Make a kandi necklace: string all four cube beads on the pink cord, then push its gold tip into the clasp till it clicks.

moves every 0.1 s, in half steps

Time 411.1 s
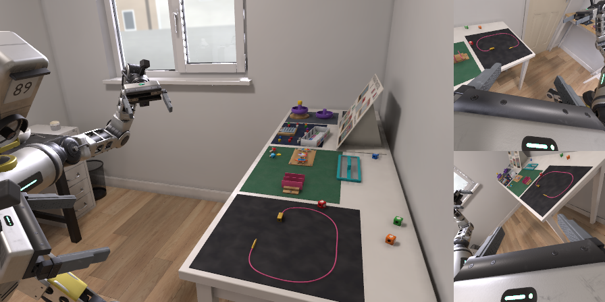C521 R444566353554541574564536433110e364591293 L440554484539546420410501456110e385589547

hold
R500496500 L500496500
R500484500e500484500 L500484500e500484500
R500470500e498468501 L500470500e500470500
R500456500e498456501 L500458500e500458500
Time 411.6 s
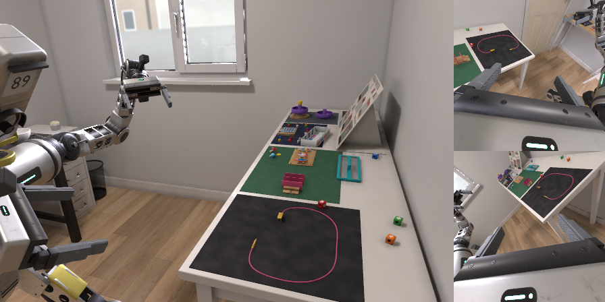C521 R444561353554541574564536433110e365588293 L440549484539546420410501456110e385586547

R500448500e504452500 L500448500e500448500
R500444500e509452501 L500442500e499440503
R500454500e504458500 L500454500e498452501
R500460500e500460500 L500460500e500460500
R500458500e500458500 L500458500e500458500
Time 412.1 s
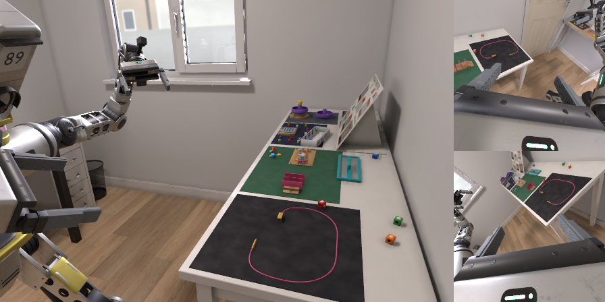C521 R444548353554541574564536433110e366576293 L440535484539546420410501456110e385572547

R500458500e500458500 L500458500e500458500
R500460500e500458500 L500460500e500460500
R500464500e497460499 L500464500e500464500
R500466500e497464499 L500468500e500468500
R500476500e494470500 L500476500e503478497
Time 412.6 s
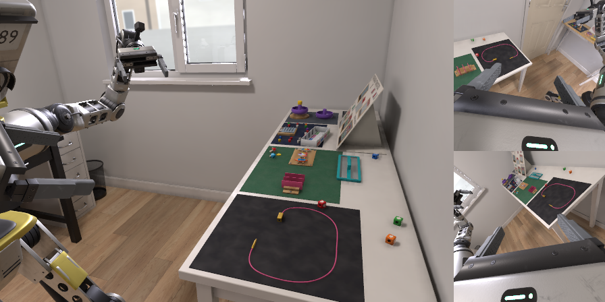C521 R444538353554541574564536433110e365565293 L440526484539546420410501456110e385562547

Re494480500
hold
hold
hold
R500498500
B500500501
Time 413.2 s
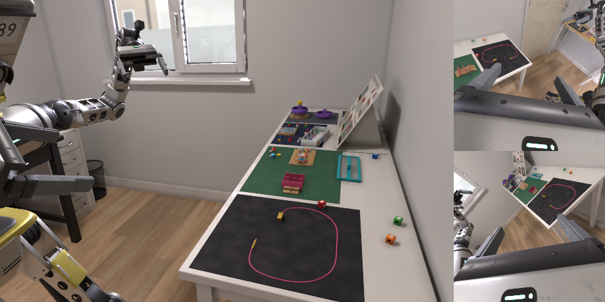C521 R444537353554541574564536433110e364563293 L440525484539546420410501456110e385561547

B500500508
B500500519
B500500532
L499500503 B500500544
R501500502 B500500555
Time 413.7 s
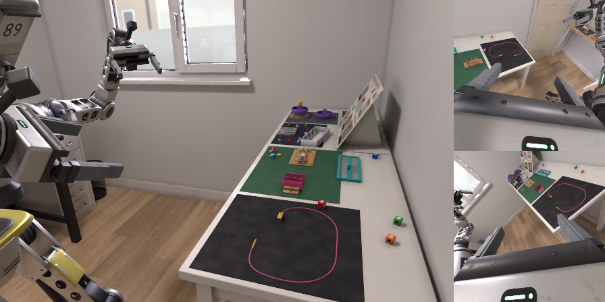C521 R451537364545541579571536440110e376563295 L433525494548546425415501447110e374561550

B500500564
B500500570
R501498502 B500500574
B500500576
R500500500 L498500501 B500500576
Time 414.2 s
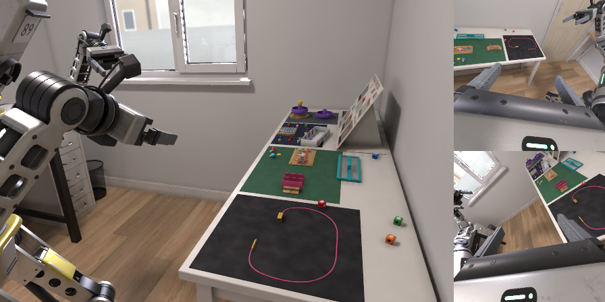C521 R463537395522541588585536462110e409563307 L410525514566546441433501426110e340561552

B500500573
L500498500 B500500568
B500500561
L502500499 B500500551
B500500541
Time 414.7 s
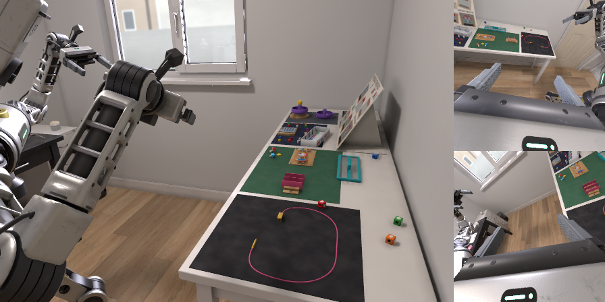C521 R466537422502541591591536482110e434563325 L387525526578546457452501412110e308561547

B500500529
R501500497 B500500516
R500500496 L504500499 B502500505
B508500500
L502500499 B518500499
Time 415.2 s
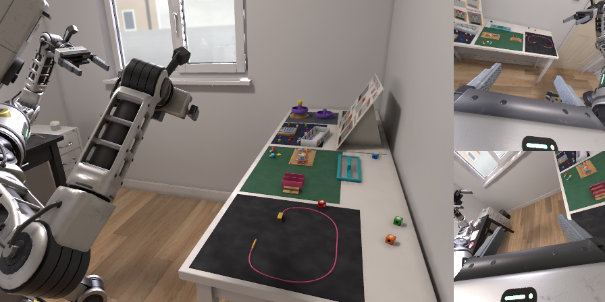C521 R467537427498541591592536486110e441563331 L385525528580546461455501410110e302561545

B529500499
B539500499
B547500500
B554500500
B559500500
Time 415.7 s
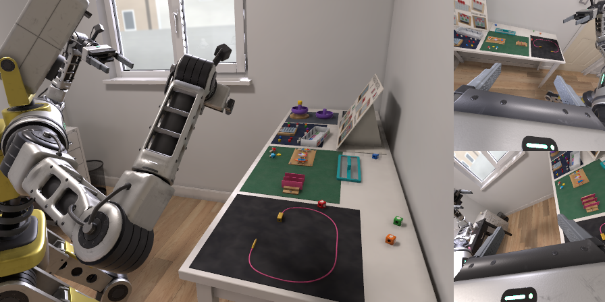C521 R489537439498541591592536486110e459563341 L406525540580546461455501411110e321561555

B564500499
B567500499
B568500499
B568500499
B566500499
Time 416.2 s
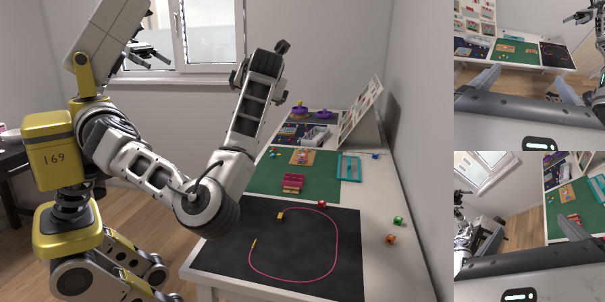C521 R524537458499541591592536485110e497563361 L442525559580546460455501411110e360561576

B563500499
B557500500
B551500500
B543500500
B535500499
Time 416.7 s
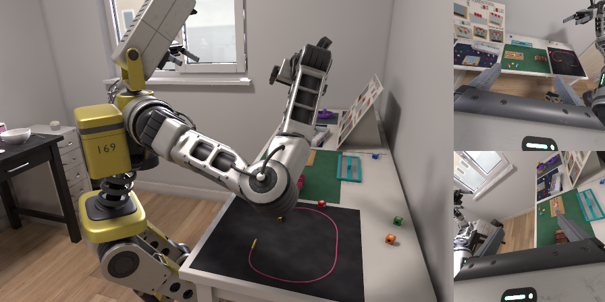C521 R546537469499541591592536485110e517563372 L464525571579546460455501411110e380561587

B526500499
B516500500
B506500500
B500500496
B499500488
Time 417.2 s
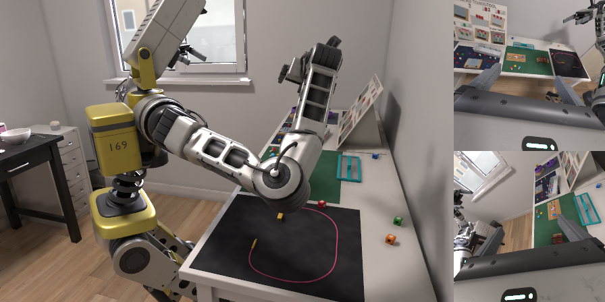C521 R550537471499541591592536484110e523563375 L469525573579546459454501411110e387561591

B500500480
B500500472
B500500465
R499500498 B500500457
L502500499 B501500451
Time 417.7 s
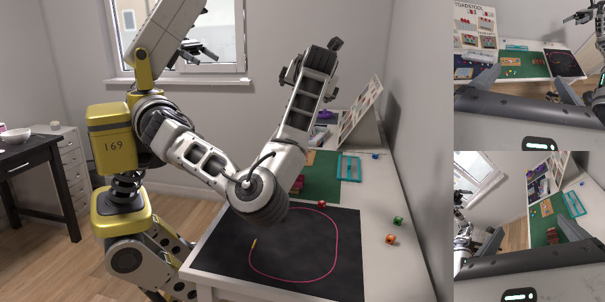C521 R549537455511541591589536473110e511563365 L482525567573546450443501418110e401561595

B501500444
B500500439
R499500498 B500500433
B500500429
L502500499 B500500425
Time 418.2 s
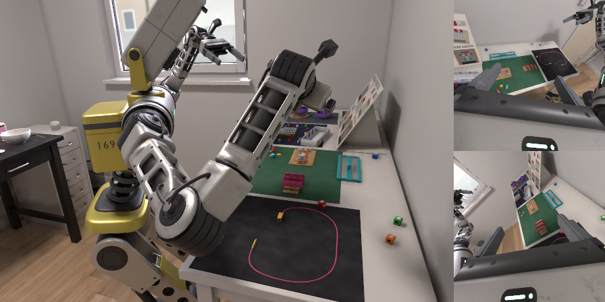C521 R543537427533541585580536452110e485563349 L505525552559546433425501434110e432560599

B500500422
B500500419
B500500418
B500500417
B500500416
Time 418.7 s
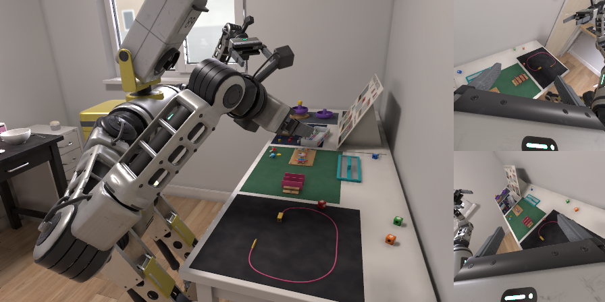C521 R525537395557541571561536430110e447563339 L527525525536546419408501460110e471560593

B500500417
B500500418
B500500421
B500500423
B500500427
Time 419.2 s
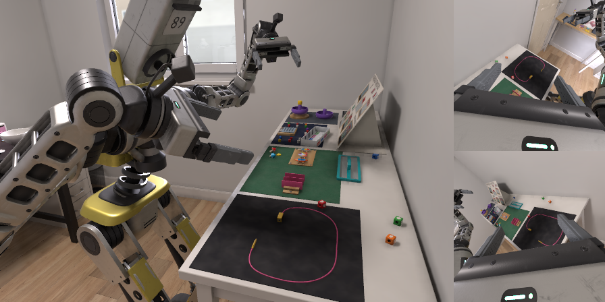C521 R499537370576541551538536415110e407563340 L540525494510546412401501489110e507560575

B500500431
B500500436
B500500442
B500500448
B500500454
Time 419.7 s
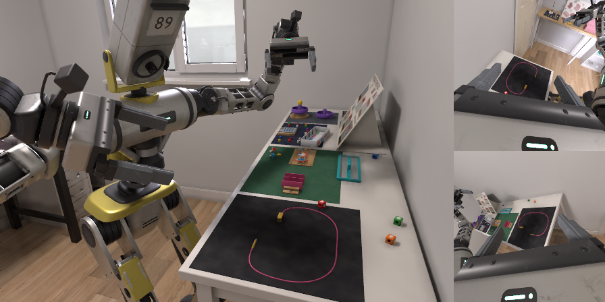C521 R476537358585541533518536409110e378563349 L543525470490546412401501512110e529560555

L501500502 B500500461
B500500468
R503500501 B500500476
B500500484
R503500501 L499500503 B500500492
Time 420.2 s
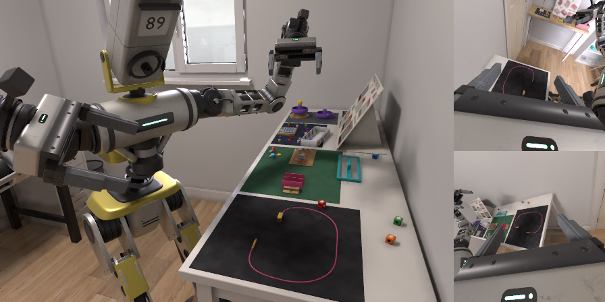C521 R465537354588541524509536407110e365563356 L543525459482546413402501521110e538560543

hold
hold
hold
hold
R508512510495494504494 L512510508501492502496
R519526523488486509479 L528522517501482504487
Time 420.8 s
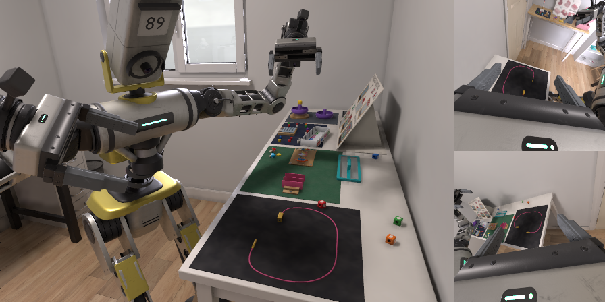C521 R466538355587542525510535407104e366563356 L543525460483546413402501519108e539562542

R535548540480476514500 L552540530505466507500
R545568556473466519484 L569552542508452510490
R552578564468460523500 L580562553509444512500
R553582566464460524484 L585566555508442510489
R553582566465458526500 L586568557508442510500
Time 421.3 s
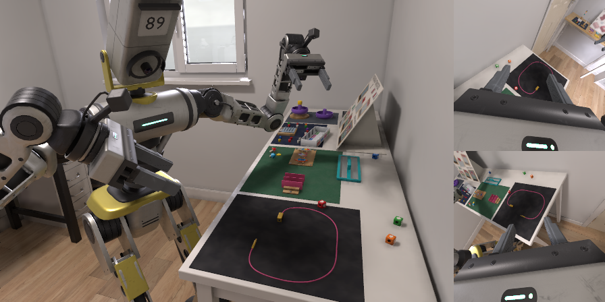C521 R478556370568564536535515407057e385567350 L562540472517550415403492476076e536579539

R553582566465458526483 L585568560509442512490
R554582563466458524500 L585568560509440512500e466534517
R553580561466460524488 L584568562509440512489e461522528
R551580560464460524500 L584566562509442512500e466518524
R552580559464458524500 L584566562509442512490
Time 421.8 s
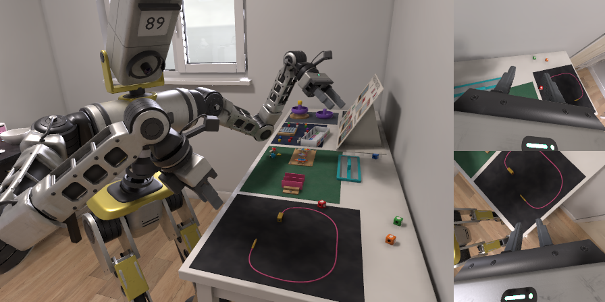C521 R492578387536588531567499425028e414567350 L584558488552560439431486429055e527588543

R554580559467458525500 L582568563509440512500
R554576557467460525500 L580568564508440510492
R552576557466460524500e606476548 L578568565508440510500
R550576554467460521497e597470553 L576568565509440512500
R541572540474468516500e574484549 L576566565509442512500
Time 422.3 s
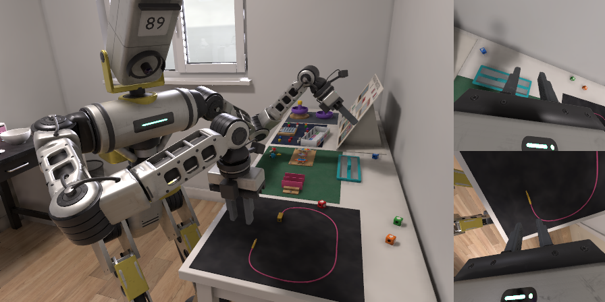C521 R506599402506599509590498457025e443563361 L605576506568570478481487403037e524589545

R528566528481478512500e552502542 L575566563508442510500
R514550514489490506500e527514526 L573566562506440511500
R505532507 L571566563506442511500
R502516499 L567562558508446510500
R500506500 L563558553508450510500
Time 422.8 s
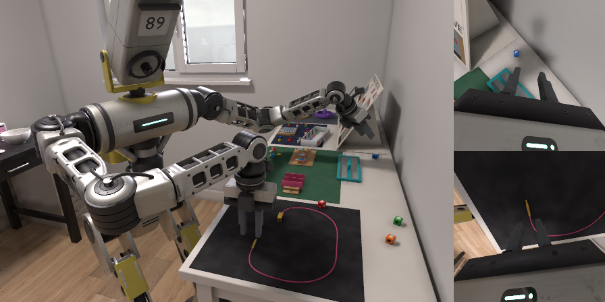C521 R510611406500600500594500467025e450565368 L624595523561577518534495406037e531580544

L554558548505456509500e543446477
L545560545504466505500e537464473
L531550531503480503500e524488474
L518536514
L508520503
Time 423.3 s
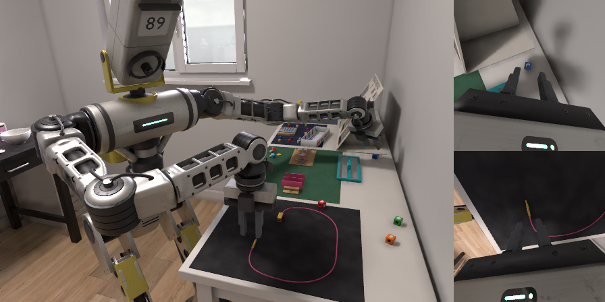C521 R510611406500600500594500467025e450565368 L635609533550579536558501418037e540573537

L503506501499500498500
hold
L502498499500500500500
hold
hold
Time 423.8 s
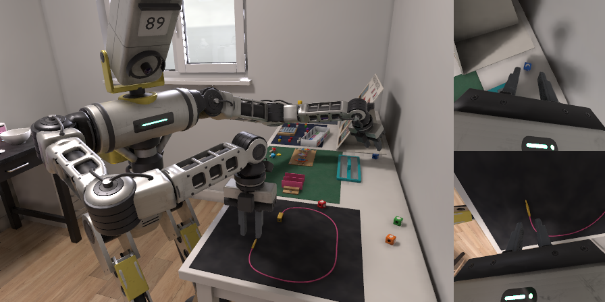C521 R510611406500600500594500467025e450565368 L635609533550579536558500418037e540573537

R501512502500498500500 L501508504
R503528503 L503516507500502500500e498494505
R504544505 L508530510500504500500e500492504
R501550504 L512538515500504500500
R501540502 L516538515
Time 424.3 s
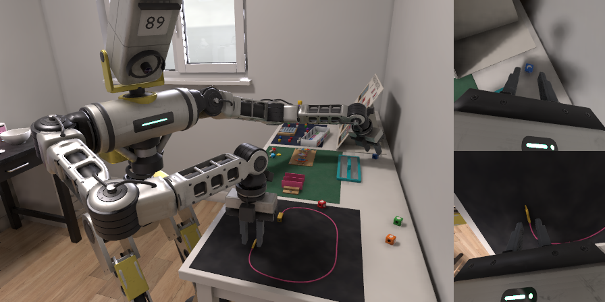C521 R510619407500600500595500467025e449569369 L637615535551579535556500417037e540573537

R500524500 L518530513498502501500
R500510500 L511518507
R500504500 L506510504
hold
R500504500500500500475 L503504501500500500463
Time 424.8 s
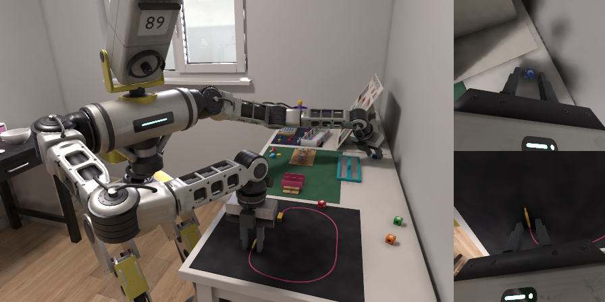C521 R510622407500600500595500467025e449570369 L639620537551579533555500417037e541575534

hold
hold
hold
L500498500
R501496497 L500488500
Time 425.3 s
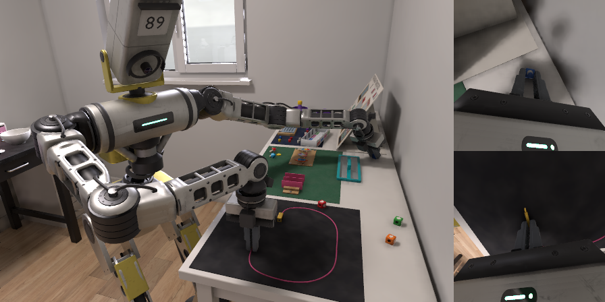C521 R510622407500600500595500467004e449570369 L639620537551579534555500417017e541575534

R502484499 L499474498
R503464501503500497500 L494454489501502502500
R504452505507500489500 L488442479501508504500
R510452509514500475500 L473446452499516509500
R516456513521502464500 L458458428499524515500
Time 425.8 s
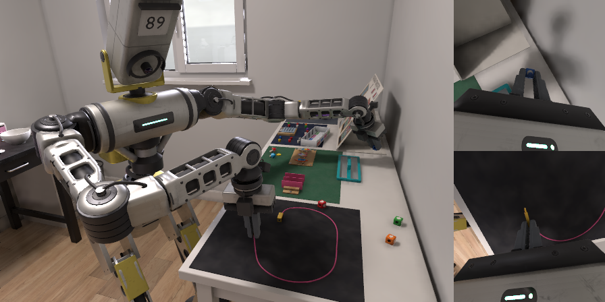C521 R512612408513599507594490467004e447567366 L635607530550582529548502412017e540570537

R522460517524502457500 L448466413501530519500
R522462519527500453500 L442472404499532520500
R522462519528500451500 L437474402500532522500e501500497
R522462519530502450500 L433474403500534522500e507506489
R522460517530502450500 L430474407500534522500
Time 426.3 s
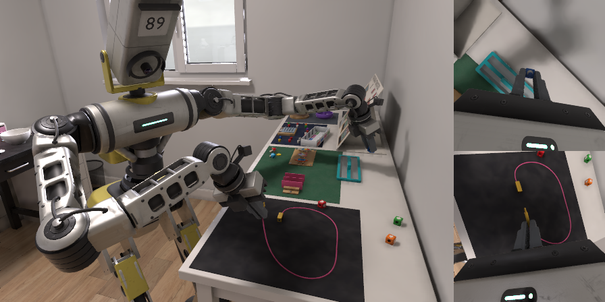C521 R518601413554579531582460459004e432576359 L619600504541590516519509402017e540567538

R522458517528502449500 L427472408500534522500
R522458517528502449500 L425472409500534523500
R519456516528502451500 L424472411498536524500
R516458515527500453500 L421472415498536522500e517494472
R514460514524500457500 L416472419500534522500e519478476
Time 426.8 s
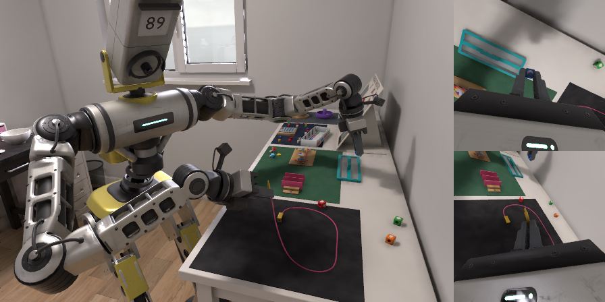C521 R523590418581538545559440445004e419589360 L598592481526597505485509402017e544568532

R511470511520502467500 L415470421500534522500e520474473
R507482506513502478500 L413472422498534522500e520482467
R503490503 L410472425498534522500e520482462
R502498499501500497500 L407470428500534522500e520472462
L405470431500534523500e519464465
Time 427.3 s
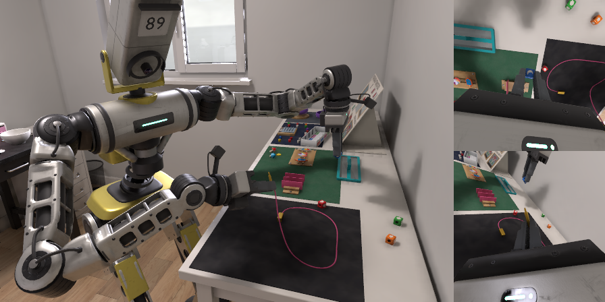C521 R524586419585523547550437440004e415595363 L574584461507600500453503412017e549562524

L402470434500534523500e519462459
L401470437500534522500e517466455
L401468441498534522500e515468454
L398468445498534522500e513472450
L397470447500532522500e512470446
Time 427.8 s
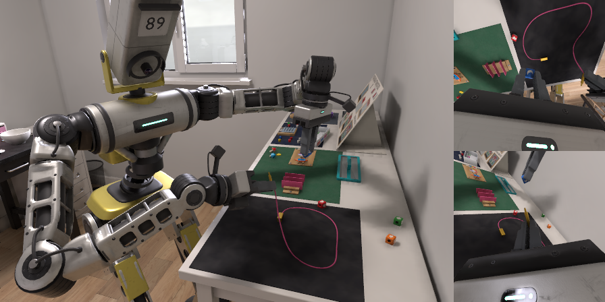C521 R524586419585523547550437440004e415595363 L547576446487599501429492431017e554553512

Re500496500 L395470450500532522500e509462445
L397470453500532522500e504454449
L405476457499530520500e501454451
L419484456499524515500e497452452
L448504458500516511500e497472458
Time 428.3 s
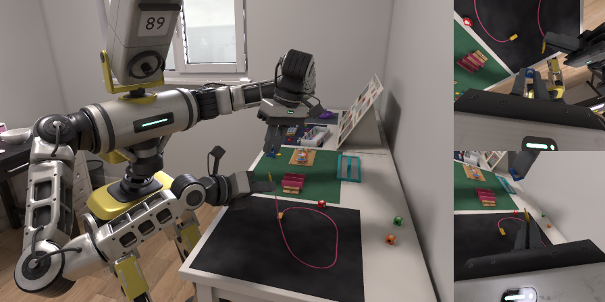C521 R524586419585523547550438440004e415595363 L523571434473596507415479451017e555541498

L477520462498508507500e498500462
L495524470e500508478
L501516480e500508483
L501508491500500500500e500504496
hold
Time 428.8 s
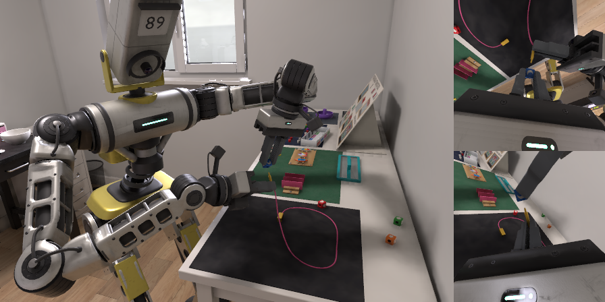C521 R524586419585523547550438440004e415595363 L522575428470595507415477453017e554542492

hold
hold
hold
L501504497
L502508493
L502516489
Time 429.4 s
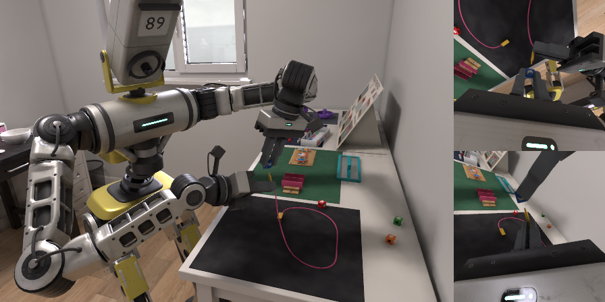C521 R524586419585523547550438440004e415595363 L522576427470595507415477453017e554542491

L503520484
L506522481
L505524479
L504520481
L503514486500500500510
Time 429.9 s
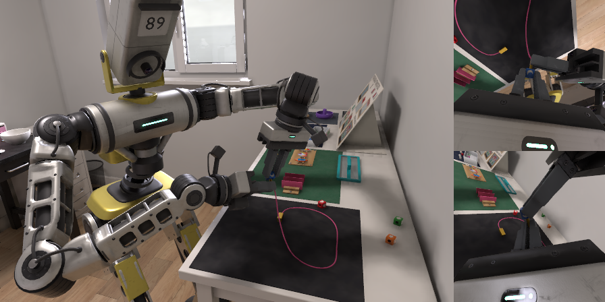C521 R524586419585523547550438440004e415595363 L523581423470595507415477453017e554544488

L502508493
hold
L497496508
L495492515
L494490519
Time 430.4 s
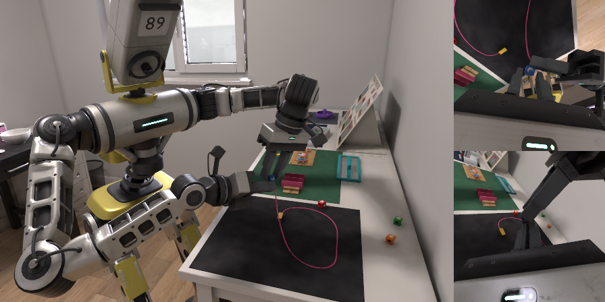C521 R524586419585523547550438440004e415595363 L523582423470595507415477453027e554545488

L494490517
L495494510
hold
hold
L500500500500500500473
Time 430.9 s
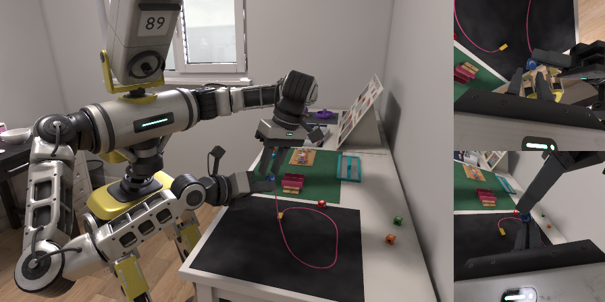C521 R524586419585523547550438440004e415595363 L522580426470595507415477453027e555544490

hold
hold
hold
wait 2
R500500500500500500534
hold
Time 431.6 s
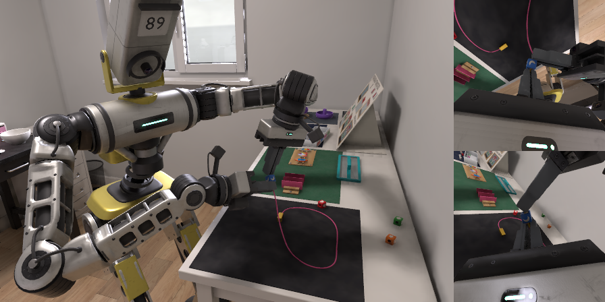C521 R524586419585523547550438440022e415595363 L522580426470595507415477453002e555544490

hold
hold
R501500502
R503502503
R505502502500500500462
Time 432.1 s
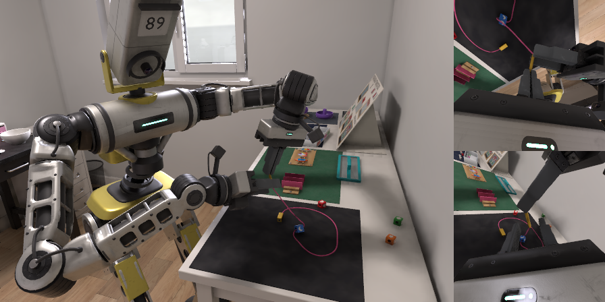C521 R525586419585523547550438440038e416595363 L522580426470595507415477453002e555544490

hold
hold
R500500500
hold
hold
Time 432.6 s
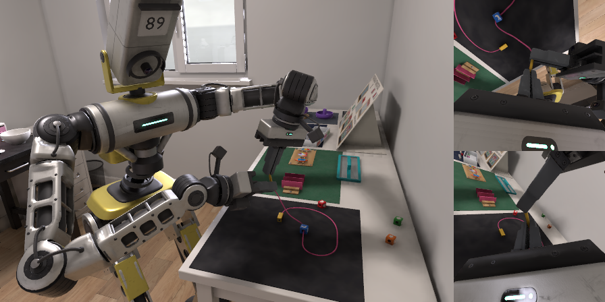C521 R525587419585523547550438440004e416595363 L522580426470595507415477453002e555544490

L500500500500500500516
hold
hold
hold
L500496504
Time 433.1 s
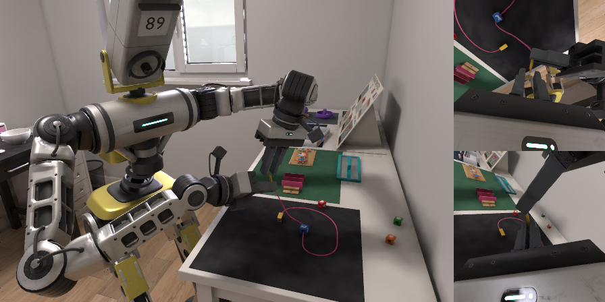C521 R525587419585523547550438440004e416595363 L522580426470595507415477453018e555544490

L498488511
L503482514499494498500
L513482512500486494500
L533492502500472489505
L553508488503458484500
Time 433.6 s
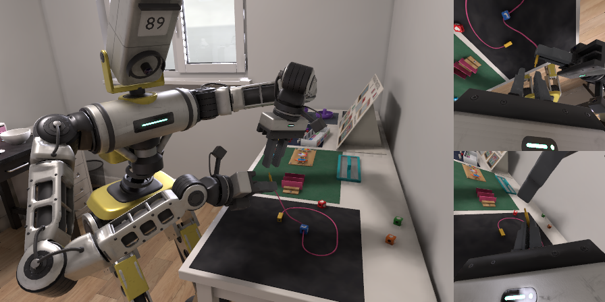C521 R525587419585523547550437440004e416595363 L525577428474597504419481444023e555542494

L568520476502448482503
L572526471502446482500
L574528470503444480503
L574528470502444478500
L574528470500444478503
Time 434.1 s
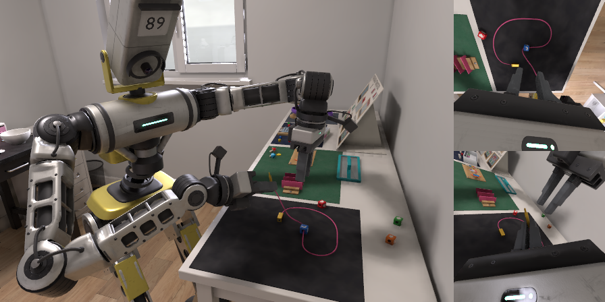C521 R525587419585523547550438440004e416595363 L544584421492600497455494411029e555542493

L575528472501444480500
L575526472503444480503
L573526472502446478500
L573526472500446478500
L574528474501444480500e493498458
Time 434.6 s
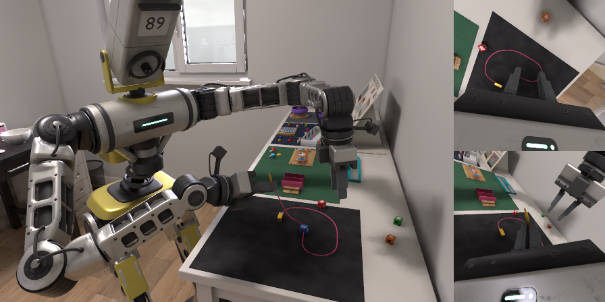C521 R525587419585523547550438440004e416595363 L564591413511599500505499400035e554543485

L574528474503444480500
L572524475502446478500
L570526476500446478500
L570528476501446480500
L561534481502454482500
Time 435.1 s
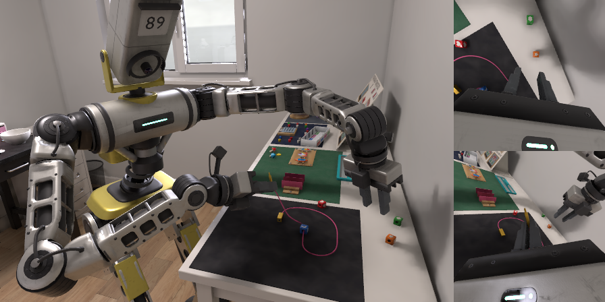C521 R525587419585523547550437440004e416595363 L584598407526596512554496416035e550545469

L545544489501468487500
L530544495499482492500
L515536499
L506522500500498500500
hold
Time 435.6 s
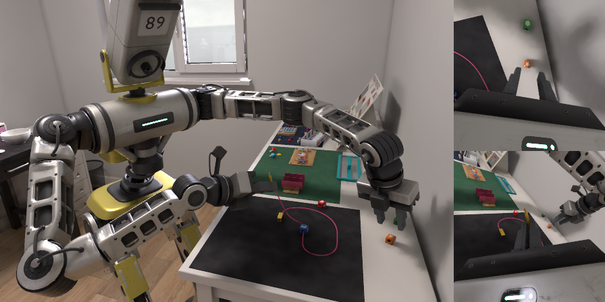C521 R525587419585523547550438440004e416595363 L591608406530594518567493426035e546550462

hold
hold
L499508503503502501500
L500518504505502502500
L502534506507502506500
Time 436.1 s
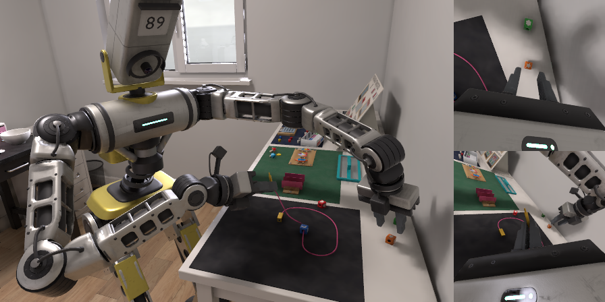C521 R525587419585523547550437440004e416595363 L591610406529594520566496425035e546551461

L505544509507500506500
L508544510506500504500
L507538508
L507524506
L505514502
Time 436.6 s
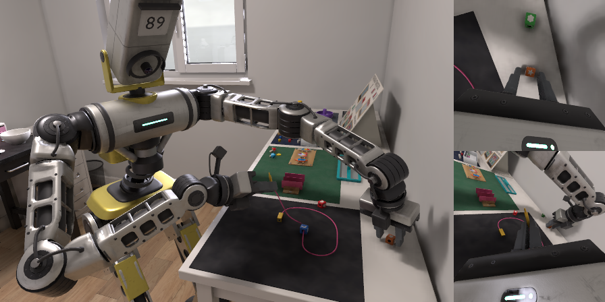C521 R525587419585523547550438440004e416595363 L593620408526594523566500425035e544557458

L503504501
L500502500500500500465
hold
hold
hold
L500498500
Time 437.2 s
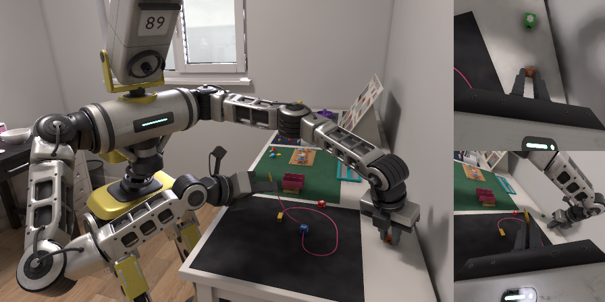C521 R525587419585523547550438440004e416595363 L593620408526594523566500425017e543557457

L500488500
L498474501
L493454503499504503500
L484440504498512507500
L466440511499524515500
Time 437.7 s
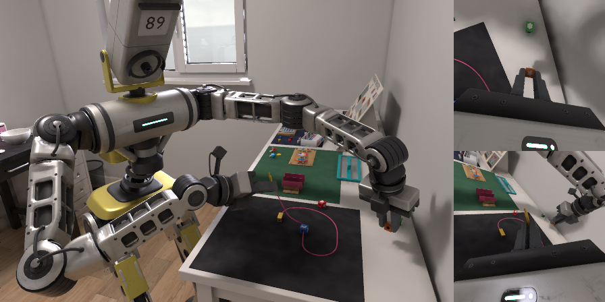C521 R525587419585523547550438440004e416595363 L591610409524595520561501421018e546552462

L444450517500538523500
L431456522500546528500
L426460524499550530500
L422460525499552532500
L422460525499552532500
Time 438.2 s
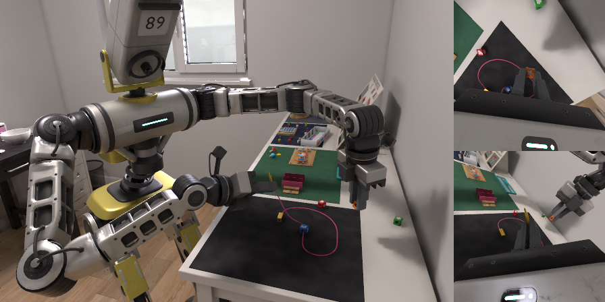C521 R525587419585523547550438440004e416595363 L572598415506599513520511403017e552546477

L420460526499554532500
L420460526498554533500
L422460525498552533500
L423460527499552532500e502486516
L421458528499554532500e499472515
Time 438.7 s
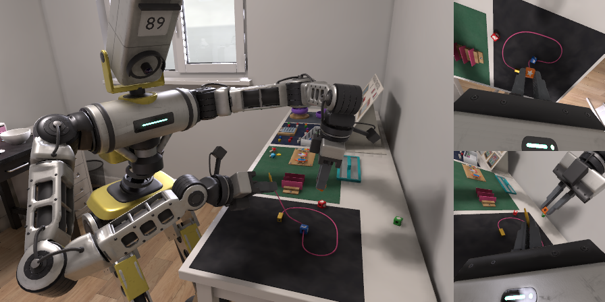C521 R525587419585523547550438440004e416595363 L551587422484598513468508406017e554544485

L421456530499554532500e497464516
L423456529499552532500e495462510
L423458529499552532500e495470504
R498500501 L423458529499552532500e494472502
R497498499 L425458528499552530500e494476496
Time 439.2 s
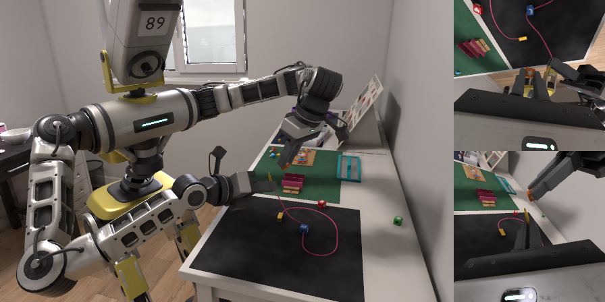C521 R525586419585523547550438440004e416595363 L530575430466591525427491432017e553535488

R497498497 L434464523498548529500e495482491
R497498499497500499500 L444476515498540524500e492480486
L465498498500526517500e494490479
R498500501500500500500 L485516484501514508500
L499522481501506504500
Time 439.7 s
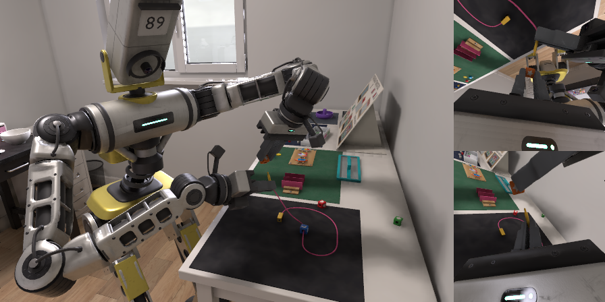C521 R524586419585523547550437440004e415595363 L520573430460585535414478454017e551532483

L503518484
L501510491
hold
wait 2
L503502497
L503506492
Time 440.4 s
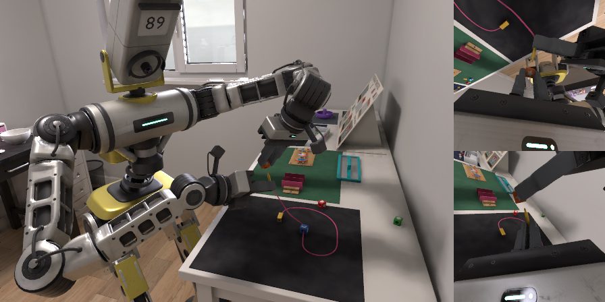C521 R524586419585523547550437440004e415595363 L520575428460585534414478454017e551533481

L506514487
L506518483
L506522481
L505522479
L504520481
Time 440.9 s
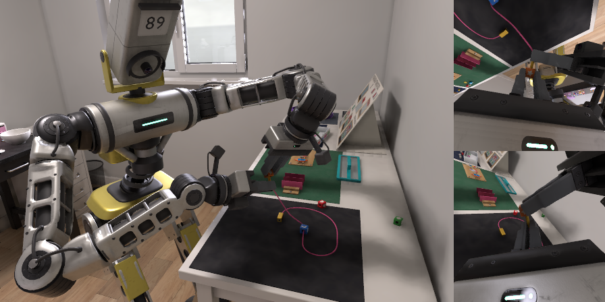C521 R524586419585523547550437440004e415595363 L522580424459585535414478454017e551535477

L502514489500500500510
L502506495
hold
hold
L498500501
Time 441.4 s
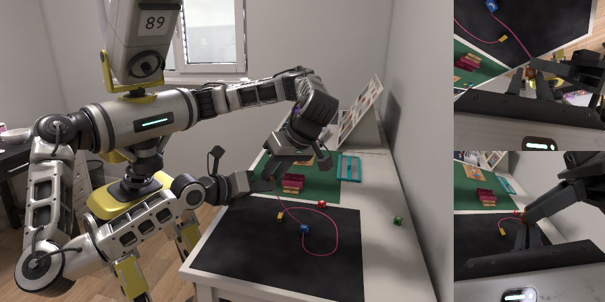C521 R524586419585523547550437440004e415595363 L522582422459585535414478454027e550536475

L496496506
L496490512
L496488517
L497490514
L497494508
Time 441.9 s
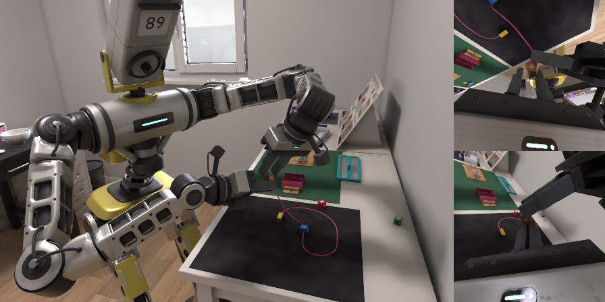C521 R524586419585523547550437440004e415595363 L521580425459585535414478454027e551535478

L499498503
hold
L500500500500500500473
L500500500
hold
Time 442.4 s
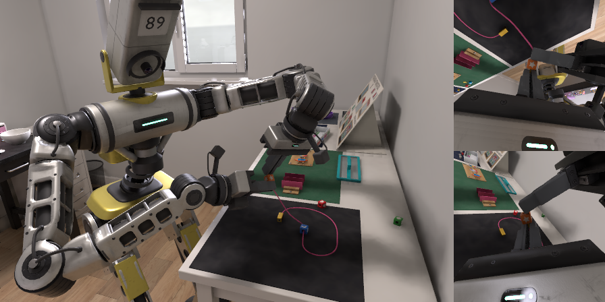C521 R524586419585523547550437440004e415595363 L521580426459585535414478454002e551535478

hold
hold
hold
R499500498500500500534
hold
hold
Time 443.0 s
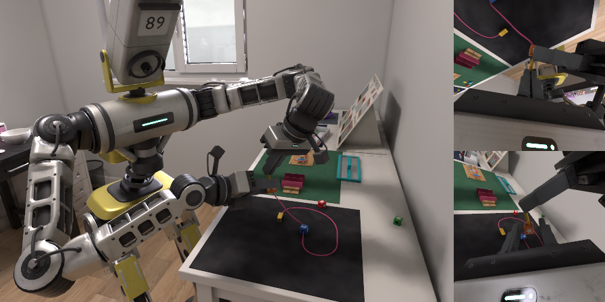C521 R524586419585523547550437440038e415595363 L521580426459585535414478454002e551535478

hold
R500500500500500500462
hold
hold
hold
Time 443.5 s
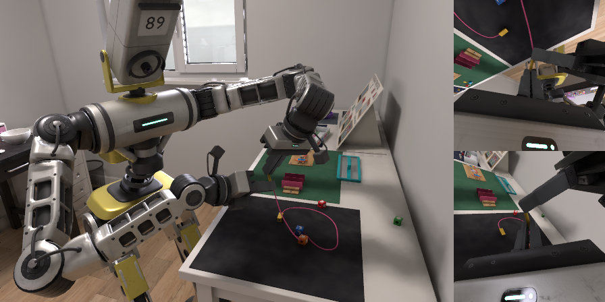C521 R524586419585523547550437440004e415595363 L521580426459585535414478454002e551535478

hold
hold
L500500500500500500516
hold
hold
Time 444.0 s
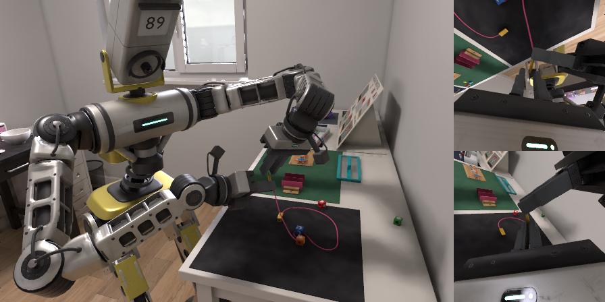C521 R524586419585523547550437440004e415595363 L521580426459585535414478454018e551535478

hold
L500496504
L498486511
L504482518498494494500
L518484519498484488500
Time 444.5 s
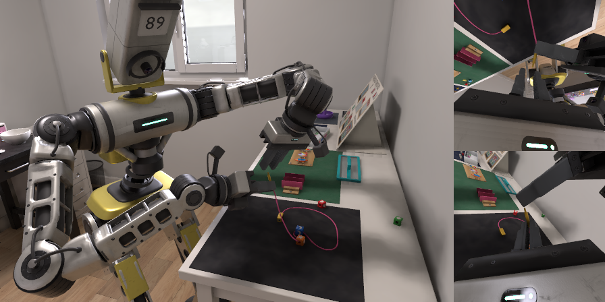C521 R524586419585523547550437440004e415595363 L522577428461586533415480452018e551534481

L537494512497472480504
L555512498496460472500
L567524490494454466506
L574530487495452463500
L574528487495450463500
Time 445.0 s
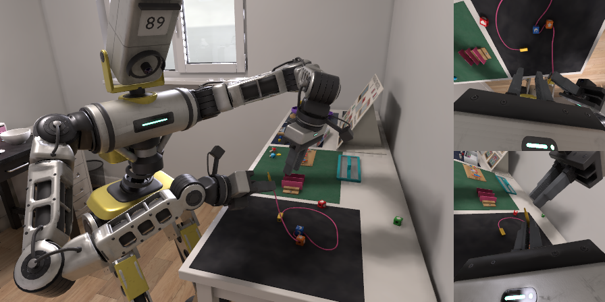C521 R524586419585523547550437440004e415595363 L538581427477596516437499422025e552532490

L574528487495450463500e499490520
L575528489493450464505e499490513
L576528491493452464500
L576528491495452463503
L576526491494450462500
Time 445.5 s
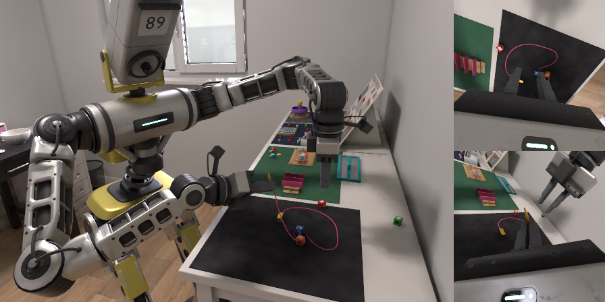C521 R524586419585523547550437440004e415595363 L559589424506600507480508402033e552531493

L576524491494450462500
L574524493495452463500
L574524493495452463503
L574524493493450464500
L573524494493450464500
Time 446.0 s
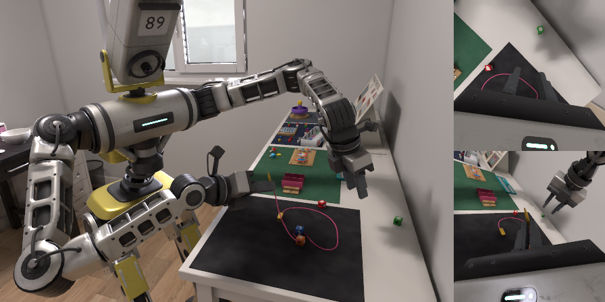C521 R524586419585523547550437440004e415595363 L579596423535593512529501404036e552532488

L573524496495452463500
L573522496495452463500
L571522497495452463500
L564528499494458468500e490522446
L553538504495468476500
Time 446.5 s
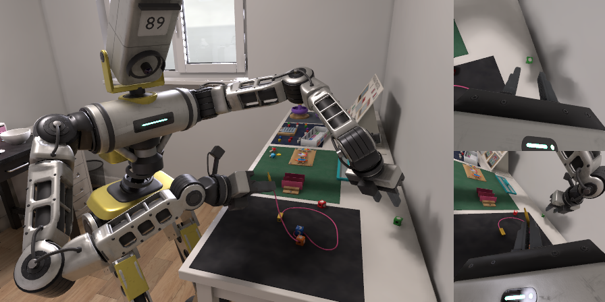C521 R524586419585523547550437440004e415595363 L599604422555579528565481426036e550538473

L538540505498480484500
L523534504
L510522505499498498500
hold
hold
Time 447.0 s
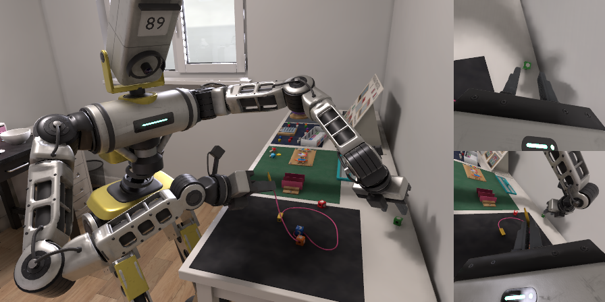C521 R524586419585523547550437440004e415595363 L602609423556577530567479429036e550542471

hold
hold
L503508501
L506516504500498500500
L512530510
L518538514501498502500
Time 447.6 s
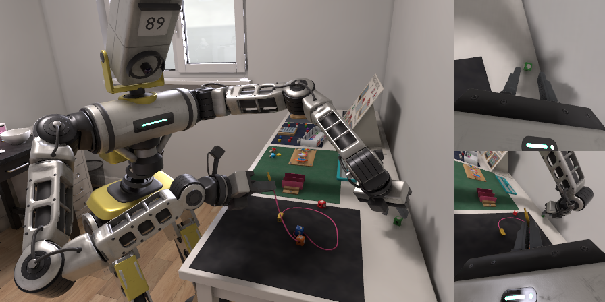C521 R524586419585523547550437440004e415595363 L604613425556577531567479429036e550544471

L519536516501498502500
L518528513
L514518508
L508512503
hold
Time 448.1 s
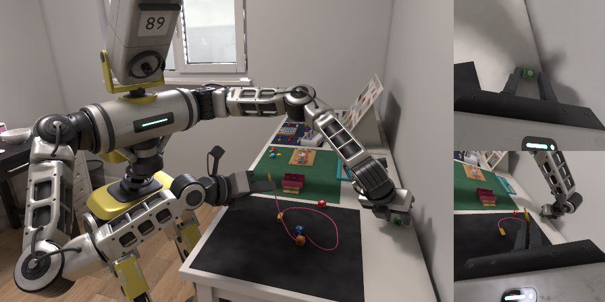C521 R524586419585523547550437440004e415595363 L607619427555577531568480430036e550548471

L500500500500500500464
L500500500
hold
hold
L500502500
L500490500
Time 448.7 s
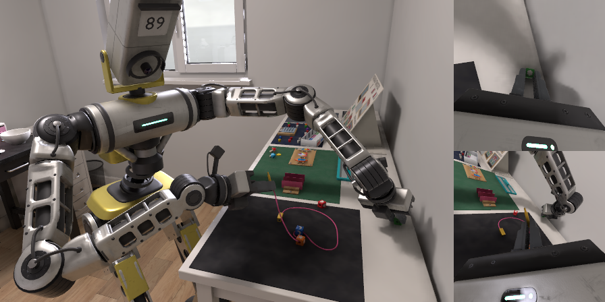C521 R524586419585523547550437440004e415595363 L607619427555577531568480430017e550548471

L500474500
L492452501501506502500
L479440501500514506500
L458440501501528515500
L437450503504540522500
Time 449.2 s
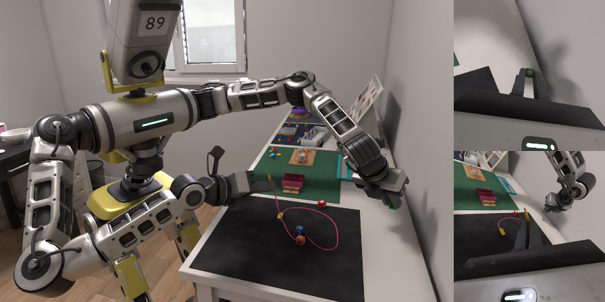C521 R524586419585523547550437440004e415595363 L601606427554581523558485420017e552540479

L423458501504550526500e505456564
L417460501505554530500
L413462503505556530500
L411462502505556530500
L409462502505556530500
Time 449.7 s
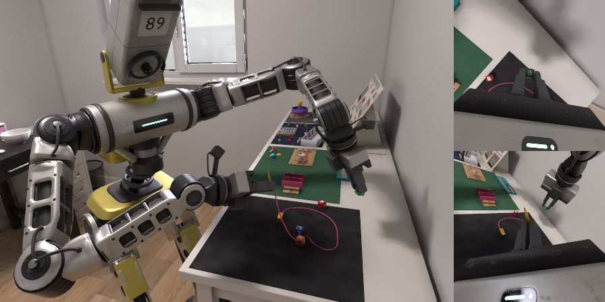C521 R524586419585523547550437440004e415595363 L578595428537593503513498401017e552531495

L410462504505554530500
L410462506503554531500
L410460506503556531500
L408460507505556530500
L408460507505556530500
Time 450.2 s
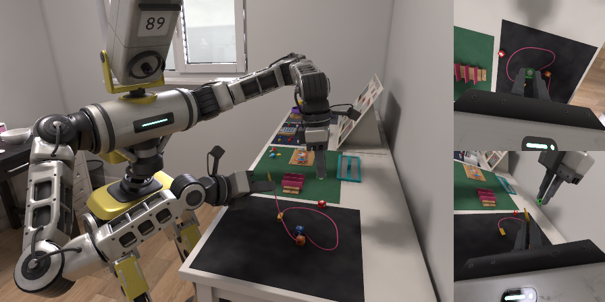C521 R524586419585523547550437440004e415595363 L553584429510599494463498407017e552529504

L408460507506556532500e496488501
L409458509506556532500
L409456509505556530500
L412460510503556531500
L419466507504552528500
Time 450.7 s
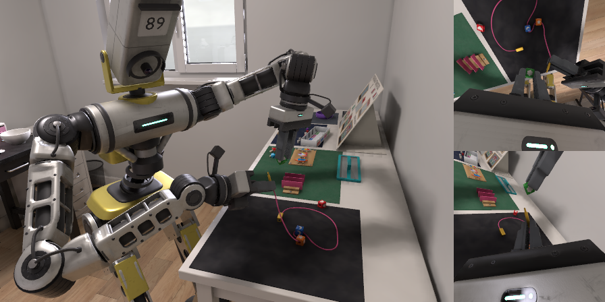C521 R524586419585523547550437440004e415595363 L529573432480598501423485438017e551527503

L430474501503544525500
L453494488502530516500
L477516479502516510500
L494522479
L503518484
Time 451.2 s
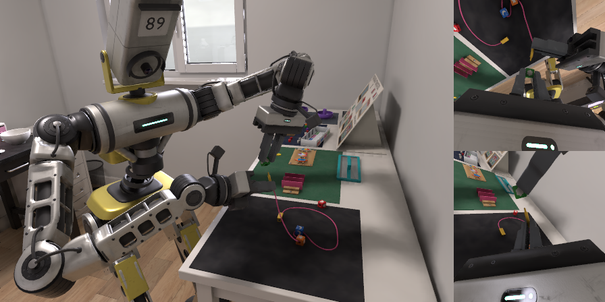C521 R524586419585523547550437440004e415595363 L521574428470595507415477453017e551528495

L503510492
hold
L501502497500502500500
L500500500
L500500500500500500500
hold
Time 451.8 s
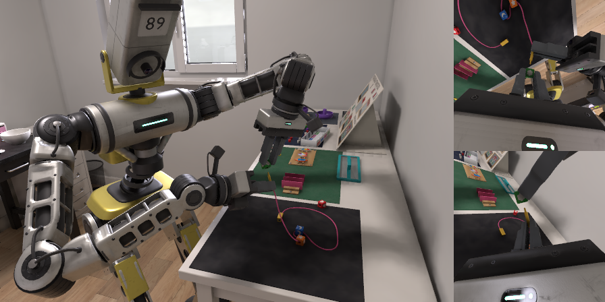C521 R524586419585523547550437440004e415595363 L521575427470595507414477454017e551528494

L501502497
L502508495
L503514490
L505518485
L506522481
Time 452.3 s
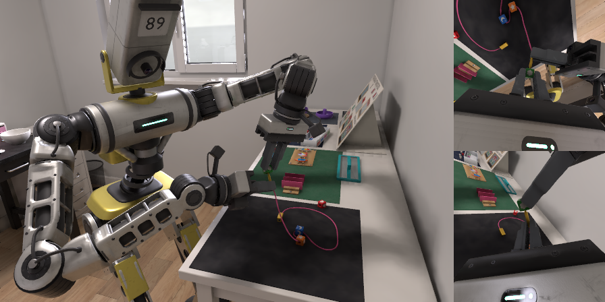C521 R524586419585523547550437440004e415595363 L522578425470595507415477454017e552529492

L504524481e498498484
L503518484e499498485
L502510489500500500510
L502506495500500500500
L501504497
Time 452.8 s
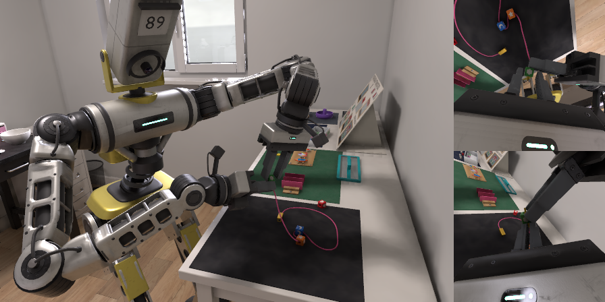C521 R524586419585523547550437440004e415595363 L523581421470595508414477454027e552530488

hold
L498500501
L497496508
L494492517
L491492521
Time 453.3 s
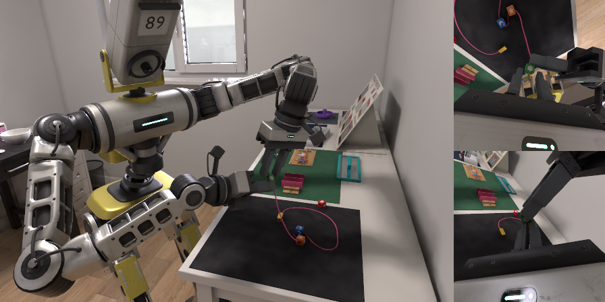C521 R524586419585523547550437440004e415595363 L522581424470595508414477454027e552530490

L492494518
L495496510
L500498504
hold
L500500500500500500473
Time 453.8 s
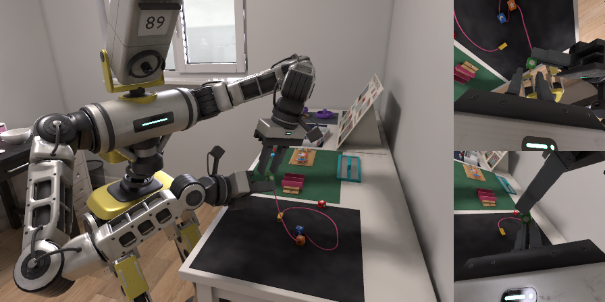C521 R524586419585523547550437440004e415595363 L521580426470595507414477454025e552529492

hold
hold
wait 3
R500500500500500500534
hold
hold
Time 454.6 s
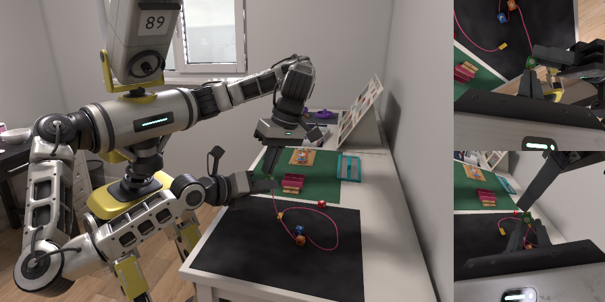C521 R524586419585523547550437440038e415595363 L521580426470595507415477454002e552529492

hold
R503500501
R503500503
R503500503500500500462
hold
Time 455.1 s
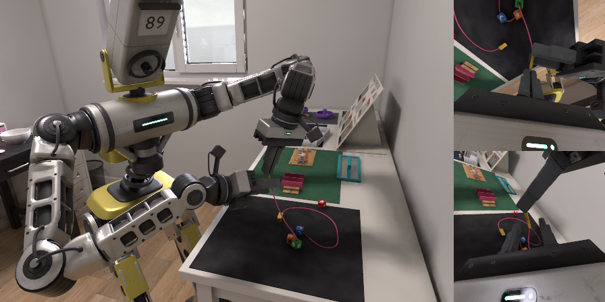C521 R525586419585523547550437440027e416595363 L521580426470595507414477454002e552529492

hold
hold
hold
hold
L500500500500500500516
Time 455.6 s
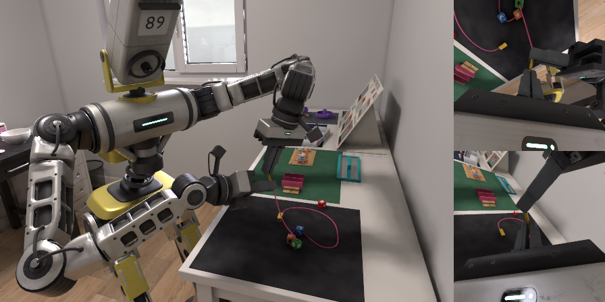C521 R525586419585523547550437440004e416595363 L521580426470595508415477454002e552529492

hold
hold
hold
L500494504
L498488511
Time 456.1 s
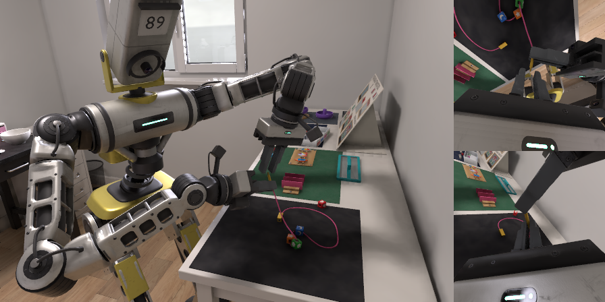C521 R525586419585523547550437440004e416595363 L521579426470595508415477454018e552529492

L501482519499494496500
L505484526499484492500
L516494526501474487505
L529510521502462482500
L538522516502452478503
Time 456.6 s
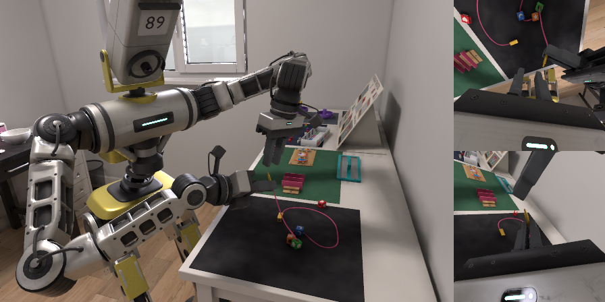C521 R525586419585523547550437440004e416595363 L525578432480598502426486434026e551528501

L542528514503448475500
L544530513503448473503
L542530514501448474500e496494517
L542528516502448476503e495492515
L542526516502448476500
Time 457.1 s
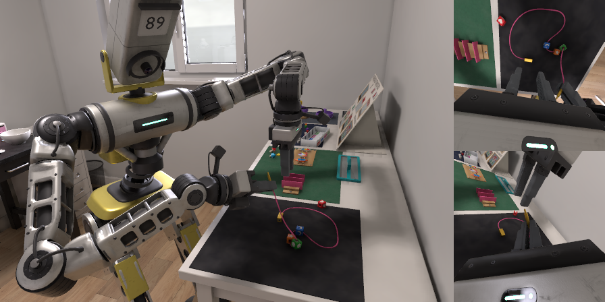C521 R525586419585523547550437440004e416595363 L537586436503600500464501407032e551527506

R500500500 L542528516503448475503
L542528516503448473500
L542528516503448473500
L541528519503448473500
L541528519502448476500
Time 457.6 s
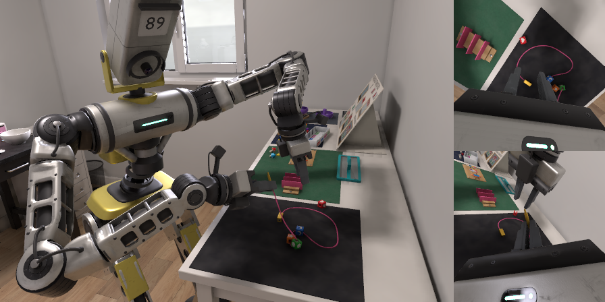C521 R525586419585523547550437440004e416595363 L548594441525596510513507401035e551527505

L541526519502448476500
L539526519503450475500e502498476
L538530520503452475500e501498474
L535534519500458478500
L528542517501470485500
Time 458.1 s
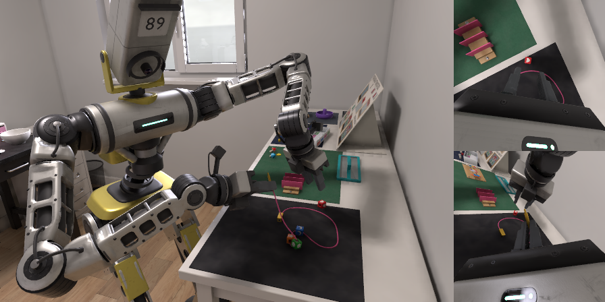C521 R525586419585523547550437440004e416595363 L558602446537589525554501416035e552528499

L519540512501482491500e509530490
L511532507e508530499
L506520504e505522502
hold
L500502500
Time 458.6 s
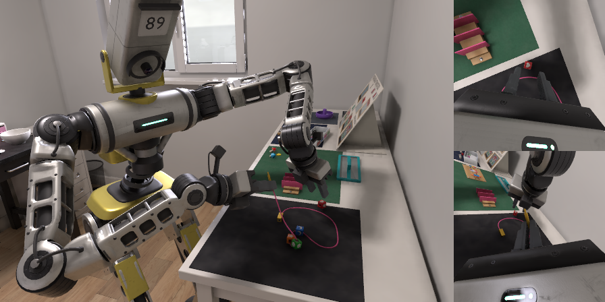C521 R525586419585523547550437440004e416595363 L560608448538588527559500419035e553534499

hold
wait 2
L501508502500502500500
L501518504500504500500
L505532509500504500500e505526509
L511542511500504500500e507536512
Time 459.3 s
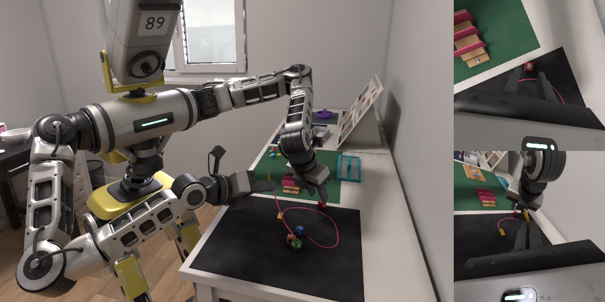C521 R525586419585523547550437440004e416595363 L561613449539588527557500418035e554537499

L513542512500504500500
L514534510
L509522507
L506514504
hold
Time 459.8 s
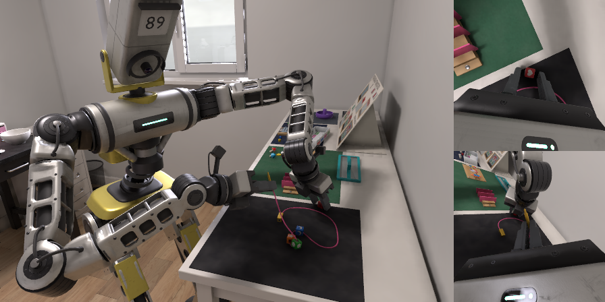C521 R525586419585523547550437440004e416595363 L564620451539588526555500417035e554542501

L500502500500500500465
hold
L500500500
hold
L500498500
L500486500
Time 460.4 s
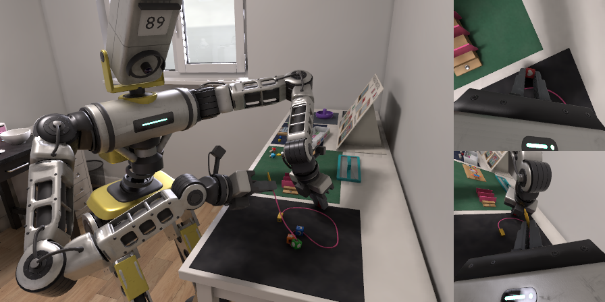C521 R525586419585523547550437440004e416595363 L564620451539588526555500417017e555542501

L500472500500502500500
L495452498500506504500
L487438494501512508500
L474438488500526517500
L463446482501540525500
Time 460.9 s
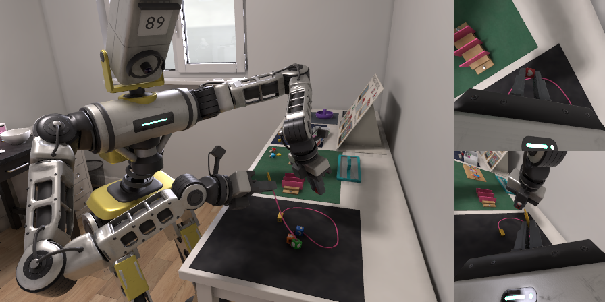C521 R525586419585523547550437440004e416595363 L560606449534592520542504409017e553537506

L455452478501550530500
L450456476499552532500
L448458477500552534500e495482508
L449456479500554534500
L449454479499554532500
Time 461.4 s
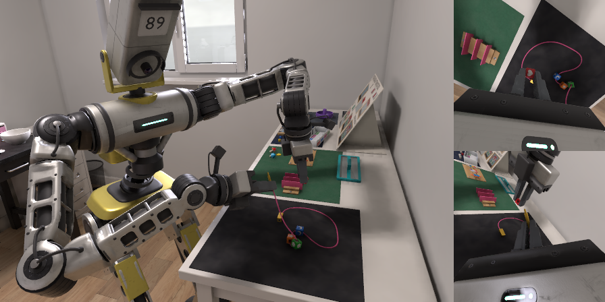C521 R525586419585523547550437440004e416595363 L546594443512599508492509401017e552533509

L450454480499554532500
L447454479502554533500
L448454481502554533500
L449454483500554534500
L449454483500554534500
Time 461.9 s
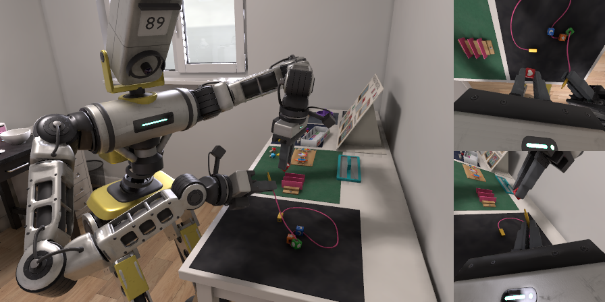C521 R525586419585523547550437440004e416595363 L532581438485598509443499418017e552531505

L449454483500554534500
L451454482499552532500e497486458
L455460483501548530500
L462470480501544525500
L477496474501530519500
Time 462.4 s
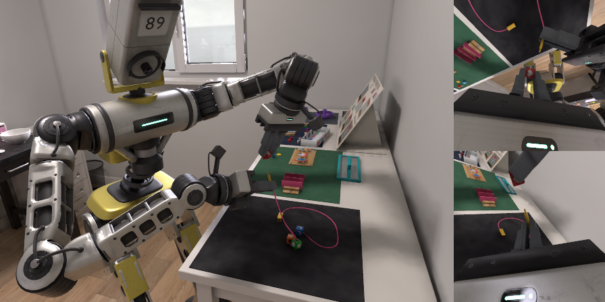C521 R525586419585523547550437440004e416595363 L521571433466592521416480450017e552529493

L491516471500514511500
L500522477500506504500
L503518484
L503510490
hold
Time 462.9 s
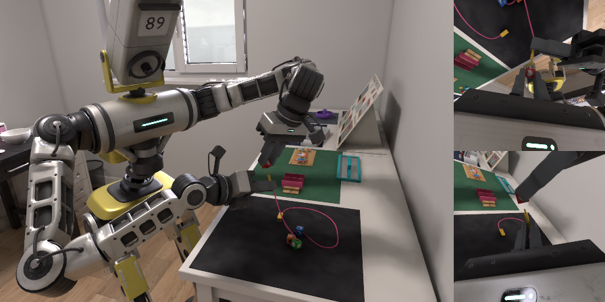C521 R525586419585523547550437440004e416595363 L521575428464590523414477454017e552531487

hold
hold
L500504500
L501508497
L503516492
L503520486
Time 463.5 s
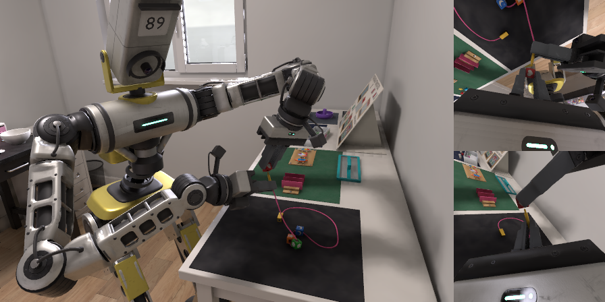C521 R525586419585523547550437440004e416595363 L521578426464590523414477454017e552532485

L504522481
L504522481
L504518483
L504514488500500500510
hold
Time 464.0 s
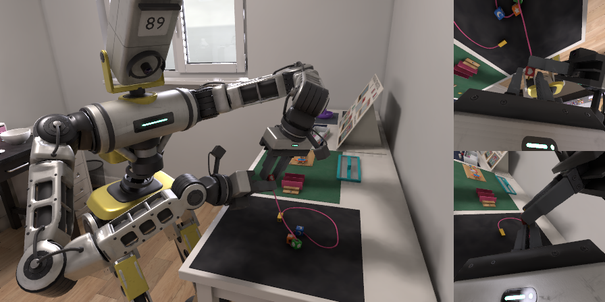C521 R525586419585523547550437440004e416595363 L522582423464590523414477454027e552534482

hold
hold
hold
L498494505
L496490512
L495488515
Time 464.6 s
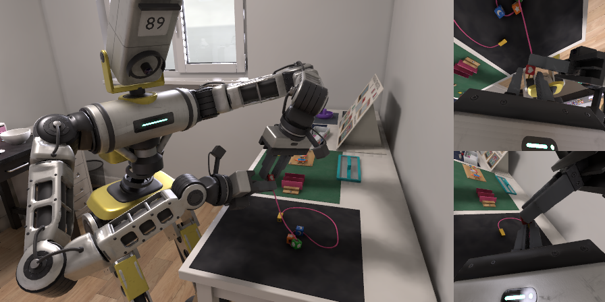C521 R525586419585523547550437440004e416595363 L522581424464590523414477454027e552534483

L495488515
hold
L499496503
hold
L500500500500500500473
hold
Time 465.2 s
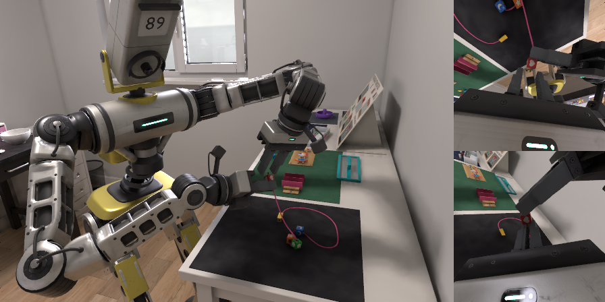C521 R525586419585523547550437440004e416595363 L521580426464590523414477454027e552533485

hold
hold
hold
hold
R500500500500500500534
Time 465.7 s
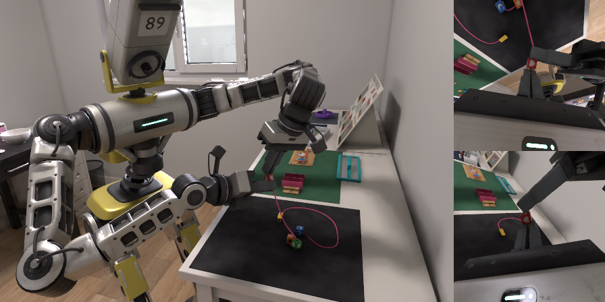C521 R525586419585523547550437440005e416595363 L521580426464590523414477454002e552533485

hold
hold
hold
R499498503
R499492509
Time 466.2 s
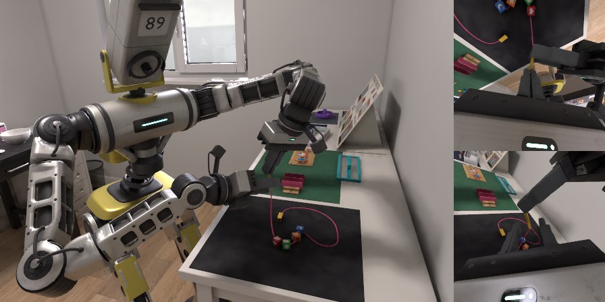C521 R525586420585523547550437440038e416595363 L521580426464590523414477454002e552533485

R499490509500500500462
hold
hold
hold
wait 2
L500500500500500500516
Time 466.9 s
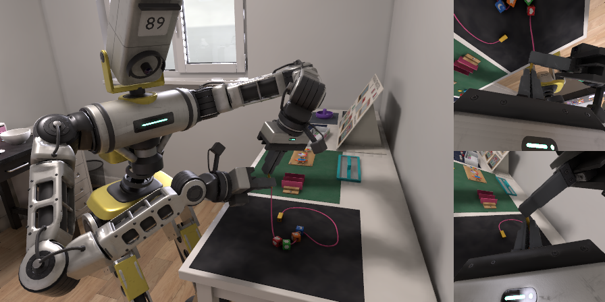C521 R525585421585523547550437440004e417595364 L521580426464590523414477454002e552533485

hold
hold
hold
L499496503
L498488511
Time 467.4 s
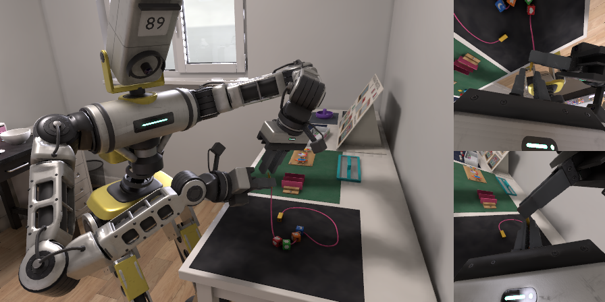C521 R525585420585523547550437440004e417595364 L521579426464590523414477454018e552533485

L500484522493504498503
L503490531485512495500
L513508536475520490504
L523532532465530487500
L530546527458536486504
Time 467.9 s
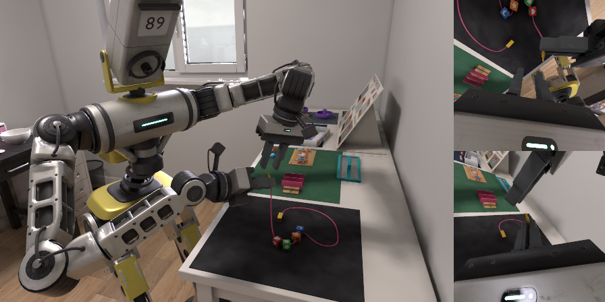C521 R524585421585523547550437440004e417595364 L524582434474596508406476475029e553535498

L531552525456538485500
L531552525456538485503
L531550525456538485500
L528550524456538485500
L526550524458536484500
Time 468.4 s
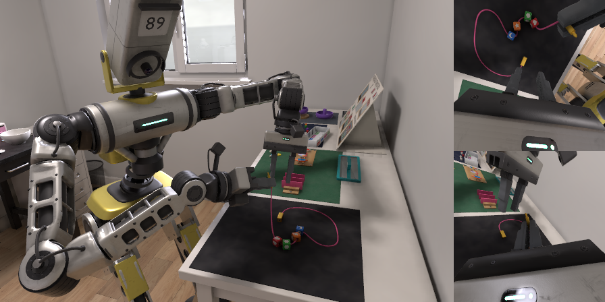C521 R525585421585523547550437440004e417595364 L532596441485595474402489517032e550546524

L522552517463532486500
L514556510473524491500
L507552502485514495500
L501538497493506498500
L499522496497502499500
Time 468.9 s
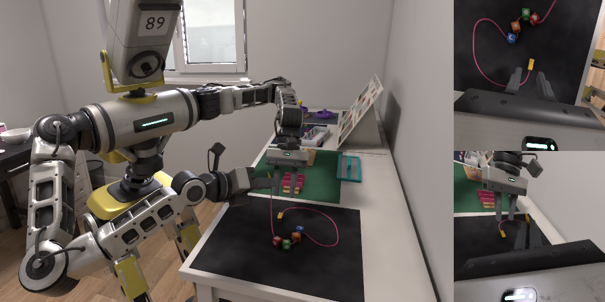C521 R525585420585523547550437440004e417595364 L535608442486590460406500534032e544551536

L499510498
hold
hold
L499508496
L495516491
L490530485
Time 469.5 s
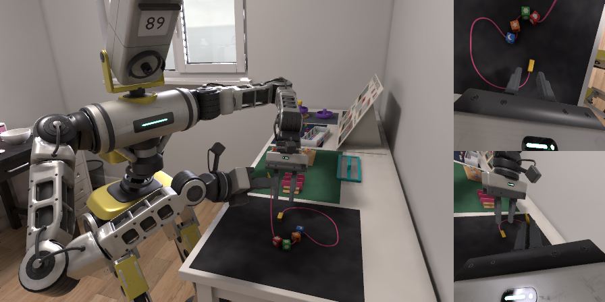C521 R525585421585523547550437440004e417596364 L534610441486590460406500533032e545552535

L487540482503500501500e518502470
L488542481e517502470
L494534483e512504476
L496522491e507504485
L498512494
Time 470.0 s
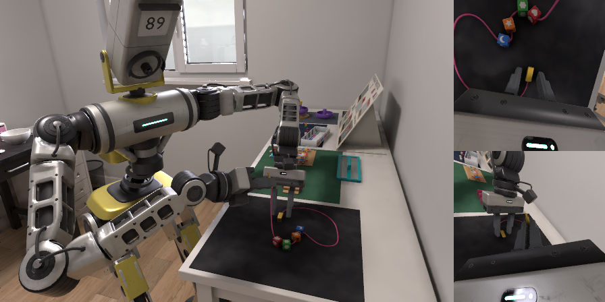C521 R525585421585523547550437440004e417596364 L532620437485591461406499533032e548553528

hold
L500502500500500500468
L500502500
hold
hold
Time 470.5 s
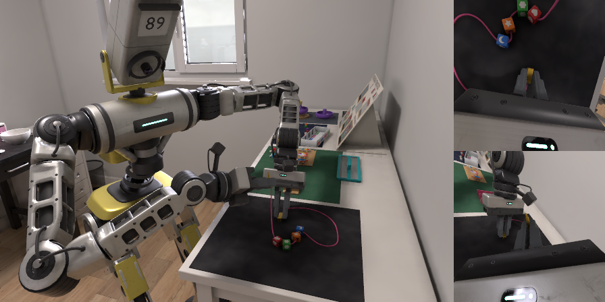C521 R525585421585523547550437440004e417596364 L532620437486591461406499533012e549553528

L500498500
L500488500
L500474500
L497452499504496500500
L495432498510490503500
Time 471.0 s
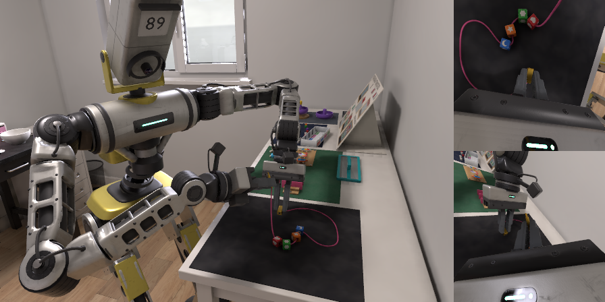C521 R525585421585523547550437440004e417596364 L531613437486592462405498531012e548552528

L492426495522482507500
L487426494534474511500
L482428492542468514500e523458419
L478428491544466515500e518450416
L478428493546464515500
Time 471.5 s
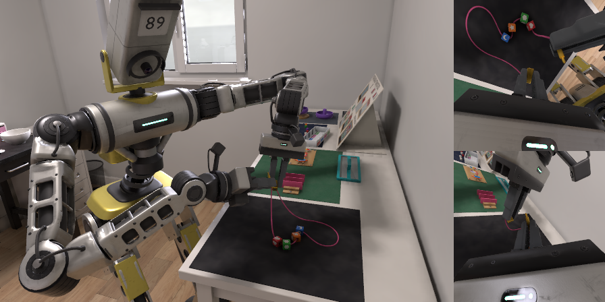C521 R525585421585523547550437440004e417595364 L527593435481598491402481501012e553542513

L478428493547464516500
R501500497 L478426491547464516500
R500504496 L477426490546464515500
R499504492500502500500 L478436487541468512500
R499504492 L483452483537472512500
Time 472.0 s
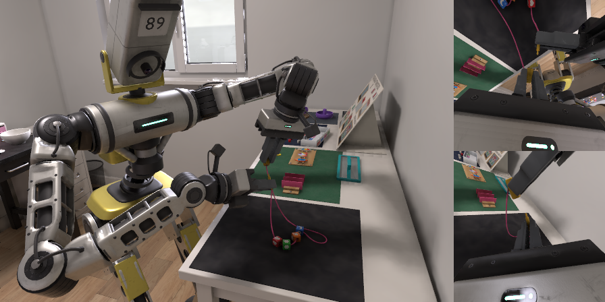C521 R524586419586523546549437440004e416596364 L521574432466592522411476461012e552532492

L492484478524480508500
L499510475512490504500
L502520478
L504518483
hold
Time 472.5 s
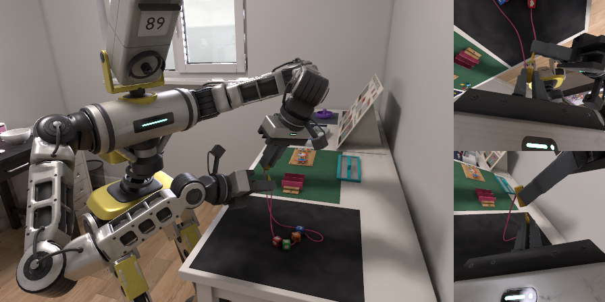C521 R525586419586523546549437440004e416596363 L521576427462588527415477453012e551532483

hold
hold
L499500498
hold
hold
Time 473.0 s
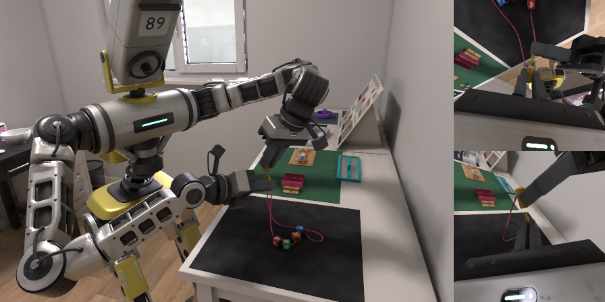C521 R525586419586523546549437440004e416596363 L521576426462588527415477453012e551532483

R499498503 L502502499
R500496504502498499500 L501504497
R500496504 L501504497
R499496503502498499500 L501504497
R500496504 L500506496
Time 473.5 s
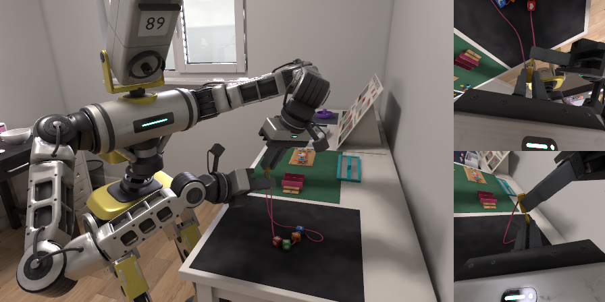C521 R524585420585522548550437440004e416595363 L521577426462588527415477453012e551532482

R500496504 L500506496
R498492507501498497500 L500506496
R497488510 L502506495
R498486511503498497500 L502506493497498499500
R497484514503496497500 L503508492
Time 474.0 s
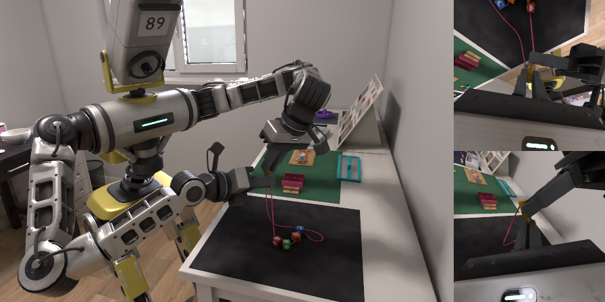C521 R524584421585521548549438439004e416596364 L521578425462588527415477453012e551533481

R497484514503496497500 L502510493495498498500
R496480519504496494500 L503510490
R495476521 L504512488
R496474523504494494500 L504514488494498496500
hold
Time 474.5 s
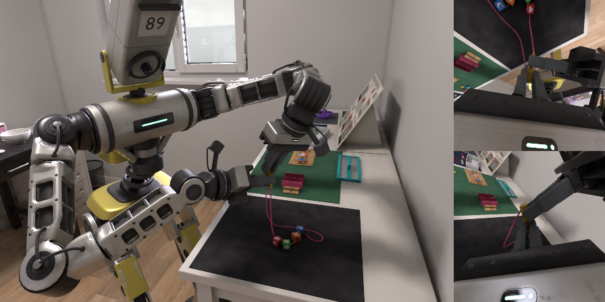C521 R524583421585521548550438439005e417596364 L522578424462588527414477454012e551533481

R496482517 L503508492
R496488512502496495500 L502506495497498499500
R498492507 L501504497
R500498504501498497500 L500502500
R499502498500500500500 L501498502500498500500
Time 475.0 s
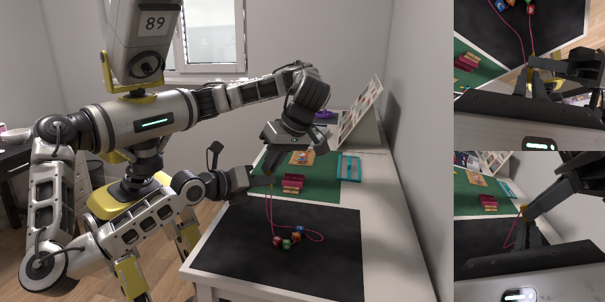C521 R524583421585520548549437440004e416596364 L521578425462589527415477453012e551533481

R500506494499502503500 L499496503
R501510491 L500494504
L500494504503502501500
L500494504503502501500
Le498490501
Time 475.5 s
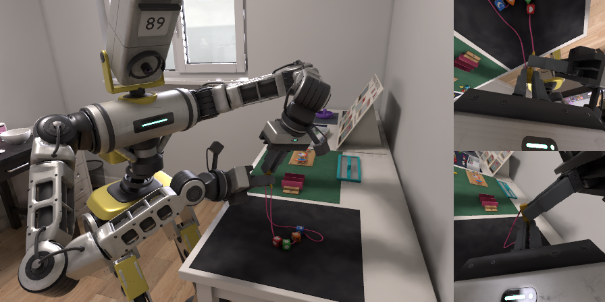C521 R524583421585520549549437440004e416596364 L521578425462588527415477453012e551533481

hold
hold
hold
R502508493497502503510
R502508493
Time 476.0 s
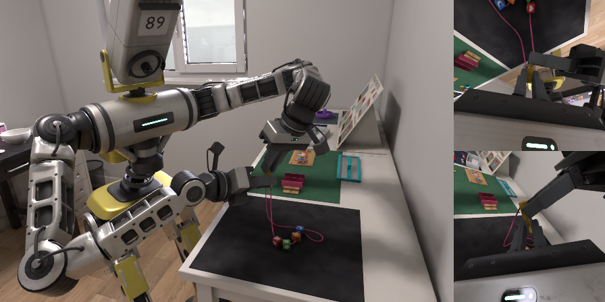C521 R524584421585522548550437440014e416595364 L521578425462588527415477453012e551532482

hold
R502506495
R502512489500502500500
R504520481498502501500
R505526479
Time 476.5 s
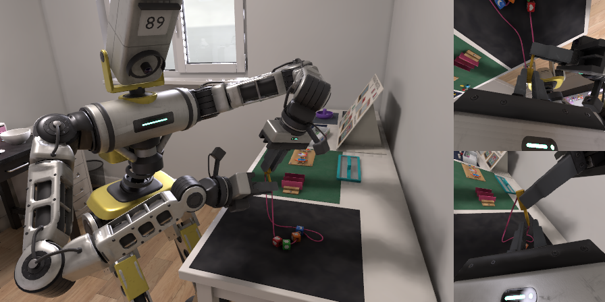C521 R525587418586523547549437440014e415595363 L521578425461588528415477453012e551532481

R505524479499502503500
R504520481
R502514489498502501500
hold
hold
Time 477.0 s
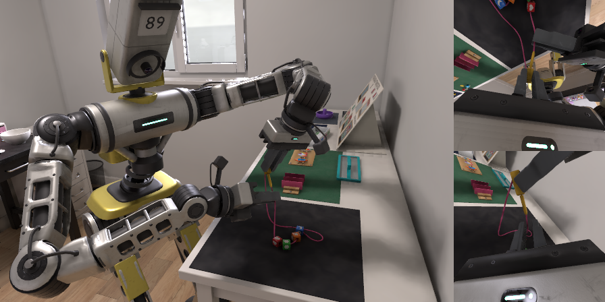C521 R526591414586524545549437440014e413595363 L521578425461588528415477453012e551532481

R500500500500500500486
hold
hold
hold
hold
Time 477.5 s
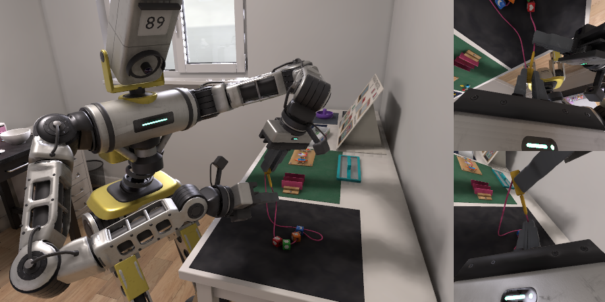C521 R526591414586524545549437440000e413595363 L521578425461588528415477453012e551532481

R501498502
R500494504
R498490507 L500502500
R499490509502498499500 L501502497
R499490509 L500504496497500499500
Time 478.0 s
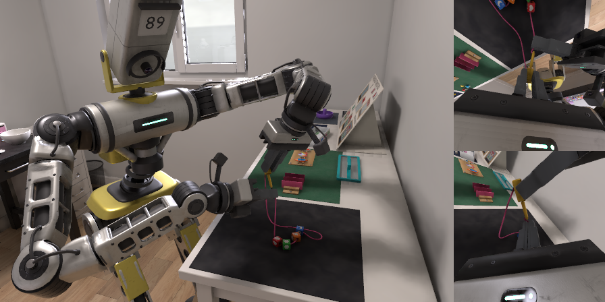C521 R526589416586523546549437440000e414595363 L522578425462588527415477453012e551532481

R497490510501498497500 L500504496
R497490510501498497500 L501504497497500499500
R497488510501496497500 L502506495497498499500
R499484513503496497500 L502508493
R497482516 L503510490497498497500
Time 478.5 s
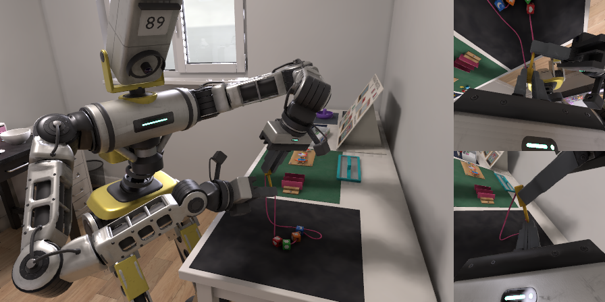C521 R525589417585523547550437440000e414595363 L521578424462588527415477453012e551532481

R496478519504496494500 L503512490
R496472523 L504514488494498496500
R497472525503494492500
hold
R497476520 L503512490
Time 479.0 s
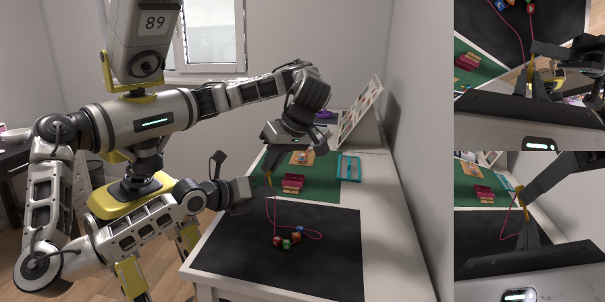C521 R525589417586523546550437440000e414595363 L522578424462588528414478454012e551532481

R497482514504496494500 L502510493495496498500
R499488509503498497500 L502508495496498500500
R500496504501498497500 L501504497
R501502497499498498500 L500500500499498498500
R502508493498500501500 L499496503502500499500
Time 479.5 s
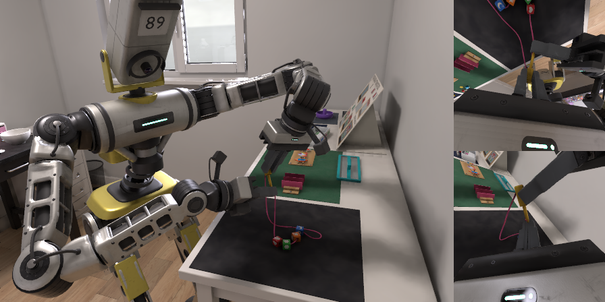C521 R525589416586523546549437440000e414595363 L521578425462589527415478453012e551532482

R503510490499502503500 L500496504
hold
R499502498
hold
hold
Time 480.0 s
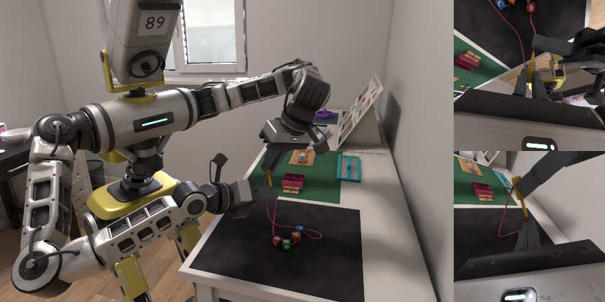C521 R525590415586524545549437440000e414595363 L521578425462588527414478453012e551532482

hold
R501504497
R502506493
R503508492
R502508493
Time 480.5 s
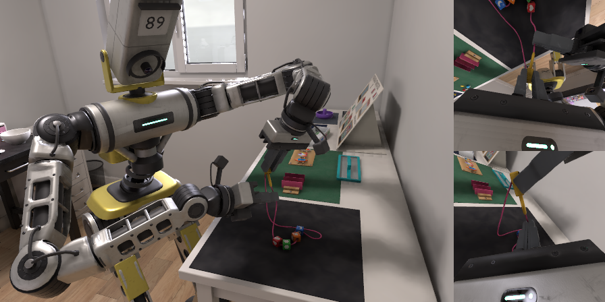C521 R526591414586524546549437440000e414595363 L521578425462588527414478453012e551532482

R500506496
hold
R501504497 L499498503501500502500
hold
hold
hold
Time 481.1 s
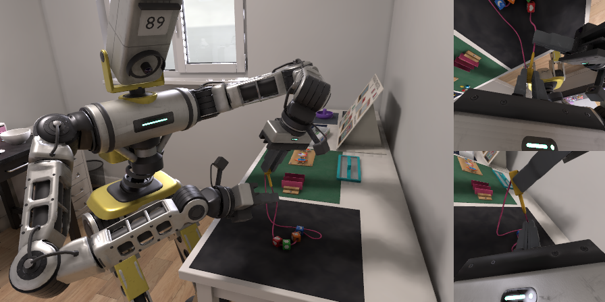C521 R526591414586523546549437440000e413595362 L521578425461588527415477453012e551532482

hold
hold
hold
R501504497498502501532
hold
L500498500
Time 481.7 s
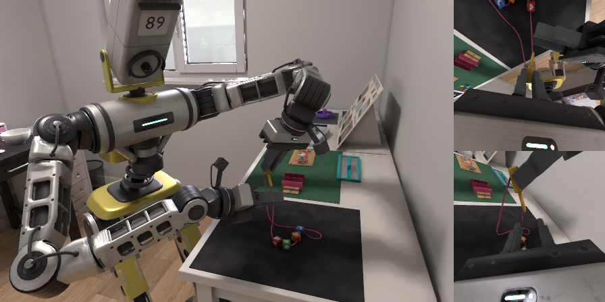C521 R526592414586524545549437440032e413595363 L521578425461588528415477453012e551532482

hold
R497498499
R488496496
R476494488501500502500 L500502500499500498500
R462490478502502506503 L503510503492504497500
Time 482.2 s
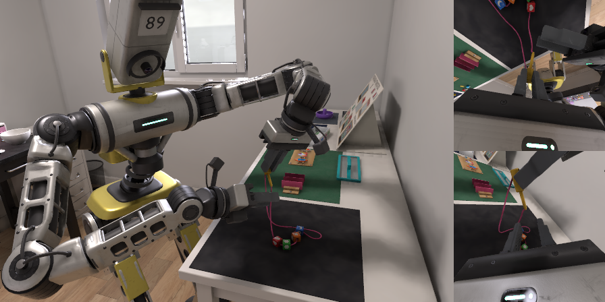C521 R522591412586525545550438440032e411594362 L521578425462589527414477454012e551532482

R450484470505506513511 L507524508485510493500
R449484466508512527500 L512542515472516489500
R452484465511518541509 L518558519462522484500
R455484466512522549500 L521566522456526480500
R455484466513524551507 L520568525454528479500
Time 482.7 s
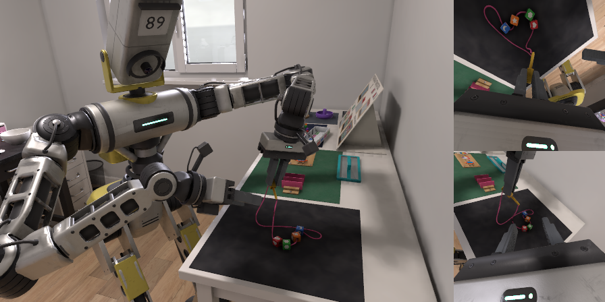C521 R509587403580548536556461427059e403587356 L526592430478598503405479478012e554537496

R454484464515524552500e508442471 L519568523452528480500
R454484464515524552500 L519568523452528482500
R455484466513522551500 L519566523454528481500
R459484471511520545500 L519562521456526480500
R469490480508514533500 L513560517464522484500
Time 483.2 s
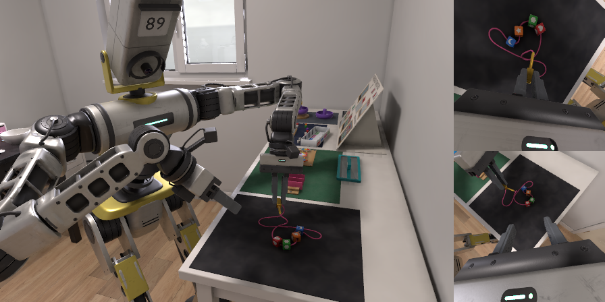C521 R497582394559576529549495413059e406573350 L530610436492594466401495509012e551549522

R482494487506510521500 L509556512477516490500
R492498495 L504546505487508494500
R497500499 L503536501e500502500
R500500500500500500500 L500522500
L502510499
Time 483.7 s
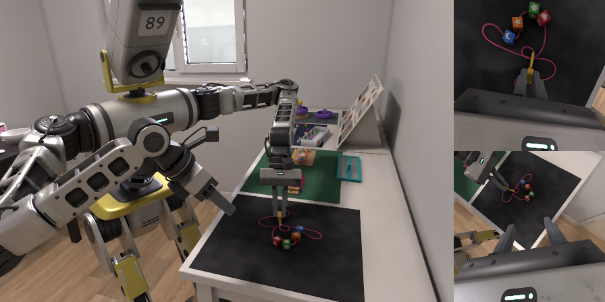C521 R496582393554579528547500412059e407570349 L531620437493591458401500515012e548552528

hold
R500500500
hold
hold
L500502500500500500518
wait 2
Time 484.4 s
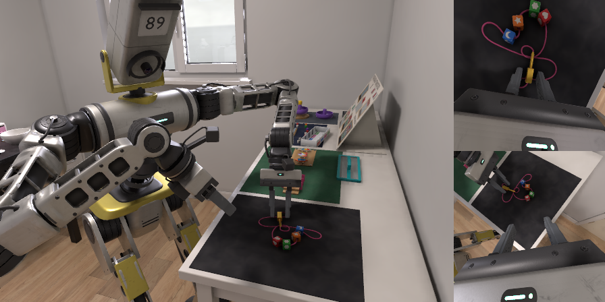C521 R496582393555579528547499412059e407570349 L531620437493591458401499515030e548552528

hold
L500496500
L499490503
L500478506500500500503
L502460512
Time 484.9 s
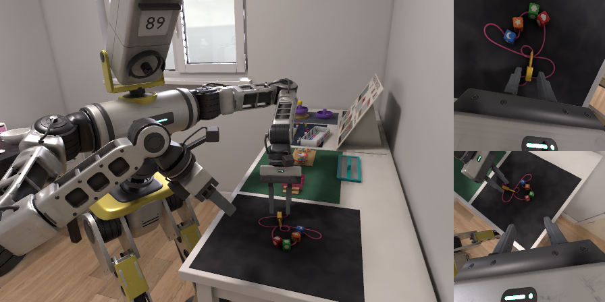C521 R496582393555579528547500412059e407570349 L531617438493591458401499515033e548552530

L504442516500500500515
L503424520
L504412522500500500511
L504406522
L503412520
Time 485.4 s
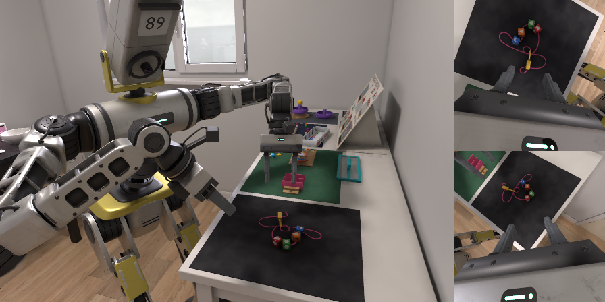C521 R496582393555579528547500412059e407570349 L532594443494591458401500515059e543549538

L503434514
L504460509
L501482504
hold
hold
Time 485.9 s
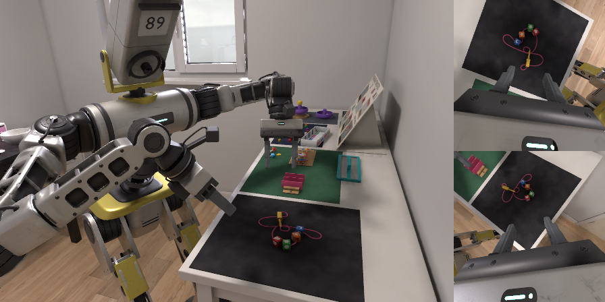C521 R496582393555579528547500412059e407570349 L533587445493591458401500515059e542548539

hold
L500500500
hold
hold
hold
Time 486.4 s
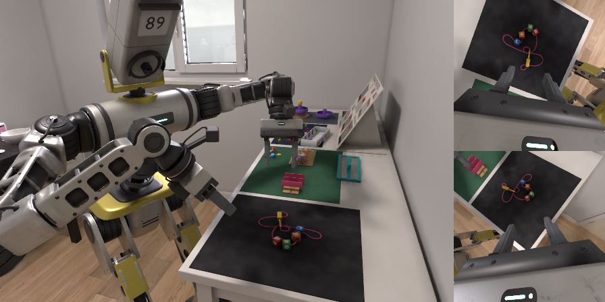C521 R496582393555579528547499412059e407570349 L533587445493591458401500515059e542548539

done
